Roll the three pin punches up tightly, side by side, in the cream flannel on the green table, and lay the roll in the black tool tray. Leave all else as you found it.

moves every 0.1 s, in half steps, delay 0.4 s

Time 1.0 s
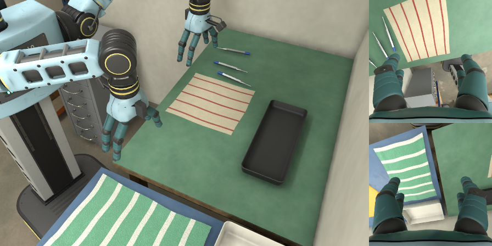C547 R473636370500600500566500575111t519434631i519566631m481566631r481434631e397594368 L513640462500600500434500425112t519566631i519434631m481434631r481566631e461585518

R496500500 L496498500
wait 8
R494500499500496500500t500501500i500499500m500499500r500501500 Lt500499500i500501500m500501500r500499500
R487506494500482500500t500512500i500488500m500488500r500512500 L498500500t500488500i500512500m500512500r500488500
R478514487500460500500 Lt500488500i500512500
R469522480500432500500t500511499i500489499m500489499r500511499 L496500499500498500500t500489500i500511500m500511500r500489500
R463526474500408500500t500511499i500490499m500490499r500510499 L496500499t500489500i500511500m500511500r500489500
R456532469500396500500t500512500i500489500m500489500r500511500 Lt500489497i500511499m500511499r500489499
R451538466502390500500t500513500i500488500m500488500r500512500 L498502500500498498500t500489492i500511495m500511495r500489495
R447542462502390500500t500513500i500488500m500488500r500512500 Lt500485484i500512488m500512488r500488488
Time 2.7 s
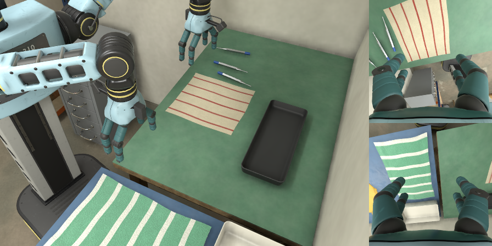C547 R471638369500600500554500584094t519445631i519555632m481555632r481445632e395593365 L514640462500600500434500425095t519555631i519444631m481444631r481556631e461585518

R445544460500390502500t500512500i500488500m500488500r500512500 L496502500500498500500t500485484i500516483m500516483r500484483
R443544461500390500500t500512500i500488500m500488500r500512500 L496502500500498500500t500489488i500514485m500514485r500486485
R443546461500390502500t500511500i500488500m500488500r500512500 Lt500491492i500510488m500510488r500490488
R443544461500390500500t500505500i500489500m500489500r500511500 L498502500500498500500t500494496i500508493m500508493r500492493
R443544461500390502500t500504500i500495500m500495500r500505500e454524455 L496500500500498500500t500498498i500506496m500506496r500494496
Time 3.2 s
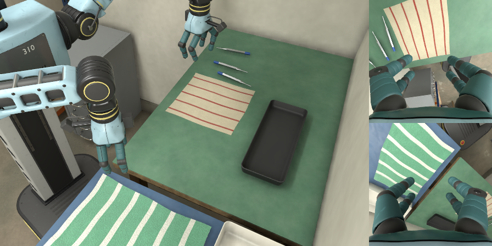C547 R461646362501600500476500597059t519464631i519540631m481540631r481461631e386594351 L514641462500600500436500424057t519534620i519461624m481461624r481539624e461585518

R445544460500390500500t500501500e453524459 L496502500500496500500t500498499i500502498m500502498r500498498
R445544460500388502500t500508498i500490497m500490497r500510497
R445544462500388500500t500501500i500498500m500498500r500502500 Lt500499500i500501500m500501500r500499500
R447542462500388500500t500506498i500489497m500489497r500511497 L498500498
R452538468500390500500t500497501i500502501m500502501r500498501 L498502498500498500500
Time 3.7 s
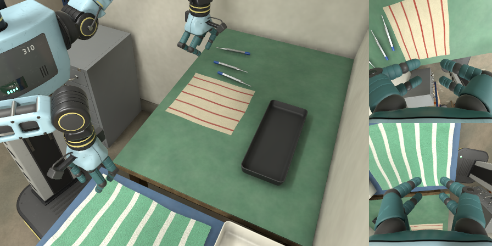C547 R449656353500600500411500546033t519476631i519526631m481526631r481474631e375599338 L513641462500600500437500423031t519523609i519477610m481477610r481523610e461586518

R460530473500394500500 Li500501500m500501500r500499500
R467524478500408500500
R474518483500430502500 L496500502500498498500
R483512490500458502500
hold
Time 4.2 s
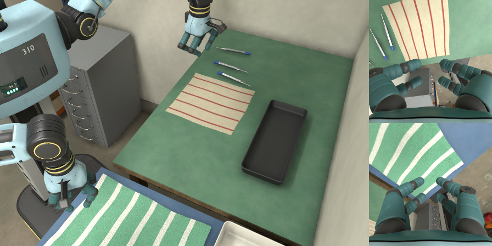C547 R438665345500600500407500463023t519480630i519519630m481519630r481481630e364606330 L513642461500600500438499421029t519522609i519478609m481478609r481522609e461586518

R496502499500494500500 L498500500
R498500500
hold
hold
hold
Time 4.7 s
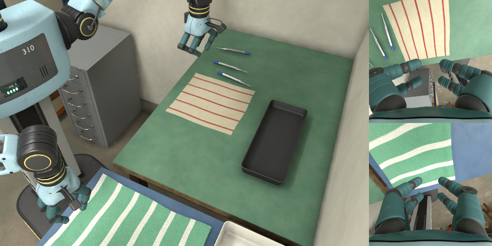C547 R434669342500600500429500429029t519477631i519523631m481523631r481477631e359610328 L513642462500600500439500421028t519522609i519478609m481478609r481522609e461586518

R496498500 L496496500
L494496501
R496498500
R496498500
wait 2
L498498502
L499500510500498500500
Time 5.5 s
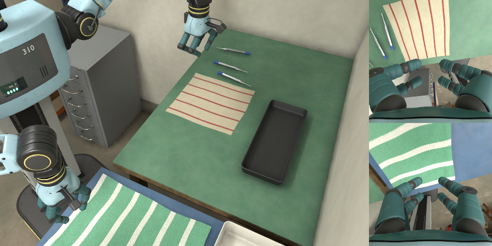C547 R434669342500600500429500429029t519477631i519523631m481523631r481477631e359610328 L513642462500600500439500421028t519522609i519478609m481478609r481522609e461586518

L503502524498494500500
L507504539498488500500
L509510555496482500500
L510518567494480501500
L507530572492478501500e484548550
L504544568490478503500e490564550
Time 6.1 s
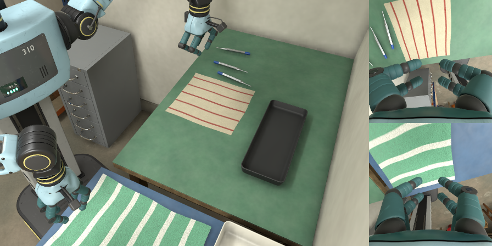C547 R434669342500600500429500429029t519477631i519523631m481523631r481477631e359610328 L514643464500600499441499420028t519522609i519478609m481478609r481522609e461587520

Re502494502 L499558555491480507500e496576547
L496568537491486509500e504582536
L492574513491492511500e513588525
L491578489493498511500e522588511
L490574465495504509500e534588496
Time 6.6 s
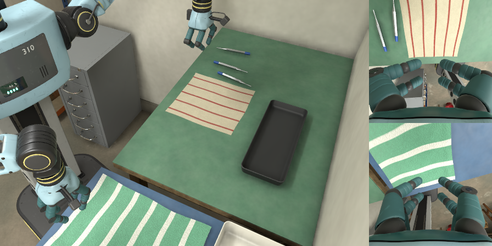C547 R434668342500600500429500429029t519477631i519523631m481523631r481477631e359610328 L516649478499600492454493411028t519522609i519478609m481478609r481522609e457595530

L489564447499510506500e542578483
L492550433502516502500e545562472
L493536426506518497500e547546460
L495524426509520493500e547534456
L498512432511520491500e545526456
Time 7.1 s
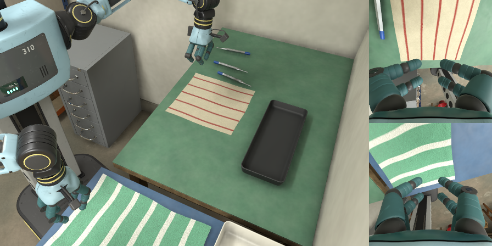C547 R434668342500600500429500429029t519477631i519523631m481523631r481477631e359609328 L515666478491599486459483410028t519522609i519478609m481478609r481522609e460614535

Re502496502 L501500439511518489500e539508457
Re502498502 L502494449511514489500e532496462
L503490461510512487500e524492465
L503490473509510489500e519492473
L500492484505506491500e510494483
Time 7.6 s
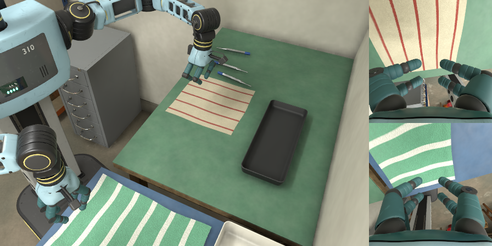C547 R434668342500600500429500429029t519477631i519523631m481523631r481477631e359609328 L514673463492599493446490417028t519522609i519478609m481478609r481522609e469624527

L499494492e507496489
Le501498496
L498496500500500500500
L498498500
hold
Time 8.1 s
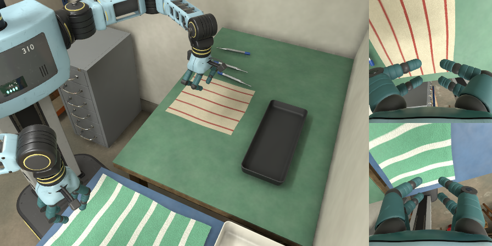C547 R434668342500600500429500429029t519477631i519523631m481523631r481477631e359608328 L515671456500600500439500421028t519522609i519478609m481478609r481522609e474623520

hold
B501504502
B504513508
B508524516
B512535523
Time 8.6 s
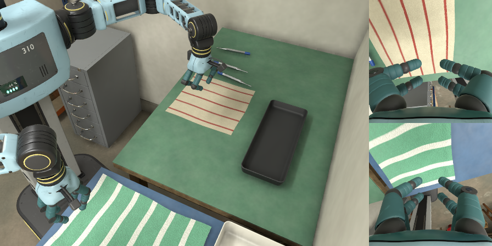C547 R434668342500600500429500429029t519477631i519523631m481523631r481477631e359608328 L515671455500600500439500421028t519522609i519478609m481478609r481522609e475623520

B515545529
B516553534
B517558537
B518560539
B519561539
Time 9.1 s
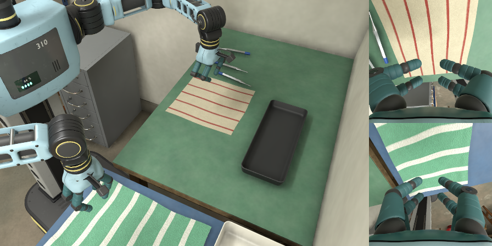C547 R449669352500600500433500426029t519477631i519523631m481523631r481477631e372608333 L525671469500600500443500418028t519522609i519478609m481478609r481522609e480623529

B519559538
B517555536
B515548532
B513540526
B510530519
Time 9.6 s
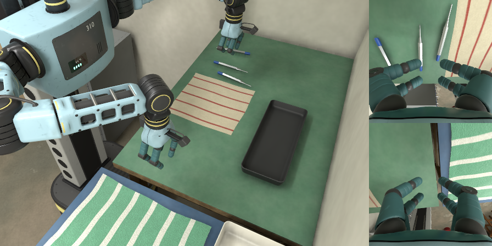C547 R490668383500600500444500417029t519477631i519523631m481523631r481477631e415608352 L548671510500600500455500410028t519522609i519478609m481478609r481522609e494623562

B506519513
B502508506
hold
hold
hold
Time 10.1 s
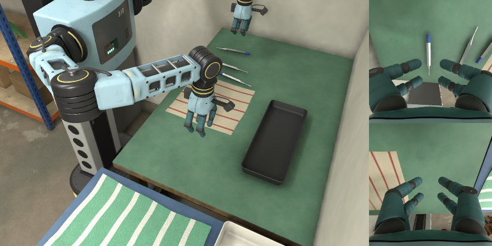C547 R515668409500600500453499412029t519477631i519523631m481523631r481477631e446608372 L561671541500600499465499406028t519522609i519478609m481478609r481522609e502623589

hold
hold
hold
hold
hold
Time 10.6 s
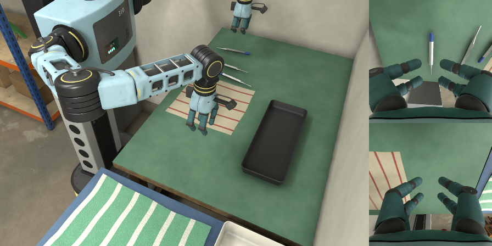C547 R516668409500600500453500412029t519477631i519523631m481523631r481477631e449608374 L560671542500600500465500406028t519522609i519478609m481478609r481522609e503623592

L498516498
L498536496
L495560495
L495574493500498498500
L495580493
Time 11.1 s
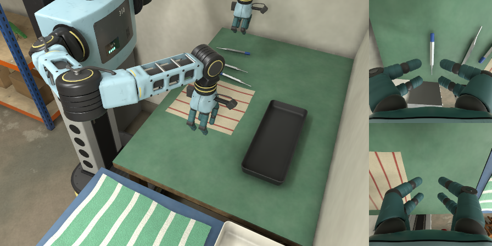C547 R516668410500600500453500412029t519477631i519523631m481523631r481477631e449608374 L561671542500600500465500406028t519522609i519478609m481478609r481522609e503623592

L496580497
L498570498
L498558500
L498540498
L498526498
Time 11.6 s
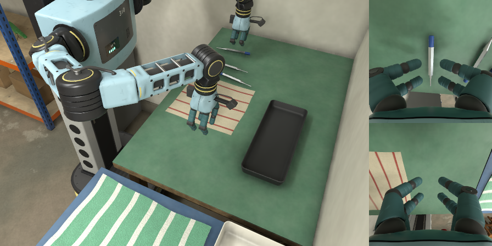C547 R516668410500600500453500412029t519477631i519523631m481523631r481477631e449608374 L560686541500600500466500406028t519522609i519478609m481478609r481522609e503625592

hold
L498504500
hold
hold
L498496500t500495500i500505500m500505500r500495500
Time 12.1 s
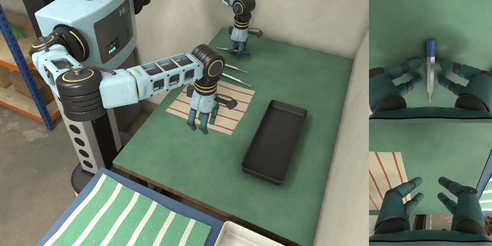C547 R516668410500600500453500412029t519477631i519523631m481523631r481477631e449608374 L560697541500600500466500406028t519522609i519478609m481478609r481522609e504627591

L498492500
L498490500t500495500i500505500m500505500r500495500
Lt500495500i500505500m500505500r500495500
Lt500495500i500505500m500505500r500495500
Lt500495500i500505500m500505500r500495500
Lt500495500i500505500m500505500r500495500
Lt500495500i500505500m500505500r500495500
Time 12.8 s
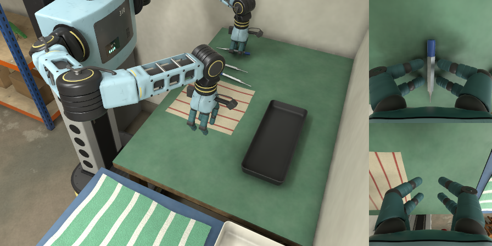C547 R516669410500600500453500412029t519477631i519523631m481523631r481477631e449608374 L561696541500600500466500406019t519517609i519483609m481483609r481517609e504627591

Lt500499500i500503500m500505500r500495500
L498494500t500498498i500504497m500504497r500496497
R498504500 L498474500
R498508498 L495450495500498500500
R498512498 L490436467498490500500
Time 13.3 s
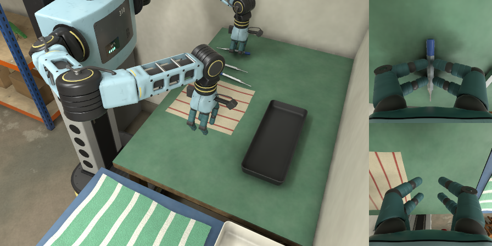C547 R516668410500600500453500412029t519477631i519523631m481523631r481477631e449608374 L560696541500600500466500406005t519510609i519489609m481489609r481511609e503627591

R496512497 L482436434496476502500t500497498i500504497m500504497r500496497
R496512497 L476456400494460503500i500505496m500505496r500495496
R498512496 L473476382490446503500t500496497e545500458
R498512498 L470490373488438501500i500506495m500506495r500494495e547498454
R498512498 L470496371488434499500i500507495
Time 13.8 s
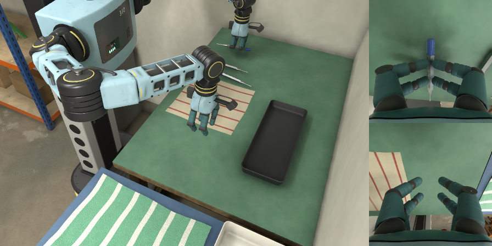C547 R516670410500600500453500412029t519477631i519523631m481523631r481477631e449608374 L560689540500600499468499405004t519510609i519490609m481490609r481510609e503626591

R496512499 L468498369488434497500t500495497m500507495r500493495
R498512498 L468498369488434497500
R498512498 L467498367485434496500t500495496i500508494m500508494r500492494
R498510498 L468498369487434496500i500509493m500509493r500491493
R498510498 L468498369487434494500t500494496i500510493
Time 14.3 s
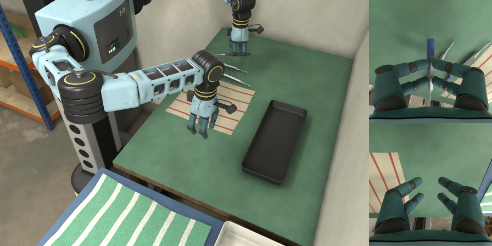C547 R516672409500600500453500412029t519477631i519523631m481523631r481477631e449610374 L555683517500600494502494400004t519510609i519490609m481490609r481510609e512626583

R496510499 L468500369487434492500
R496510499 L468502369489434491500t500493495i500511492m500510492r500490492e537506389
R498510500 L468508373491436491500i500511491m500511491r500489491e530502383
R498512500 L474520400493444491500e518510403
R498512500 L482532434493458493500t500492494i500512490m500512490r500488490e508518433
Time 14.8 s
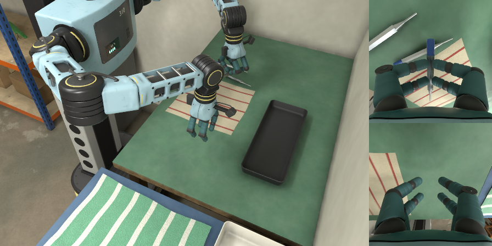C547 R516675409500600500453500412029t519477631i519523631m481523631r481477631e449611373 L548683485509599487554484417004t519510609i519490609m481490608r481510609e523628566

R498506500500502498500 L490526469495474495500e502518466
L497514490t500492493i500513489m500513489r500487489e501508488
hold
R498498500500500500500 Lt500491493i500514488m500514488r500486488
hold
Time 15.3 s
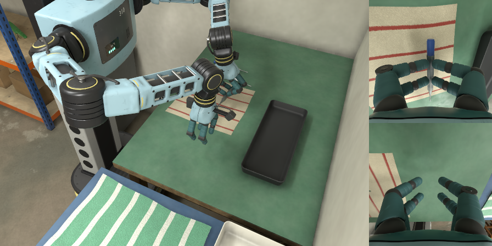C547 R516678409500600500453500412029t519477631i519523631m481523631r481477631e449612373 L543686462520597488582476447003t519510609i519490609m481490608r481510608e528630544

Lt500490492i500515487m500515487r500485487
hold
Li500516486m500516486r500484486
L500498504
Lt500489491i500517485m500517485r500484485
hold
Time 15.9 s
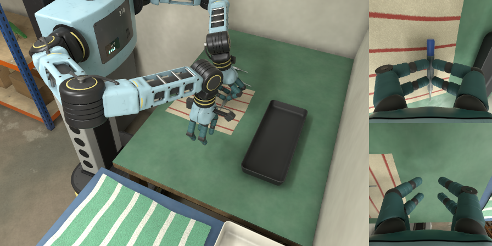C547 R516678408500600500453500412029t519477631i519523631m481523631r481477631e449612373 L542689459523597488585474454003t519510608i519490609m481490608r481510608e528631542

Lt500488490i500518483m500518483r500483483
L498500500
Lt500488489i500518482m500518482r500482482
L498504500
L498514500
L498524498500498500500
L496528499
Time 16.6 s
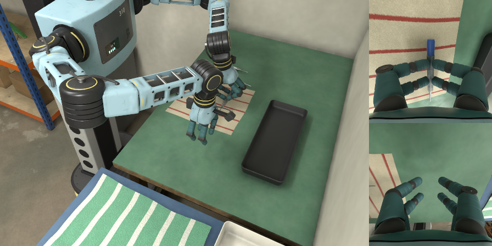C547 R516678408500600500453500412029t519477631i519523631m481523631r481477631e449612373 L543689459523597488585474454003t519510608i519491608m481491608r481510608e528631543

L496524499498498500500
L498518500498498500500
L498512502t500493495i500510492m500510492r500490492
L496506502t500501500i500501500m500501500r500501500
Lt500502500i500498500m500498500r500502500
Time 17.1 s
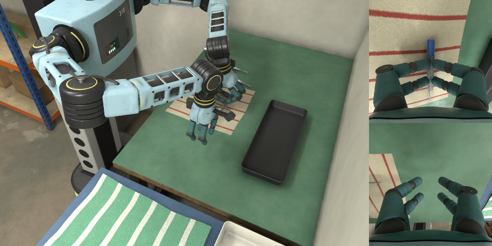C547 R516678408500600500453500412029t519477631i519523631m481523631r481477631e449612373 L542693459523597488586474455003t519510608i519491608m481491608r481510608e528633542

Lt500504500i500495500m500495500r500504500
Lt500506500i500493500m500493500r500506500
Lt500506500i500494500r500506500
Lt500503500r500503500
hold
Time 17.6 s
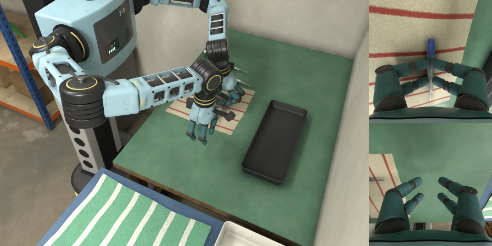C547 R516678408500600500453500412029t519477631i519523631m481523631r481477631e449612373 L542695459523597488586474456006t519511608i519490609m481489609r481511609e528634542

hold
L498480502
L499460506500498500500t500505500i500495500m500495500r500505500
L500450518502484504500
R500498500500498500500 L504452532503468506500
L506460552503444510500
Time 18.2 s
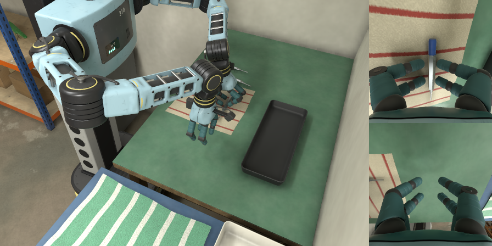C547 R516678408500600500453500412029t519477631i519523631m481523631r481477631e449612373 L542695459523597488586474456018t519517608i519483609m481483609r481517609e528634542

L510466567504426514500
L512478581502414518500
L513488589500410518500
R500500502 L514498595498410518500e486500564
R500500500500498500500 L514504597496410517500e482500567
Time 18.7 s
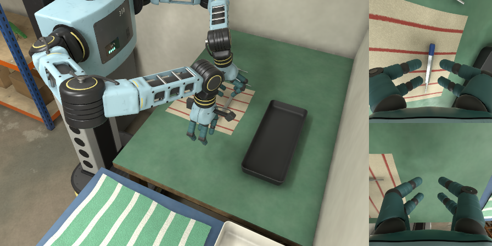C547 R516678408500600500453500412029t519477631i519523631m481523631r481477631e449612373 L543686464522597493593477471028t519522609i519478609m481479609r481521609e528630545

L513510589494410517500e478500569
L510514577494412515500
R500498500 L507522558494426513500
L505526540495442509500
L503522522497466504500
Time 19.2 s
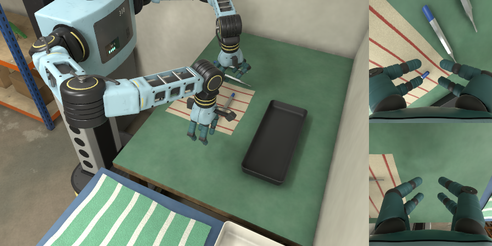C547 R517678408500600500454500411029t519477631i519523631m481523631r481477631e449612373 L546684484510600502593490536028t519522609i519478609m481478609r481522609e526630557

hold
hold
hold
hold
hold
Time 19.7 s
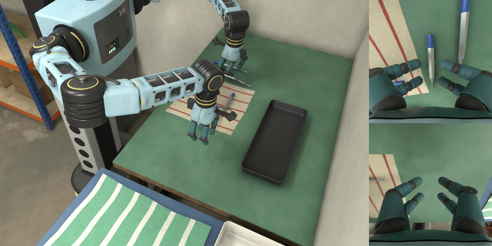C547 R517678408500600500454500411029t519477631i519523631m481523631r481477631e449612373 L548689496500600500562500578028t519522609i519478609m481478609r481522609e522631568

hold
L496498499
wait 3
L498510500
L498522500500498500500
L498530498
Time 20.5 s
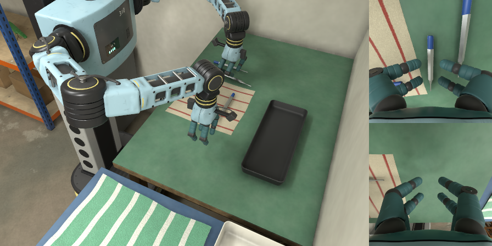C547 R517678408500600500454500411029t519477631i519523631m481523631r481477631e449612373 L547689496500600500561500579028t519522609i519478609m481478609r481522609e521632568

L498530498t500496500i500505500m500505500r500495500
L498524500
L498516500t500496500m500505500r500495500
Lt500496500i500505500m500505500r500495500
Lt500496500i500505500m500505500r500495500
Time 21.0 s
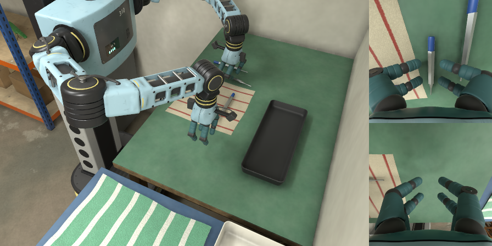C547 R517678408500600500454500411029t519477631i519523631m481523631r481477631e449612373 L547693496500600500560500580028t519522609i519478609m481478609r481522609e521633568

L498500500t500496500i500505500m500505500r500495500
Lt500496500i500505500m500505500r500495500
Lt500496500i500505500m500505500r500495500
Lt500496500i500505500m500505500r500501500
Lt500499500i500502500m500499500
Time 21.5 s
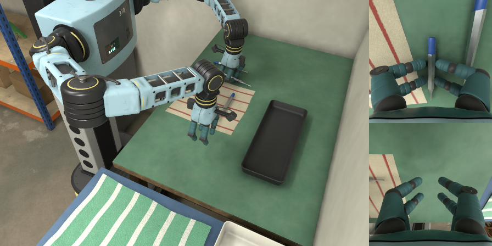C547 R517678408500600500454500411029t519477631i519523631m481523631r481477631e449612373 L547696496500600500560500580013t519515609i519486609m481486609r481514609e521634567

L498496500t500498499i500503498m500504497r500495497
L498482500i500503497
L498464498500502500500t500498498r500494497
L494452487502514498500t500498499i500503498m500504498r500496498
L490450471503532496500t500498499i500503499m500503499r500497499
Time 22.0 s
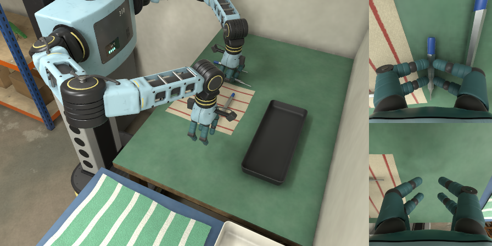C547 R517678408500600500454500411029t519477631i519523631m481523631r481477631e449612373 L547696496500600500560500580005t519511609i519490609m481490609r481512609e521634567

L486456453507556491500t500497502i500503502m500503502r500498502
L482462438509576489500t500497502r500497502
L479474424508586487500t500496501
L475486414508590485500t500496496i500507495m500507494r500493495
L477496424504576485500t500491492i500514489m500514488r500486488
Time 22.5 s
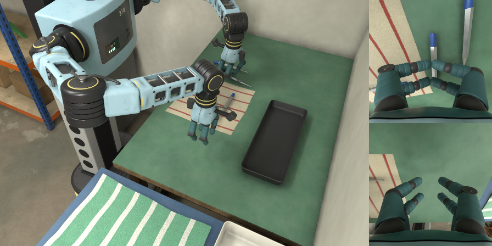C547 R517678408500600500454500411029t519477631i519523631m481523631r481477631e449612373 L546688493502600501569498572000t519508607i519494607m481494607r481507607e522632566

L484498454t500494495i500510493m500510492r500491492
R498498500 L492498483500518496500t500498499i500503498m500504498r500497498
Lt500500499i500501499m500502499r500499499
Lt500500499m500501498
Lt500500499i500501498r500499498
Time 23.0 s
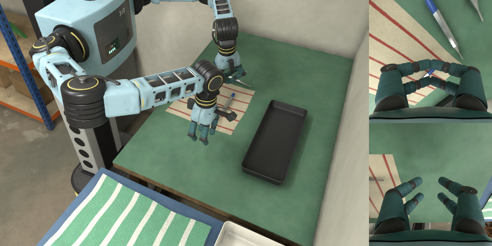C547 R517678408500600500454500411029t519477631i519523631m481523631r481477631e449612373 L543684477512599503597487522000t519506608i519496608m481495609r481505609e527630552

L502500514500490502500t500502500i500498500m500499499r500501499
L506500532499476504500t500509500i500490500m500491500r500509500
L513500555497456508500t500514500i500484500m500484500r500515500
L517500570495438511500t500513500i500484500m500485500r500515500
L517504576496428513500i500490500
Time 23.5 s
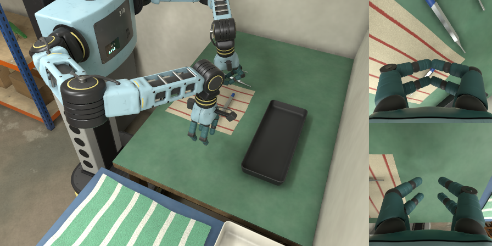C547 R517678408500600500454500411029t519477631i519523631m481523631r481477631e449612373 L542683475514599502598486515000t519508609i519495608m481494609r481507609e527630550

L517510576494424513500t500503500r500504500
R498500500 L514520563494430513500i500499500
L510528545493444509500t500499500
L505526524497464504500
L501514510498484502500i500501500m500501500r500499500
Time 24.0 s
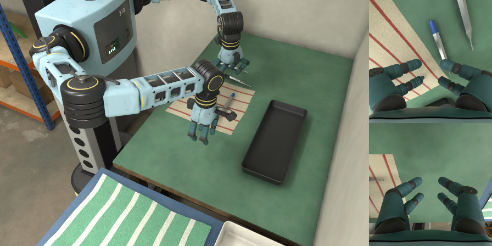C547 R517678408500600500454500411029t519477631i519523631m481523631r481477631e449612373 L545684486507600503588492547028t519523609i519478609m481478609r481522609e525631560

L498504502
hold
L498498500500500500500
hold
L498508500500498500500
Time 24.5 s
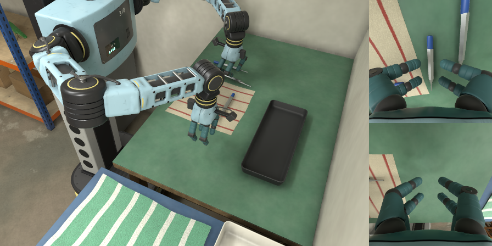C547 R517678408500600500454500411029t519477631i519523631m481523631r481477631e449612373 L547689496500600500564500577029t519522609i519477609m481477609r481523609e521633568

L498522500500496500500
L498534500
L498538500500496498500
L498534500500496498500
L498524500
L498514500
hold
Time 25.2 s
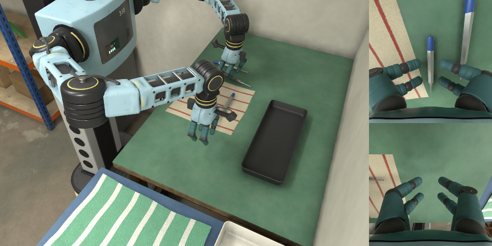C547 R517678408500600500454500411029t519477631i519523631m481523631r481477631e449612373 L547692496500600500562500578028t519522609i519478609m481478609r481522609e521634568

hold
hold
L498498502t500495500i500505500m500505500r500495500
L498492502
Lt500495500r500495500
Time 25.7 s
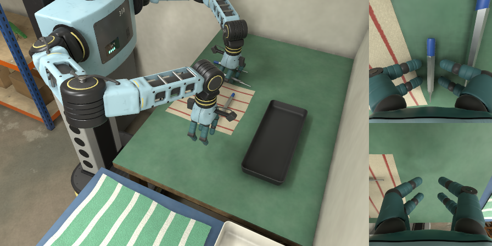C547 R517678408500600500454500411029t519477631i519523631m481523631r481477631e449612373 L547697496500600500561500579028t519522609i519478609m481478609r481522609e521636568

Lt500495500i500505500m500505500r500495500
Lt500495500m500505500r500495500
Lt500495500i500504500m500505500r500495500
Lt500495500i500504500m500505500r500495500
Lt500495500i500504500m500505500r500495500
Lt500501500i500504500m500500501r500495500
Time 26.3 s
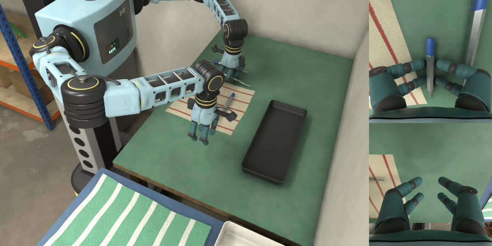C547 R517679408500600500454500411029t519477631i519523631m481523631r481477631e449612373 L547696496500600500561500579016t519516609i519483609m481483609r481516609e521636568

L498496498t500498498i500504497m500504497r500496497
L498480498r500497497
L498462496500502500500i500502498
L494452487502516498500
L491450473505532495500t500498499i500502499m500505497r500496497
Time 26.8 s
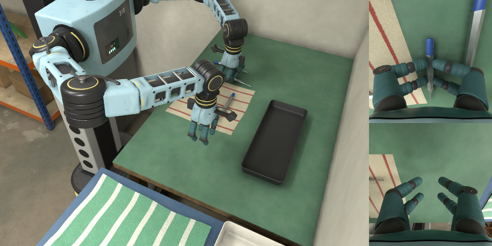C547 R517678408500600500454500411029t519477631i519523631m481523631r481477631e449612373 L547696496500600500561500579006t519510609i519488609m481488610r481510609e521635568

L484456454507556493500t500498499i500503499m500504498r500496498e522482453
L482462438509574489500t500497502i500502502m500502502r500498502e525482442
L478476422508586487500i500502503m500502503r500498503e526484430
L475486414508588485500t500497502i500503502m500503502r500497502
L473496411506590483500t500498499i500504498m500504498r500496498
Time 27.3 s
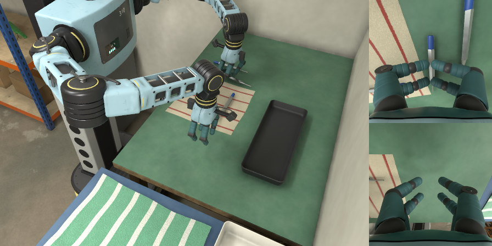C547 R517678408500600500454500411029t519477631i519523631m481523631r481477631e449612373 L547689494501600501567498574001t519508607i519491607m481492606r481508607e522633566

L473502411502590482500i500503498m500503498r500497498
L476508418500590482500t500498498
L479514430496586484500r500497498
L484522450496574486500
L488526465495556491500m500502498
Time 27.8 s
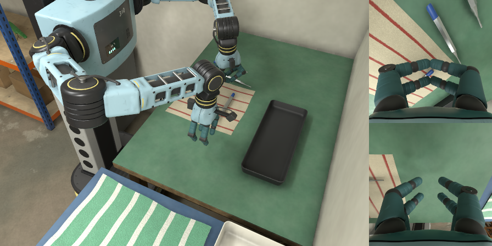C547 R517678408500600500454500411029t519477631i519523631m481523631r481477631e449612373 L543684477513599503597487520000t519506610i519493609m481494609r481506610e527630552

L492520483495534493500r500498498
Li500502498
L498502500t500499499
hold
hold
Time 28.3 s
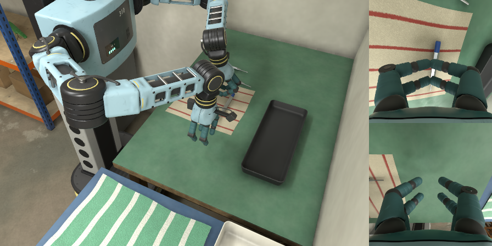C547 R517678408500600500454500411029t519477631i519523631m481523631r481477631e449612373 L539687462523597491589476462000t519506609i519493609m481494609r481506609e528632544

Lm500502499
Li500501499
Lm500501499r500498498
L500500502
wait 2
Lr500499499
hold
L498496502t500499499
L499486508t500504500i500497500m500497500r500503500
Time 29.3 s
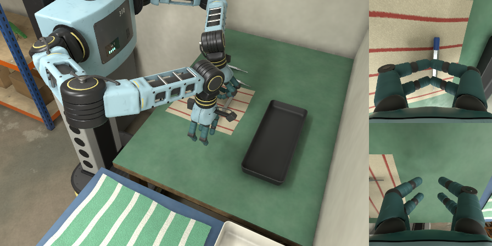C547 R517678408500600500454500411029t519477631i519523631m481523631r481477631e449612373 L539689461523596488586474456000t519506609i519493609m481493609r481506609e528632544

L502476516500498502500t500512500i500490500m500489500r500511500
L506474532502484504500t500514500i500485500m500484500r500516500
L510478545503468506500t500513500
L513484559503444510500t500507500
L517490568504426514500i500497500m500497500
L519494576502414516500r500501500
L520498580500412518500e491494539
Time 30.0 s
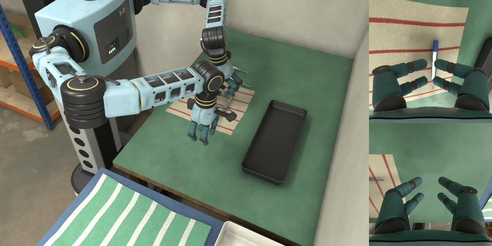C547 R517678408500600500454500411029t519477631i519523631m481523631r481477631e449612373 L539686464523597489587475458015t519516609i519485609m481484609r481515609e528631547

L520500580498410518500t500499500m500501500r500499500
L520504580496410517500i500501500
L519508572494410515500
L516514561492414513500
L511522543493426511500
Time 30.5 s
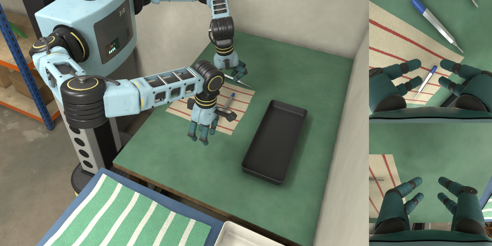C547 R517679408500600500454500411029t519477631i519523631m481523631r481477631e449612373 L543684479516599501598484510029t519523609i519477609m481477609r481523609e526631555

L505526528493444509500
L502520514497468504500
L501508506498486502500
L498502502
hold
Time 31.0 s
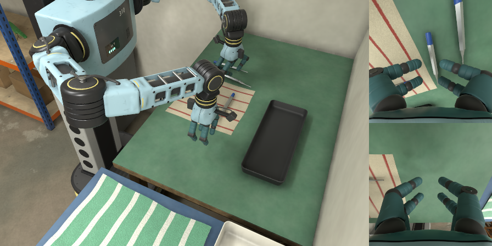C547 R517678408500600500454500411029t519477631i519523631m481523631r481477631e449612373 L547686494503600501572497570027t519522609i519478609m481478609r481522609e522631566

hold
hold
hold
L498498498
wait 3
L498512498
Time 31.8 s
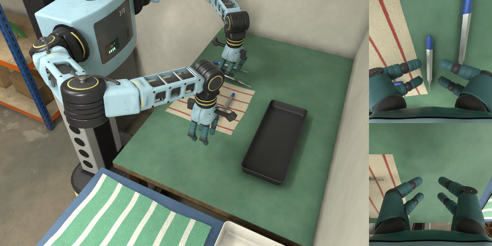C547 R517678408500600500454500411029t519477631i519523631m481523631r481477631e449612373 L547689496500600500561500579027t519522609i519478609m481478609r481522609e521633568

L496526497
L496538497
L498538496
L498532498
L498522500
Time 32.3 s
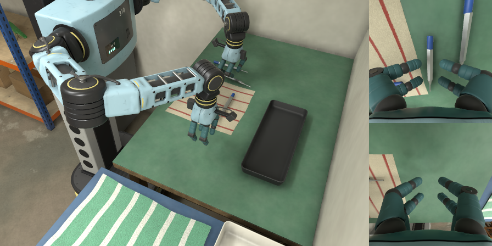C547 R517678408500600500454500411029t519477631i519523631m481523631r481477631e449612373 L547690495500600500561500579027t519522609i519478609m481478609r481522609e522633567

hold
hold
hold
L498498500t500495500i500504500m500505500r500495500
L498492500
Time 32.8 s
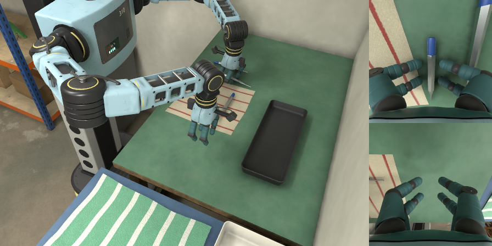C547 R517678408500600500454500411029t519477631i519523631m481523631r481477631e449612373 L547697495500600500561500579027t519522609i519478609m481478609r481522609e522635567

Lt500495500i500504500
Lt500495500i500504500m500505500r500495500
L496496500t500495500i500504500m500505500r500495500
Lt500495500i500504500r500495500
Lt500495500i500504500m500505500r500495500
Lt500495500i500504500m500505500r500495500
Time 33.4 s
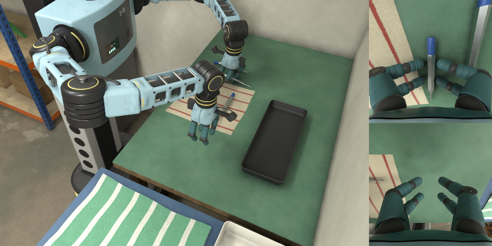C547 R517679408500600500454500411029t519477631i519523631m481523631r481477631e449612373 L547696495500600500561500579019t519517609i519482609m481482609r481517609e522635567

Lt500495500i500504500r500495500
L498496500t500498498i500504497m500503497r500496497
L498482500m500503497
L498464498500502498500
L494452487502516498500i500503498m500503498
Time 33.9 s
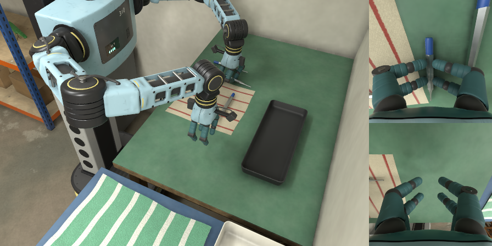C547 R517678408500600500454500411029t519477631i519523631m481523631r481477631e449612373 L547696495500600500561500579006t519510609i519487609m481489609r481511609e521635567

R498498500 L491450473505532495500m500504497
L486454453507556491500t500498498i500504498r500496497
L482460440509574489500t500497498i500504497m500505496
L477474426508584487500i500505497m500506496r500495496e524486433
L474486417508588485500t500496498r500494496e522486431
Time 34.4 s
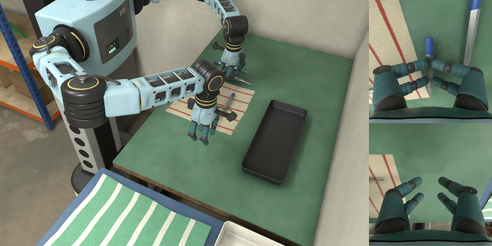C547 R517678408500600500454500411029t519477631i519523631m481523631r481477631e449612373 L547691494501600500563499577005t519509608i519488608m481489608r481510608e522634567

L473496411506590483500t500496497i500506496m500507495
L473500413502590482500i500507496r500493495
R498500500498500500500 L476506420500588482500t500495496i500507495m500508494
L478512432496586484500i500508495m500509494r500492494
L484520450496574486500
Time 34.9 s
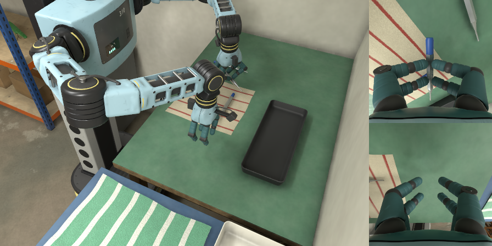C547 R517678408500600500454500411029t519477631i519523631m481523631r481477631e450612373 L543684481510599503594489533004t519509608i519489608m481489608r481510608e527631554

L488526467495556489500t500494496i500509494m500510493r500491493
L494522483495534493500
Lt500493495i500510493m500511492r500490492
hold
L498498502t500493494i500511491m500512490r500489491
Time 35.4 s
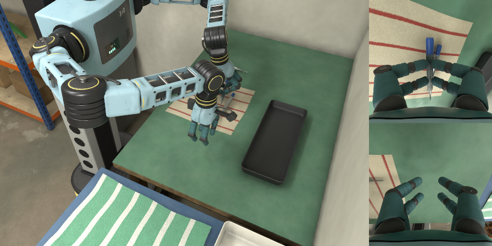C547 R517679408500600499454499411029t519477631i519523631m481523631r481477631e450612374 L539686463522597493592477469004t519509608i519489608m481489608r481509608e528631544

hold
Lt500492493i500512490m500513489r500488490
hold
Lt500491493m500514488r500487489
Li500513489
L498498502t500491492i500514488m500515487r500486488
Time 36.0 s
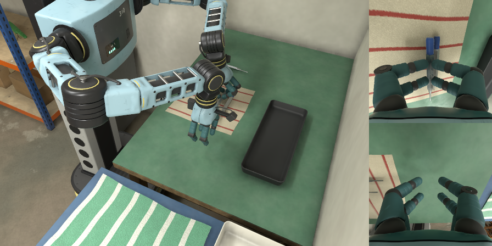C547 R517679408500600499454499411029t519477631i519523631m481523631r481477631e450612374 L538689461524596488586473456004t519509608i519489608m481490608r481509608e528632544

hold
Lt500490492i500515487m500516486r500485487
hold
Lt500489491i500516486m500517485r500484486
L500504502
L500514502502500500500t500489490i500516485m500517483r500484484
L498524502
L498528500t500488490i500517484m500518483r500483484
L498526500500500502500
L498520500
L498512500t500494495i500510493m500510492r500490492
L496504502t500500499i500500499m500500499r500500499
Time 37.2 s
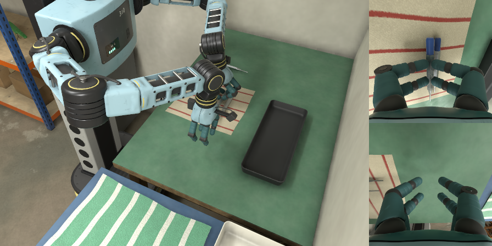C547 R517679408500600499454499411029t519477631i519523631m481523631r481477631e450612374 L539691461524596488586474456003t519509608i519490608m481490608r481509608e528633544

L496500502t500502500i500498500m500498500r500502500
Lt500504500i500496500m500496500r500504500
Lt500507500i500494500m500494500r500507500
Lt500506501i500495501m500495501
Li500497501r500504501
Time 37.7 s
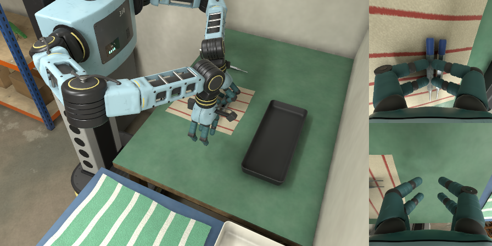C547 R517679408500600499454499411029t519477631i519523631m481523631r481477631e450612374 L538695461523597489586475456004t519509608i519489608m481490608r481509608e528635544

hold
hold
L498476500
L499452506500498500500t500505500i500495500m500495500r500506500
L502438530500484502500r500506500
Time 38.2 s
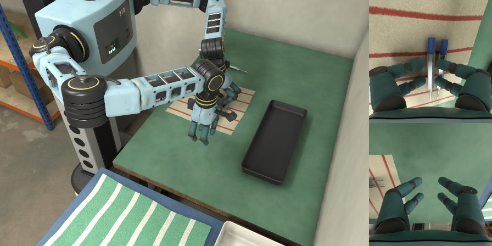C547 R517679408500600499454499411029t519477631i519523631m481523631r481477631e450612374 L538695461523597489586475456016t519516608i519484608m481484609r481516608e528635544

L505442560503464506500t500504500r500504500
R498498502 L511458589503438510500e493476557
L515476609504418514500
L517490621502406516500
L517498625500402518500
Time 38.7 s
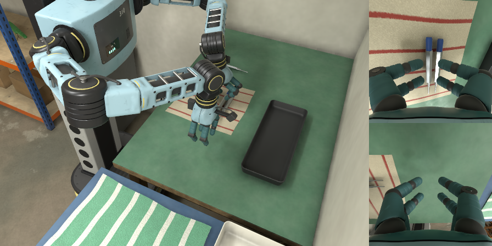C547 R517679408500600499454499411029t519477631i519523631m481523631r481477631e450612374 L538689463523597489587475458024t519520609i519480609m481480609r481520609e528632545

L518500627498400518500
R498498500502498500500 L518500627496400517500
L518502627494400515500
L515508621492402515500
R498500500500500498500 L512522593491418511500
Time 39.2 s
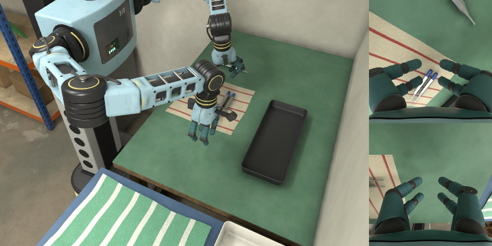C547 R517679408500600499454499411029t519477631i519523631m481523631r481477631e450612374 L542683486516599501598484514027t519522609i519478609m481478609r481522609e525629561

L505532560493438507500
L503528528497464504500
L499514510500482502500
hold
R498498500
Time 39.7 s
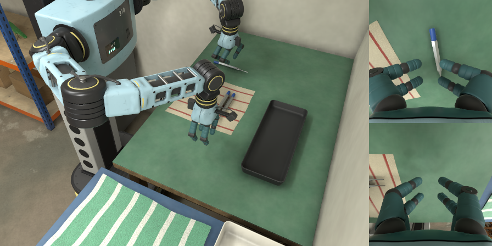C547 R517678408500600500455500411029t519477631i519523631m481523631r481477631e450612373 L545685512502600502563498577028t519522609i519478609m481478609r481522609e513629581

hold
hold
hold
L498500498
L498500496
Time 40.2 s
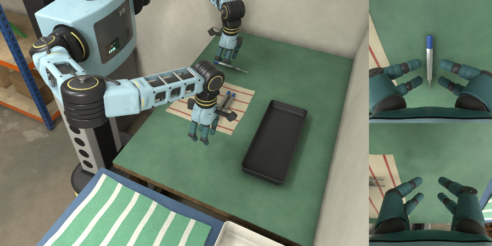C547 R517679408501600500455500411029t519477631i519523631m481523631r481477631e449612373 L546689516500600501550500587028t519522609i519478609m481478609r481522609e511630584

hold
L498498498
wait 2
L498510500
L498522498498500500500
L496532499
L496532499t500495500i500505500m500505500r500495500
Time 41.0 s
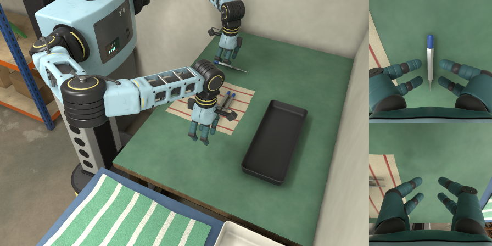C547 R517678408501600500455500411029t519477631i519523631m481523631r481477631e450612373 L546689515500600501550500587028t519522609i519478609m481478609r481522609e511630583

L496524499
L498516498t500495500i500505500m500505500r500495500
L498508500500500498500t500495500i500505500m500505500r500495500
Lt500495500i500505500m500505500r500495500
Lt500495500i500505500m500505500r500495500
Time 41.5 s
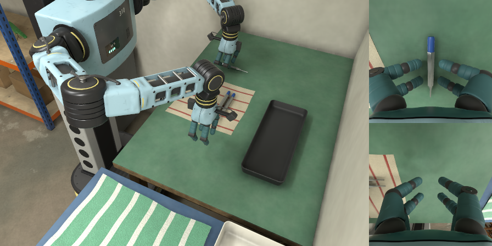C547 R517678408501600500455500411029t519477631i519523631m481523631r481477631e450612373 L546694515499600500550500587023t519519609i519480609m481480609r481520609e511631583

Lt500495500i500505500m500505500r500495500
Lt500495500i500505500m500505500r500495500
Lt500499500i500501500m500501500r500499500
Lt500498498i500504497m500504497r500496497
L498496498
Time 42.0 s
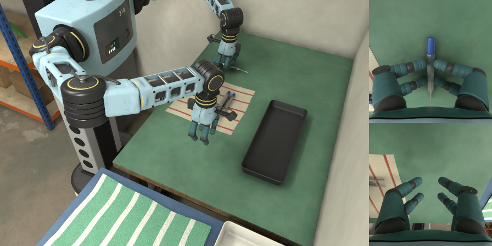C547 R517678408501600500455500411029t519477631i519523631m481523631r481477631e450612373 L546696515500600500550500587008t519512609i519488609m481488609r481512609e511632583

L498476498
L497454494500504500500
L493438475502518498500t500498498e516482484
L486436449505536495500i500504497m500504497r500496497
L480452416509560493500t500497498i500505497r500495497
L475472394511580491500i500505496m500505496r500495496
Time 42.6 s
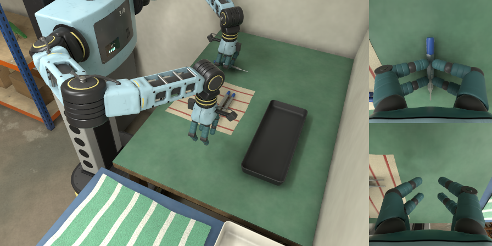C547 R517679408500600500455500411029t519477631i519523631m481523631r481477631e450612373 L546694515500600500550500587004t519510609i519489609m481490609r481510609e511631583

R498500498 L471488381510594487500i500506496m500506496r500494496
R496500499 L469496379508598485500t500496497m500506495r500494495
R496500499500502502500 L469498379506598483500i500507495m500507495r500493495
L469498381502598484500t500495496m500508494e531500408
L469502381500598482500i500508494r500492494e523496412
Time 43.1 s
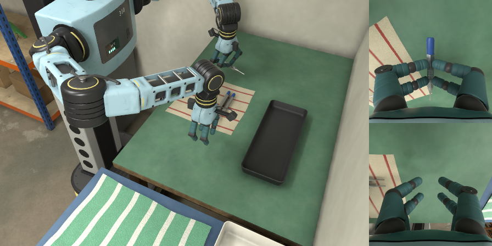C547 R517678408500600500455500411029t519477631i519523631m481523631r481477631e450612373 L542683500505600504579493560004t519510608i519490608m481490609r481510608e518629574

L472508389498596482500e517496423
L477522414496582486500t500494496i500509493m500509493r500491493
L485530445495564489500
L493526477495538495500t500494495i500510492m500510492r500490492
hold
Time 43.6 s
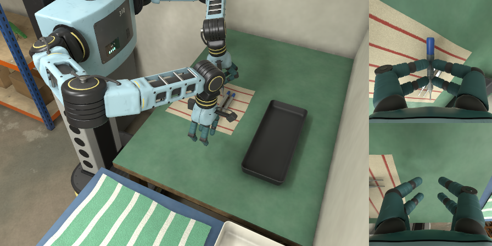C547 R517679408499600500454500411029t519477631i519523631m481523631r481477631e450612373 L537683476518598500598482497004t519510608i519490608m481490608r481510608e527630552

Lt500493495i500511491m500512491r500489491
hold
Lt500492494i500512490m500513490r500488490
L498500500
L498510500i500513489m500514488r500487489
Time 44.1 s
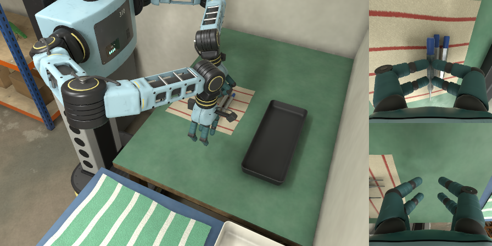C547 R517679408499600500454500411029t519477631i519523631m481523631r481477631e450613373 L534688463523597489586474455004t519510608i519490608m481490608r481510608e528631545

L498520500
L500528502t500491493i500514488r500486488
L500530502m500515487r500485487
L500524502498498498500t500490492i500515487m500515486
L498516500t500492494i500512490m500512490r500488490
L496508500t500497498i500504497m500504497r500496497
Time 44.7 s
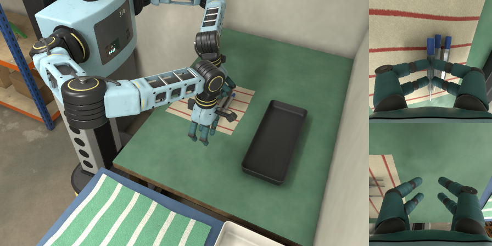C547 R517679408499600500454500411029t519477631i519523631m481523631r481477631e450613373 L534690463523597488586474456003t519510608i519490608m481490608r481510608e528632546

L496502502500500500500t500501500i500499500m500499500r500501500
Lt500503500i500497500m500497500r500503500
Lt500506500i500495500m500495500r500505500
Lt500507500i500493500m500493500r500507500
Lt500504501i500496501m500495501
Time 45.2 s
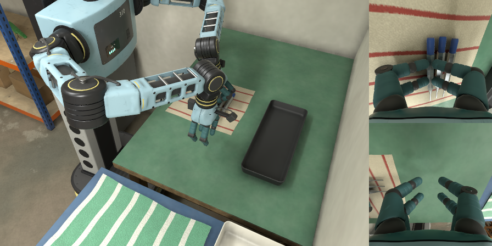C547 R517679408499600500454500411029t519477631i519523631m481523631r481477631e450613373 L534695463524596488586473457003t519510608i519490608m481490608r481510608e528634546

Lr500503501
hold
hold
L498476500
L498452500
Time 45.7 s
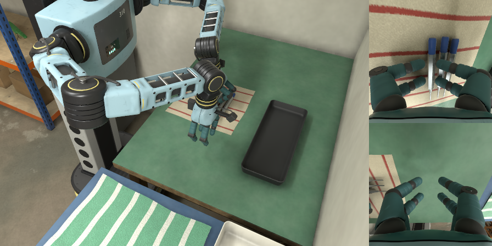C547 R517679408499600500454500411029t519477631i519523631m481523631r481477631e450613373 L534695463523596488586474456017t519517609i519484609m481483609r481517608e528634546

R496498502500498498500 L498436500
L496438502
L498456502
hold
hold
L498498500
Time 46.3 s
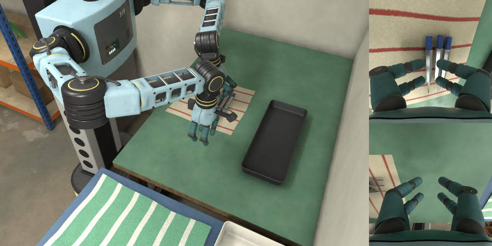C547 R517679408500600500454500411029t519477631i519523631m481523631r481477631e450613373 L534689463523596488586474457017t519517609i519483609m481483609r481517609e528632546

hold
Li500499500
Lt500506507i500494507m500495507r500505507
Lt500520518i500479518m500480518r500520518
Lt500536521i500462521m500462521r500537521
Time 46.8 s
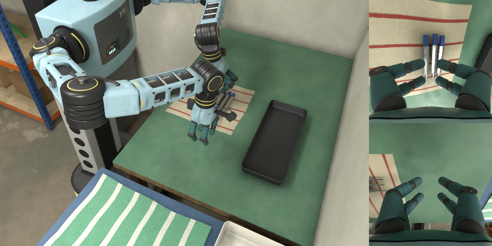C547 R517679408500600500455500411029t519477631i519523631m481523631r481477631e449613373 L534683463523596488586474457017t519517609i519483609m481483609r481517609e528630546

Lt500540513i500462515m500461515r500538515
Lt500526504i500469505m500469505r500531505
Lt500514499
hold
hold
R509500509498500498500 L511498505504514501500t500494500i500507500m500506500r500494500
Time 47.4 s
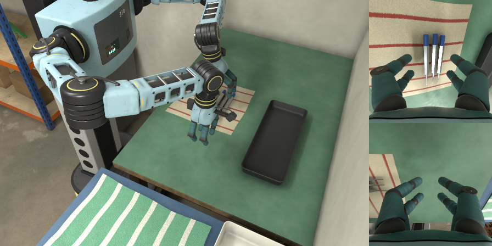C547 R517679408500600500455500411029t519477631i519523631m481523631r481477631e449613373 L534683463523596488586474456085t519552632i519451631m481451631r481549631e528630546

R520502516498500496500 L525498507508530501500t500487500i500513500m500512500r500488500
R529502525495500493500 L537498509512552503500t500487500i500512500m500512500r500488500
R536504528495502489500 L544498511514570502500t500488500i500511500m500511500r500489500
R542504533494500487500 L552496512518580500500t500488500i500512500m500511500r500489500
R549506538494500487500 L560494513518582496500t500488500i500512500m500511500r500489500
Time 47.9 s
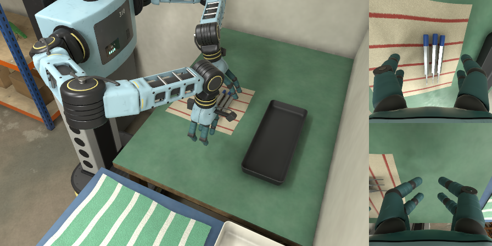C547 R517679408500600500455500411029t519477631i519523631m481523631r481477631e450613374 L534683463523597488585474455112t519564631i519435631m481435631r481565631e528630546

R554506542495500489500 L564496514517582494500t500488500i500511500m500511500r500489500
R556506544495500489500 L566496514517582492500t500488500i500511500m500511500r500489500e501486494
R556506544494500487500 L566496516517584488500t500488500i500512500m500511500r500489500e501486494
R553504540492500487500 L564494514516584486500t500488500i500512500m500511500r500489500e501486494
R545506535494500487500 L554496515514584484500t500495500i500512500m500512500r500488500
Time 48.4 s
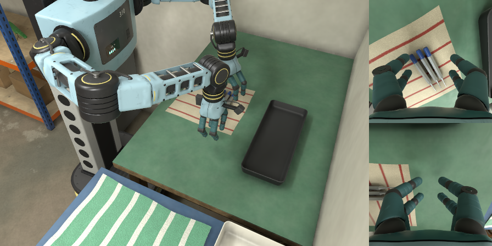C547 R526680414508600496455500411029t519477631i519523631m481523631r481477631e456613379 L545683466516598490552483416073t519543631i519454631m481453632r481547631e528628547

R538504530494500487500 L546496512512580484500t500495500i500505500m500511500r500489500
R529504525495500489500 L537496509508568485500i500506500m500506500r500494500
R525502521497500490500 L529496506506552487500t500497500i500505499m500505499r500495499
R516500512 L519498504503532492500t500489497i500518495m500516495r500484495
L508498503t500499500i500501500m500501500r500498500
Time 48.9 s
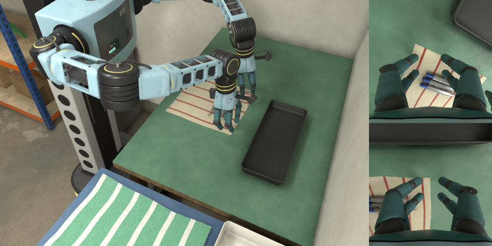C547 R539681423516598491454499411029t519477631i519523631m481523631r481477631e466614388 L560682469518598492490493401039t519526631i519471631m481469632r481531632e528625547

R500498500500500498500 Lt500502501r500502501
hold
hold
R496512500 L496512500t500501500i500499500m500499500
R494528501 L496528500r500501500
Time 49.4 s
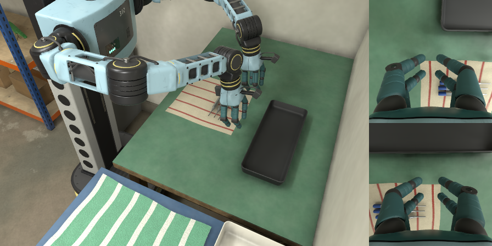C547 R544682427521597489454500411029t519477631i519523631m481523631r481477631e469614393 L566682470522597489455500411019t519518630i519483629m481482630r481518630e528625548

R494538503 L496538500
R494538501 L496538502502500502500
R496530500 L498528500
R496522500 L498518500
hold
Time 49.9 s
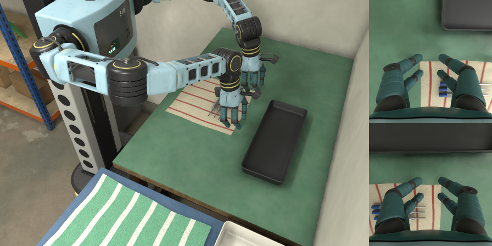C547 R544684427522597489454500411029t519477631i519523631m481523631r481477631e469615392 L566684470522597488455500411030t519523631i519477631m481477631r481522631e528626549

hold
L498502500
hold
hold
R498504502t500505500i500495500m500496500r500504500 L496502499t500494500i500505500m500505500r500495500
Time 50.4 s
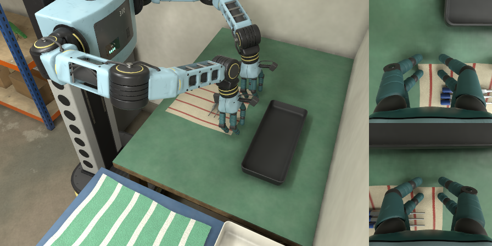C547 R544690428522597489454500411029t519477631i519523631m481523631r481478631e470618393 L566690470521597489455500411030t519523631i519477631m481477631r481523631e528628548

R500502504 L495500495
R501502508t500505500i500495500r500504500 L495502493t500494500i500505500m500505500r500495500
R503502508t500505500i500495500m500495500r500504500 L495502493t500494500i500505500m500505500r500495500
R501502508t500505500i500495500r500504500 L495502493t500494500i500505500m500505500r500495500
R501502508t500505500i500495500m500495500r500504500 L495502493t500494500i500505500m500505500r500495500
R503502508t500505500i500495500m500495500r500504500 L495502493t500494500i500505500m500505500r500495500
R503502508t500505500i500495500r500504500 L495502493t500494500i500505500m500505500r500495500
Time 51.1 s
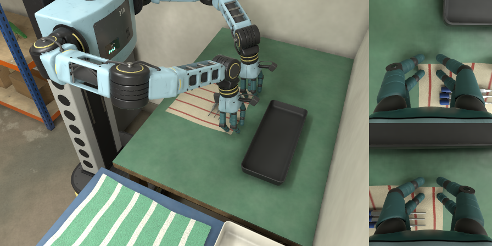C547 R544690428522597489454500411020t519482631i519518631m481520631r481480631e470618393 L565690470521597489455500411020t519517631i519481631m481481631r481519631e528628547

R503502508t500505500i500495500m500495500r500504501 L495502491t500494500i500505500m500506500r500495500
R503502508t500505500i500495500m500501500r500504501 L495502493t500494500i500505500m500506500r500495500
R501502506t500505500i500495500m500501500r500504500 L495502495t500494500i500505500m500506500r500495500
R499500504t500505500i500495500r500504500 L496500497i500505500m500506500r500495500
R493492505t500506499i500494499r500504500 L490492499t500496499i500507499m500506500r500495500
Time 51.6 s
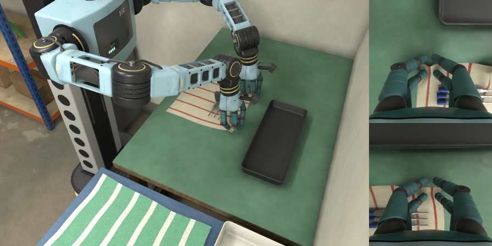C547 R545690430521597489454500411005t519490631i519511631m481516631r481486630e471618395 L565690468521597490455500411003t519508631i519489631m481486631r481513631e528628546

R487482506t500506499i500493499r500504500 L482482504i500508499m500506500r500495500
R479472509t500505499r500504500 L477472509i500509498m500507499r500493499
R473468511r500504500 L471468514i500507498r500495499
R473470513i500492498r500504500 L471470514t500489494i500516492m500516492r500485492
R477476511t500503498i500496497m500499500r500500499 L475476511t500479487i500530481m500530481r500471481
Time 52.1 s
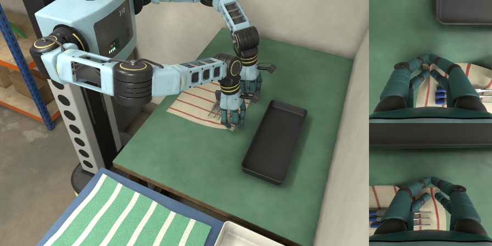C547 R545690431521597489454500411000t519495632i519508632m481517631r481493631e471618396 L564690467521597490455500411000t519503633i519491633m481491632r481507632e528628545

R485486506t500502497i500494496m500497499r500501499 L485484506t500471479i500542466m500542466r500459467
Lt500470478i500544463m500544463r500457463
R496496500t500504497i500492496m500495498r500503498
Rt500504498m500496499r500503499
hold
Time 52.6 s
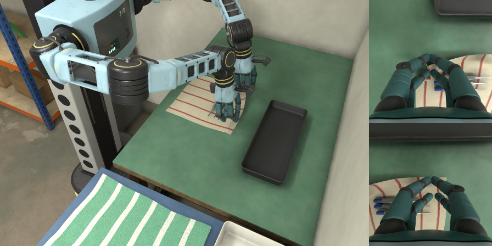C547 R540684433522597489454500411000t519495633i519507633m481516631r481498631e470614393 L559684470522597489455500411000t519503632i519493633m481492633r481507633e528626550

hold
Ri500494497
R498500498t500503498
L498500500
R501498492t500499499i500499498m500501500r500498500 L504506498
R506496485t500490500i500509499m500505500r500488501 L511512495
R511494478t500483500i500517500m500509501r500480501 L519520490
R513494476t500484500i500517500m500509501r500481501 L523522487
R513494476 L521522487
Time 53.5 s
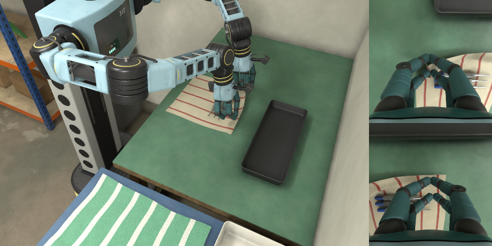C547 R540683434522597489454500411000t519494631i519506631m481513630r481499630e469614393 L558683470521597489455500411000t519502631i519493633m481492633r481507633e528625550

R513496478t500497500i500505500 L519520490
R508496485 L511514493
R503498492 L506506497
Ri500499500
Rt500501500
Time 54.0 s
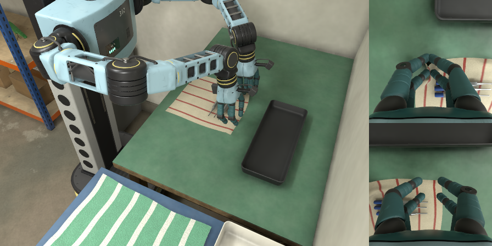C547 R542682430522597489454500411030t519476631i519523631m481521631r481479631e469614392 L562687468521597490455500411000t519502631i519493633m481492633r481507633e528627547

hold
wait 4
R497512504
R495526507e507504509
R495536507e509514509
R497538504e509516509
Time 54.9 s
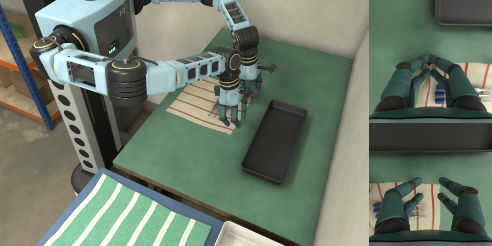C547 R544682428522597489454500411030t519477631i519523631m481523631r481477631e469614392 L564689467521597489455500411000t519502631i519493633m481492633r481507633e528628546

R496530502
R498520500t500504500i500496500m500495500r500505500
R498508502
R500502504t500504500i500496500m500495500r500505500
R501502506t500504500i500496500m500495500r500505500
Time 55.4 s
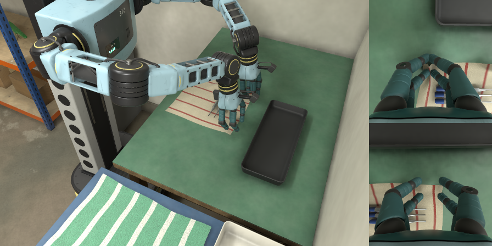C547 R543688429521597489454500411030t519477631i519523631m481523631r481477631e470616393 L564689467521597489455500411000t519502631i519493633m481492633r481507633e528628546

R501502506t500504500i500496500m500495500r500505500
R501502508t500504500i500496500m500495500r500505500
R501502508t500504500i500496500m500495500r500505500
R501502508t500504500i500496500m500495500r500505500
R501502508t500504500i500496500m500495500r500505500
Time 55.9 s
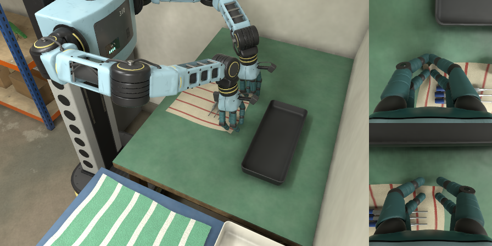C547 R544690430522597489454500411019t519483631i519518631m481517631r481482631e470617394 L564689467521597489455500411000t519502631i519493633m481492633r481507633e528628546

R501502508t500504500i500496500m500495500r500505500
R501502506t500504500i500496500m500495500r500504500
R500502504t500504500i500496500m500494500r500505500
R499502504t500504500i500496500m500493499r500506499 L498498500
R495494505t500504500i500496500m500492499r500507499 L490494503
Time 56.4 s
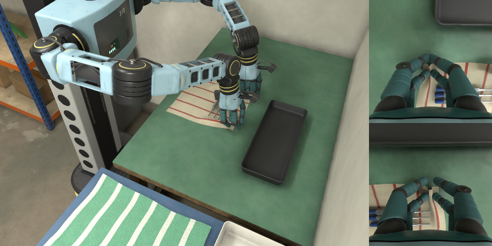C547 R544690431522597489454500411007t519489631i519513631m481511631r481489631e471617395 L564689467521597489455500411000t519502631i519493633m481492633r481507633e528628545

R491484505t500505500i500496500m500496498r500503499 L483486508
R483474508t500505500i500495500 L475478511
R477470509t500505500i500494500 L471474514
R475472511t500505499i500493499 L473476511
R479478509t500505497i500493496m500495498r500506497 L477480511
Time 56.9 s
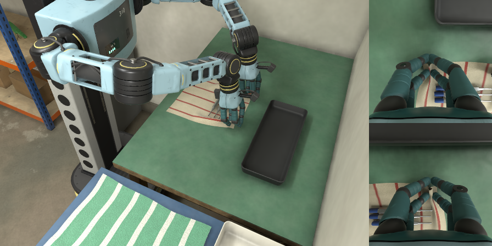C547 R544689432521597489455500411000t519494631i519508631m481508632r481491632e472617396 L563689467521597489455500411000t519502631i519493633m481492633r481507633e528628546

R487486506t500515492i500478488m500481491r500520490 L485486508500500500500
Rt500524485i500465476m500468479r500533478
R496498500t500530478i500457464m500460467r500542466
Rm500460467
hold
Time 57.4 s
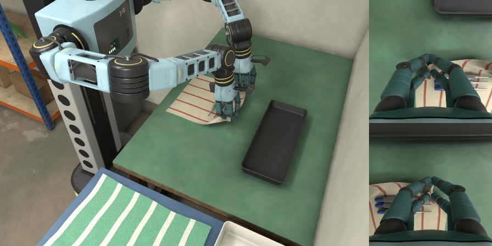C547 R540684434522597489454500411000t519496632i519508633m481508631r481492631e470614394 L558684470521597489455500411000t519502631i519493633m481492633r481507633e528626550

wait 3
R496498500 L496500500
R484500502 L489500507
R470500506 L478500519
R459502509 L469502526
R455502512 L463504527
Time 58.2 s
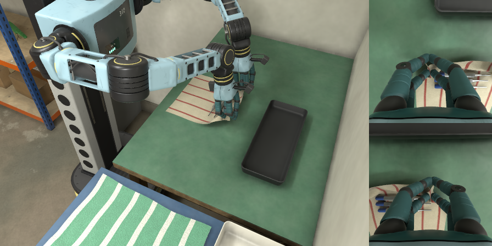C547 R540683435522597489454500411000t519498631i519507632m481507631r481492631e470613394 L558683470521597489455500411000t519502631i519493633m481492633r481507633e528626551

R457504513 L463504523
R461506513 L464506521e495494521
R467508512 L468506516
R471506510t500527480i500458465m500460468 L472504516i500543464m500543464r500458464
R478504505t500517488i500468477m500470479r500531478 L481502512t500482487i500533476m500533476r500468476
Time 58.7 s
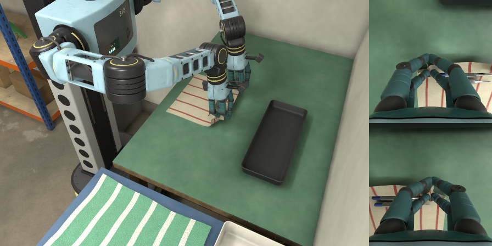C547 R535684436522597489454500411000t519498631i519507632m481507631r481492631e468612391 L554684474522597489455500411000t519502631i519493633m481492633r481507633e527626555

R486502500t500496497i500493493m500494495r500507494 L493500511t500503497i500507493m500508493r500493493
Rt500481501i500514499m500513500r500488500 Lt500518500i500487498m500488498r500514498
R496500497t500482501i500517500m500517501r500485500 Lt500519500i500483499m500483498r500517499
Rm500518502r500483501 Lt500515501m500482500r500517500
R498498498t500494500m500509500r500492500 Lm500491500r500508500
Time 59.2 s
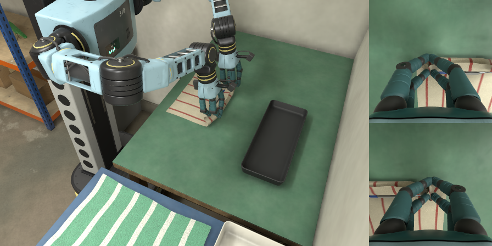C547 R528685439522597489454500411000t519498631i519507632m481507631r481492631e466612390 L547685478522597489455500411000t519502631i519493633m481492633r481507633e525625560

Rm500503500 Lm500498500r500502500
hold
Rm500499500
R485492506 L487490506
R469482512 L471480514
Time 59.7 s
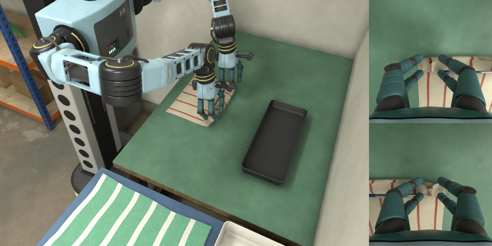C547 R527685439522597489454500411027t519478631i519522631m481523631r481476631e466612389 L547685479521597489455500411028t519523631i519478631m481476630r481524631e525625560

R439480526500500504500 L443478529502500504500
R414486537503500510500 L417484543505500509500
R397492545508500519500e491490491 L400494553508500519500
R391498548513500525500e493496493 L394500555513500525500
R391500548516500530500 L394502555516500530500
R393502545516500532500 L396502555516500532500
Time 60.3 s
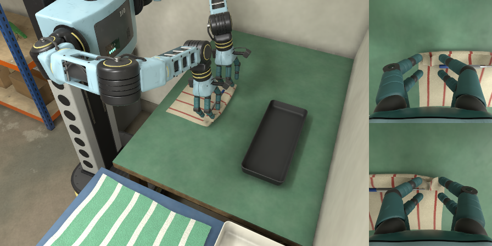C547 R522683440521597489454500411030t519477631i519523631m481523631r481476631e465610388 L543683481521597489455500411030t519523631i519477631m481477630r481523631e524625563

R408500540514500529500 L411500545514500529500
R429500529511500523500 L430500535513500523500
R456500518 L456500522510500515500
R479500509503500508500
hold
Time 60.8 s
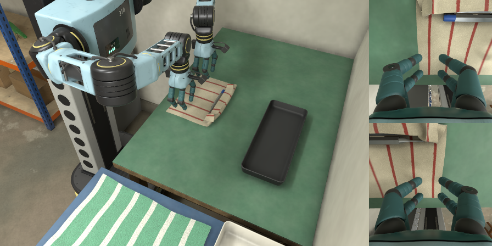C547 R499682451505600498455500411030t519477631i519523631m481523631r481476631e463610386 L520682493504600498455500411030t519523631i519477631m481477630r481523631e521624571

hold
hold
R498514500502500500500 L498514502
R498528502 L498528502498502500500
R498538502 L498538502
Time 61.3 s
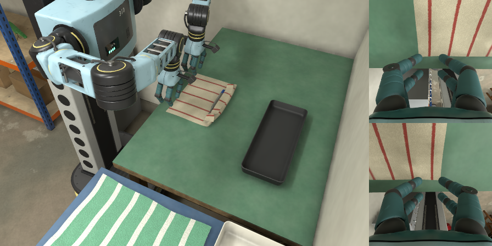C547 R489682455494600502455500411030t519477631i519523631m481523631r481476631e463611386 L511683498494600503455500411030t519523631i519477631m481477630r481523631e520625572

R498538502 L500538502
R496530502 L498530502
R498518500t500505500i500495500m500495500r500504500 L498520500t500495500i500504500m500504500r500496500
R498508502 L496508497
R500504504t500505500i500495500m500495500r500504500 L495502495t500495500i500504500r500496500
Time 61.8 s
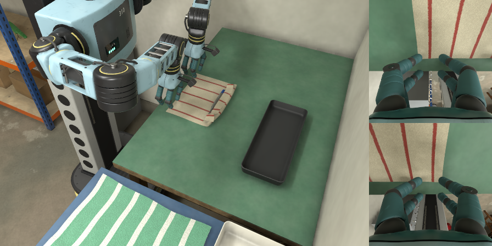C547 R490686456494600503455500411030t519477631i519523631m481523631r481476631e464613386 L511687498493600503454500411030t519523631i519477631m481477630r481523631e519627573

R501502506t500505500i500495500m500495500r500504500 L495500493t500495500i500504500m500504500r500496500
R503502508t500505500i500495500m500495500r500504500 L495500493t500495500i500504500r500496500
R503502508t500505500i500495500m500495500r500504500 L495500491t500495500m500503500r500496500
R501502508t500505500i500495500m500495500r500504500 L495500491t500495500i500504501m500503501r500496501
R501502506t500505500i500496500m500495500r500504500 L495500493t500495500m500503500r500496500
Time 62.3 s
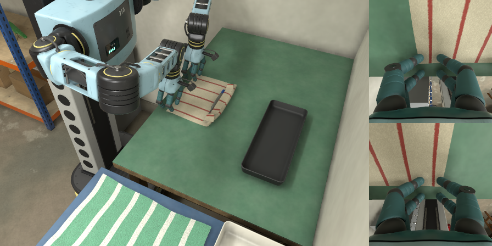C547 R490691456494600503455500411021t519481631i519519631m481519631r481480631e465615387 L511691498494600503454500411022t519518631i519480631m481480630r481520631e519628572

R501502506t500504500i500496500m500495500r500504500 L495500493t500495500i500504500m500504500r500496500
R501502506t500504500i500496500m500495500r500504500 L493502493t500495500i500505500m500505500r500495500
R501502506t500504500i500496500m500495500r500504500 L493502491t500495500i500505500
R500500504t500504500i500496500m500495500r500504500 Lt500495500i500504500m500504500r500495500
R500500502t500504500i500496500m500495500r500504500 L498498496t500495500i500504500m500504500r500495500
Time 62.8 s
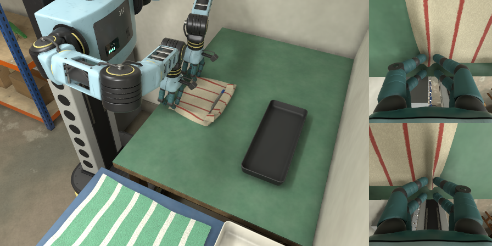C547 R490691458494600503455500411007t519489631i519512631m481512631r481486631e466616388 L510691497494600503454500411010t519511631i519485631m481485631r481514631e520628571

R506490499t500505500i500501500m500495500r500504500 L503490496t500495500i500500501m500504500r500495500
R509480495t500506500m500495500r500505500 L509480495m500504500r500495500
R515468492t500506499i500499499 L515468492i500501499m500505500r500495500e505478491
R515462490r500507499e493482495 L515462490m500505500r500494500e505478493
R515462490i500497499r500508499e493482495 L513462490m500506499
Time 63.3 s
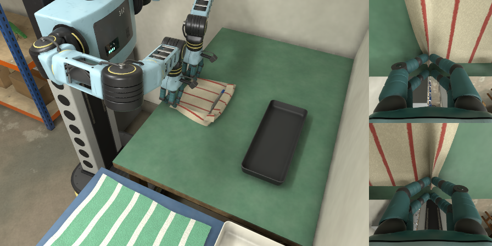C547 R491690459494600503455500411000t519493631i519509631m481505631r481491631e467616389 L509691495494600503454500411000t519505632i519489631m481490631r481508631e521629569

R513466492t500503499r500508499e496482499 L511466493m500508499
R507480495t500513493i500481491m500479488r500519489 L505478495t500487493i500519492m500519490r500481489
Rt500524485i500466479m500465475r500534476 Lt500477486i500534480m500533477r500466476
Rt500531477i500457467m500456461r500542463 Lt500470477i500544467m500542463r500457461
Lm500541464r500458462
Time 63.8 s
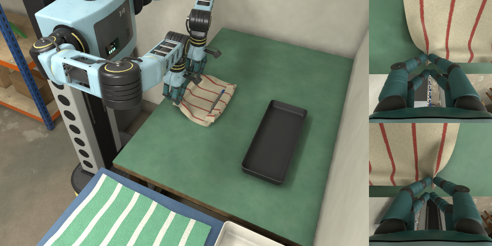C547 R494684458494600503455500411000t519496632i519512632m481505633r481492633e466613388 L513684494493600503454499411000t519502632i519486632m481492633r481505633e522625568

L498500500
Lt500470478
hold
L500500500
hold
hold
L498500500
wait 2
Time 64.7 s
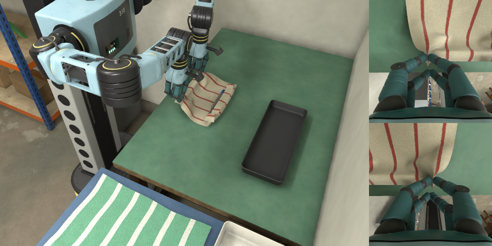C547 R496682457494600503455500411000t519497632i519512632m481503632r481494632e466612388 L514682493493600503454499411000t519502632i519487632m481495632r481504632e522624568

R507486491 L510486497
R518470484 L523470493
R537452471 L542452485
R552442461 L558442479
R565442456 L573442471
R577450452500502500500 L582450464
R584466449 L588464459
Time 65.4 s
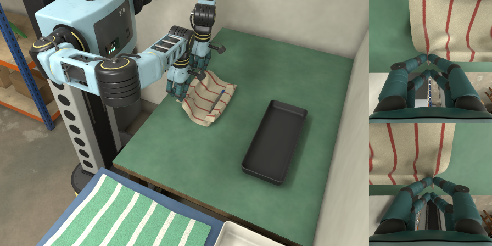C547 R498679456494600503455500411000t519497632i519512632m481503632r481494632e465611388 L517679492493600503454499411000t519502632i519487632m481495632r481504632e522624567

R588482447 L591480456502498498500
R588504447 L593502456
R586520449 L591520456
R579536454 L582534462
R570546459 L572544467
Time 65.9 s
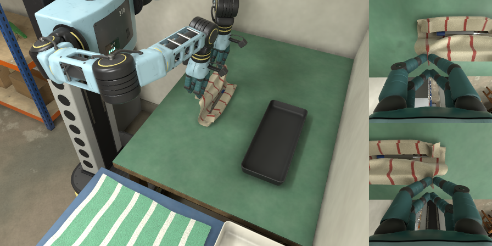C547 R514668446494600504454501411000t519497632i519512632m481503632r481494632e465609388 L533668485492600503454499411000t519502632i519487632m481495632r481504632e525620560

R558554465 L561552472e506516451
R549558470 L552558478e505516457
R534560478 L538558485
R520556483 L525556493
R509550489 L512552499
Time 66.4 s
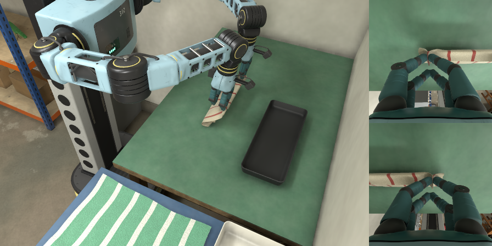C547 R533674437493600505454501411000t519497632i519512632m481503632r481494632e470614394 L552674475492600503454499411000t519502632i519487632m481495632r481504632e528622546

R501544492t500530478m500458463r500540465 L504544501t500471478i500542468m500540465r500459463
R495530493t500518487i500470480m500471478r500528479 L503530506t500483487i500531480m500527479r500472478
R493516491t500491498i500498496m500503496r500497496 L503514508t500510498i500503496m500497496r500503496
Rt500474500i500521500m500528499r500474500 Lt500525500i500480500m500473500r500528499
Rt500471500i500528501m500531500r500472500 Lt500531500i500473501m500471501r500530500
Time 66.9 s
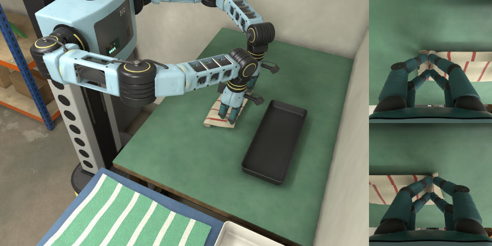C547 R539685433494600504454501411000t519497632i519512632m481503632r481494632e473620399 L558685472493600503454499411000t519502632i519487632m481495632r481504632e529626539

R498500500500500500500t500477500 L498500502m500476501
Rt500490499i500511500 Lt500511500i500489500
Lt500502500
R496498500 Lr500502500
hold
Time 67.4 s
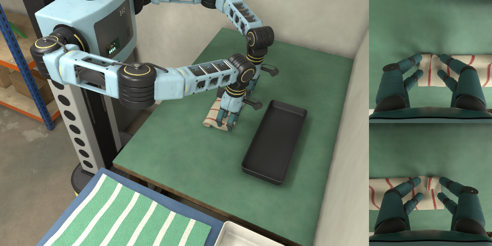C547 R539689432494600504454500411042t519470632i519529631m481527632r481473632e473622398 L559689472493600503454500411042t519530631i519471631m481472632r481527632e529627539

R496492499 L496492500
R494484499 L496484502
R492476499500512500500 L494476503500488498500
R492474499500530498500 L495472505500470498500
R486476500498556498500 L491474509500444498500
R476480499498578498500e485474478 L484480516500422498500
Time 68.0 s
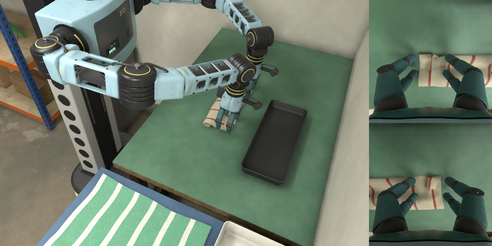C547 R539689432494600504454500411054t519464631i519535631m481535631r481465631e473622398 L559689473494600503454500411054t519535631i519465631m481465631r481534631e529627540

R464484498496594499500e478470470 L477486525500406496500
R456488499496600499500e476476467 L472488532500400496500
R454490500496602499500e476480469 L472490532500398496500
R456492499496602500500 L472490532501398496500
R462494499496602500500 L475494527504398498500
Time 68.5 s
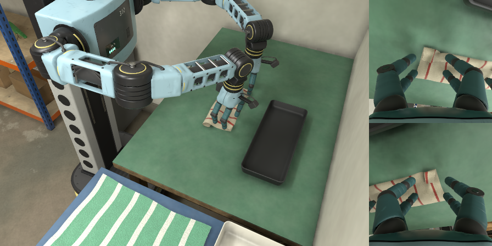C547 R536684432496600504431500428054t519464631i519535631m481535631r481465631e471618395 L558684474494600501482500402054t519535631i519465631m481465631r481535631e529625543

R468496500496602500500 L479496523504398498500
R472498499496590502500 L482498518504410500500
R474498499496572502500 L482498518502428500500
R480498500498546502500 L486498514502454500500
R488498499
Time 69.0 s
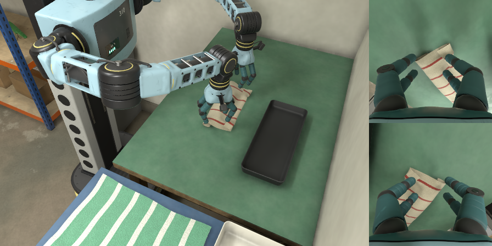C547 R528682432500600503400500497054t519464631i519535631m481535631r481465631e465613388 L552682481499600498556499417054t519535631i519465631m481465631r481535631e527625554

hold
hold
hold
R496500500500500500500 L498498500
hold
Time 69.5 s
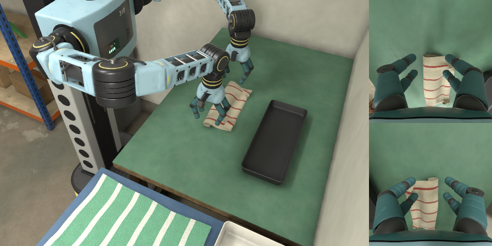C547 R523681432500600500411500545054t519464631i519535631m481535631r481465631e463610386 L549682485500600500589500454054t519535631i519465631m481465631r481535631e526625558

hold
L498496500
hold
hold
R498498500
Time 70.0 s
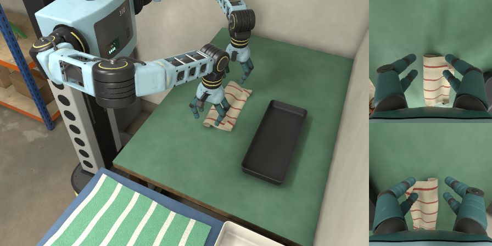C547 R523682432500600501411500546054t519464631i519535631m481535631r481465631e463610386 L549682485500600500589500454054t519535631i519465631m481465631r481535631e526625558

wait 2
R500514498 L500516498
R501532496498500500500 L502532498
R501544496 L502546498e503512490
R501546496 L500546498
R498534498 L498536500
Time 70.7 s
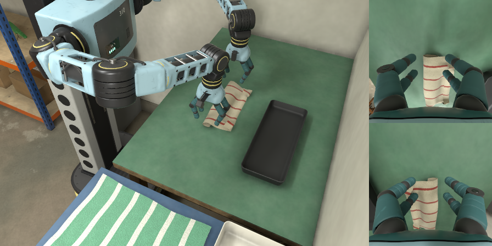C547 R523682432500600501411500546054t519464631i519535631m481535631r481465631e463610386 L549681485500600500589500454054t519535631i519465631m481465631r481535631e526624558

R496522499 L498522500
R498508500
R498502500
hold
Rt500505500i500495500m500495499r500505500 Lt500495500i500505500m500505500r500495500
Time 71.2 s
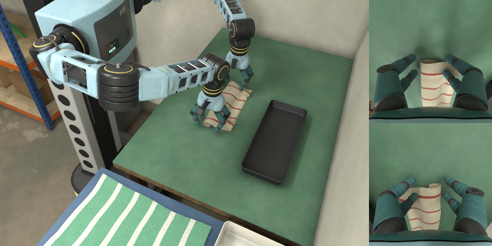C547 R523690431499600500411500546054t519464631i519535631m481535631r481465631e465614387 L550690484500600500589500454054t519535631i519465631m481465631r481535631e526627557

hold
Rt500505500i500495500m500495500r500505500 Lt500495500i500505500m500505500r500495500
Rt500505500i500495500m500495500r500505500 Lt500495500i500505500m500505500r500495500
Rt500505500i500495500m500495500r500505500 Lt500495500i500505500m500505500r500495500
Rt500505500i500495500m500495500r500505500 Lt500495500i500505500m500505500r500495500
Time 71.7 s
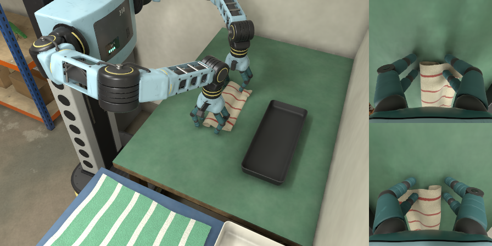C547 R523691431500600500411500546052t519465631i519534631m481534631r481466631e465614387 L550691484500600500589500454052t519534631i519466631m481466631r481534631e526627557

Rt500505500i500495500m500495500r500505500 Lt500495500i500505500m500505500r500495500
Rt500505500i500495500m500495500r500505500 Lt500495500i500505500m500505500r500495500
Rt500505500i500495500m500495500r500505500 Lt500495500i500505500m500506500r500495500
Rt500504500i500495500m500495500r500505500 Lt500495500i500505500m500506500r500495500
Rt500505500i500495500m500495500r500505500 Lt500495500i500505500m500506500r500495500
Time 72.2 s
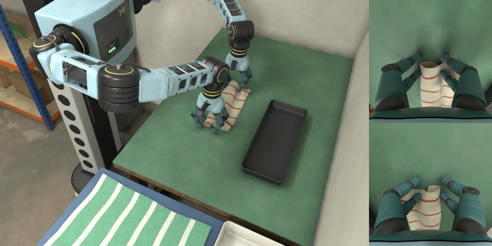C547 R523691431500600500411500546035t519474631i519526631m481526631r481473631e465614387 L550691484500600500589500454035t519525631i519474631m481474631r481527631e526627557

Rt500504500i500495500m500495500r500505500 Lt500495500i500505500m500506500r500495500
Rt500504500i500495500m500495500r500505500 Lt500495500i500505500m500506500r500495500
Rt500504500i500495500m500495500r500505500 Lt500495500i500505500m500506500r500495500
Rt500504500i500495500m500495500r500504500 Lt500495500i500505500m500506500r500495500
Rt500504500i500495500m500495500r500504500 Lt500495500i500505500m500506500r500495500
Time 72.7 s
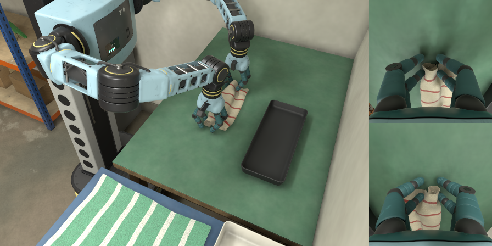C547 R523691431500600500411500546020t519482631i519519631m481519631r481480631e465614387 L550691484500600500589500454020t519517631i519481631m481482631r481521631e526627557

Rt500504500i500495500m500495500r500504500 Lt500495500i500505500m500506500r500495500
Rt500504500i500495500m500495500r500504500 Lt500495500i500505500m500506500r500495500
Rt500505500i500495500m500495500r500504500 Lt500495500i500505500m500506500r500495500
Rt500505500i500495500m500495500r500504500 Lt500495500i500505500m500507499r500494500
R500498498t500505500i500495500m500494500r500505500 L498500500t500495500i500506500m500507499r500494500
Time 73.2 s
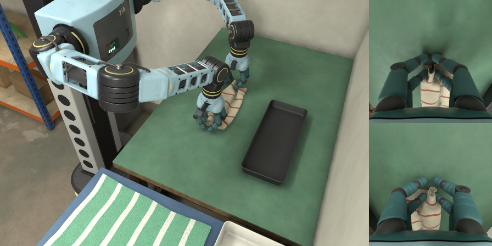C547 R523691431500600500411500546007t519488631i519512631m481512631r481486631e465614387 L550691484500600500589500454005t519510631i519488631m481489632r481514631e526627557

R500486498t500505500i500494500m500494500r500505500 L500488498t500495499i500507499m500508498r500493499
R504472498t500506500i500493499m500493499r500499500 L504474498i500508499m500504498r500497499
R505458495t500504498i500493497m500493497r500506498 L507458495t500490495i500515493m500516492r500485493
R509448495t500514492i500478488m500479488r500521490 L509446495t500480489i500529482m500530482r500471483
R513440492t500524485i500464475m500466476r500536478 L513438492t500471480i500540467m500541467r500459469
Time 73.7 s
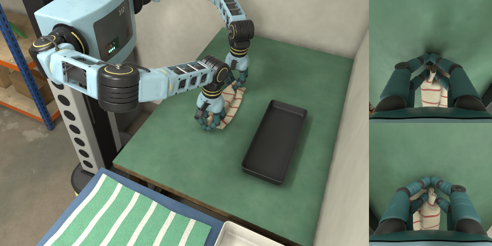C547 R523691431500600500411500546000t519493631i519507632m481508632r481489631e465614387 L550691484500600500589500454000t519505632i519492632m481492633r481511632e526627557

R517436490t500530479i500457463m500458464r500544466 L517436490t500470478i500542463m500544463r500457465
R515442490m500458463 L517442490m500544462r500457465
R513454492 L513454492
R507472495 L506472497
hold
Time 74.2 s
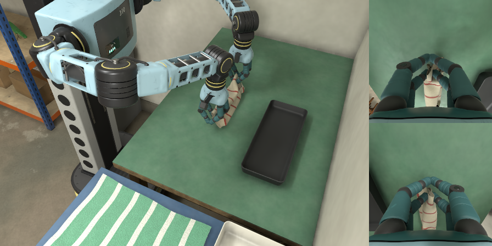C547 R526681430500600500411500546000t519496631i519505632m481506632r481489632e464611387 L552681483500600500589500454000t519503631i519494633m481493633r481510632e527624556

L498494500
hold
hold
hold
hold
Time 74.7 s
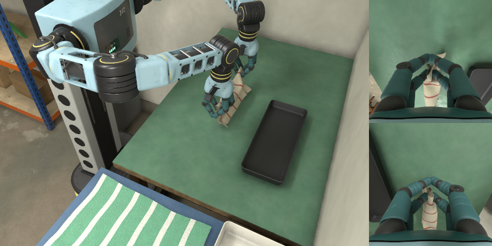C547 R528673429500600500411500546000t519496631i519505632m481506632r481490632e464608388 L555674482500600500589500454000t519502631i519494633m481493633r481510632e527621553

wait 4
R502496484500500496500 L502496486500500496500
R508496467497500490500 L510496467497500490500
R518494437492500485500 L521494439492500485500
R526494416489500479500 L528492416489500479500
R532492399487502475500 L534490401487500475500
R535492395487502473500 L537490395486500471500
R542492402487502473500e477498481 L544492402484500472500
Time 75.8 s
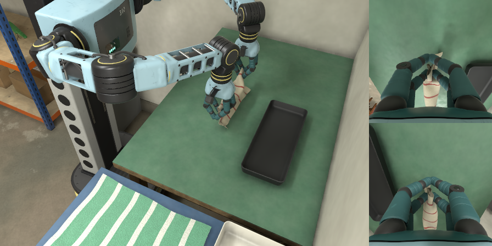C547 R529673427502600499411502546000t519496631i519505632m481506632r481489632e463608387 L556674480502600499589498454000t519502631i519494633m481493633r481510632e527621551

R550496413487500475500 L550496411485502474500e498496432
R560500430487500477500 L560500430487500477500e495500440
R566506446490500481500 L568504445489500479500
R564516460492500485500 L566514462492500485500
R557526469495500491500 L559524471495500489500
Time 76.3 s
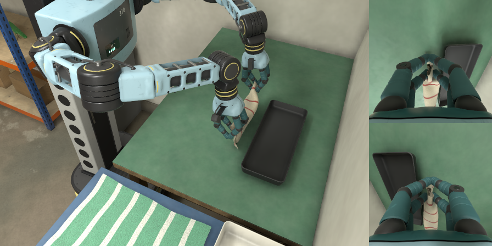C547 R538672404521597489414523545000t519496631i519505632m481505632r481489632e457608381 L565672457520597490586477455000t519502631i519494633m481494633r481510632e529621537

R545532476 L548532478
R538538481 L540538481
R525540489 L527540487
R514540496 L515542494
R502536502 L502536502
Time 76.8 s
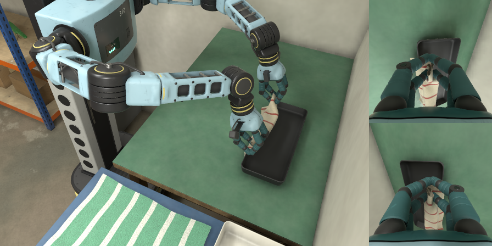C547 R552675392531594484417535543000t519496631i519505632m481505632r481489632e461611383 L579676446531594484583465456000t519502631i519494633m481494633r481510632e527622524

R495530505 L495530505
R493518505 L493516505
hold
L496502502
hold
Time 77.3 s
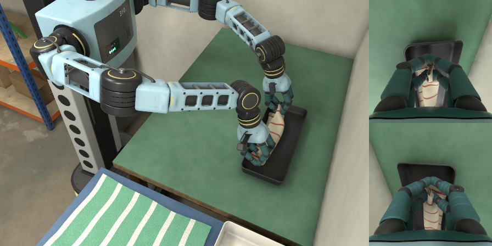C547 R557684390531594483417535543000t519496631i519505632m481505632r481489632e465617387 L584684443532594484583465457000t519502631i519494633m481494633r481510632e526627517

hold
hold
hold
hold
hold
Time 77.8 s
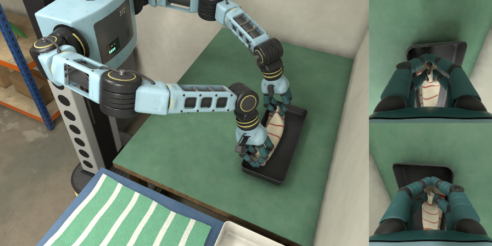C547 R556686391531593483417536543000t519496631i519505632m481505632r481489632e465618387 L584687443532593484583464457000t519502631i519494633m481494633r481510632e526628518

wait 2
R500496500t500527481i500459464m500459465r500542467 L500496502t500473480i500541465m500542464r500458466
R504494498t500516490i500472480m500472480r500530481 L504496500t500485489i500528479m500529479r500470480
R508494497t500496498i500497495m500497495r500507495 L506494497t500504497i500504494m500504494r500494494
R508494497t500485500i500513499m500513499r500493499 L508492497t500516501i500488499m500488499r500508499
R508490497i500514500m500514500r500490500 L508490497i500487500m500487499r500510499
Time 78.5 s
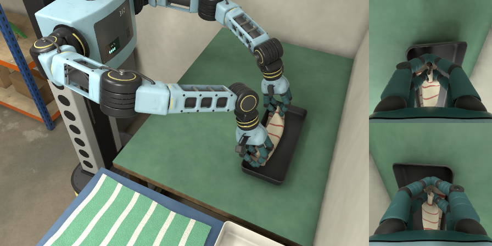C547 R556686391531593483417536543000t519496631i519505632m481505632r481489632e465618387 L584687443532593484583464457000t519502631i519494633m481494633r481510632e526628518

R506486497i500512501m500514500r500489501 L506488499m500486500r500511501
R504482498m500506500r500495500 L504482498t500504500m500494500r500505500
R502476498t500497501i500504500m500503500r500497500 L502476500t500503499i500496500m500497500r500504500
R498464500 L498464502t500503500r500502500
R492452501t500494500i500507500m500505500r500494500 L495452507t500506500i500494500m500495500r500506500
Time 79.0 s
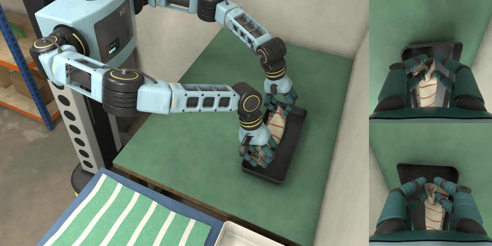C547 R558685390531594483417535543016t519483631i519515631m481516631r481484631e466618388 L586685443532593484583464457016t519517631i519485631m481484631r481516631e525628515

R476438501500500502500t500487500i500513500m500512500r500487500 L484438520500500504500t500513500i500487500m500488500r500512500
R456430501503500506500 L472430536503500508500
R428432501507500511500m500508500 L457432558506500513500
R405440502510500517500 L445440577508500517500
R395448501511500521500 L440448586510500519500
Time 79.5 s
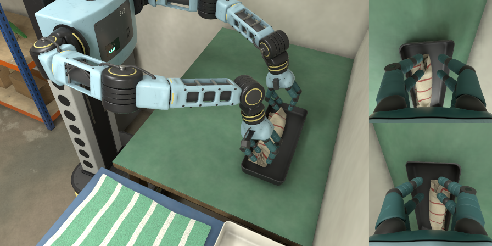C547 R559679389532593483417536543027t519478631i519521631m481522631r481478631e466616388 L586680442532593484583464457027t519522631i519479631m481478631r481522631e525625515

R401454500511500521500 L442454584510500519500
R422466502508500517500 L454464566510500517500
R446476501506500513500 L467476546508500513500
R470488502 L483488524
R486496500
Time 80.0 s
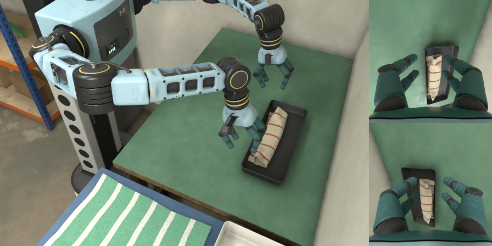C547 R541664389523597488414525545049t519467631i519533631m481533631r481467631e455608379 L576665457523597488586474455050t519533631i519467631m481468631r481532631e528618530

hold
R496498500
hold
hold
hold
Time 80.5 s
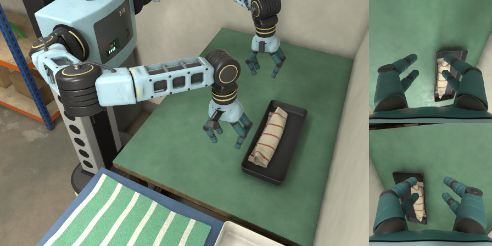C547 R532661389516598491413518546049t519467631i519533631m481533631r481467631e449605375 L571661465516598492587482455050t519533631i519467631m481467631r481532631e528616537

hold
hold
hold
hold
hold
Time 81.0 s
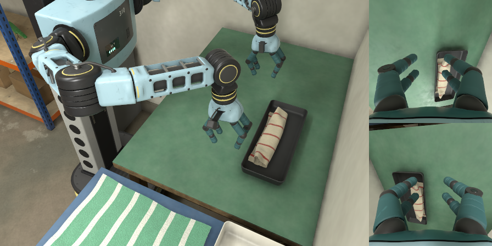C547 R532660389515598492413518546049t519467631i519533631m481533631r481467631e449605375 L571661464516598492587482455050t519533631i519467631m481467631r481532631e528616537

hold
hold
hold
hold
hold
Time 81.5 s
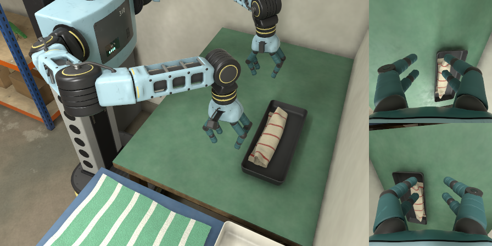C547 R532660389515598492413518546049t519467631i519533631m481533631r481467631e449605375 L571661464516598492587482455050t519533631i519467631m481467631r481532631e528616537

done
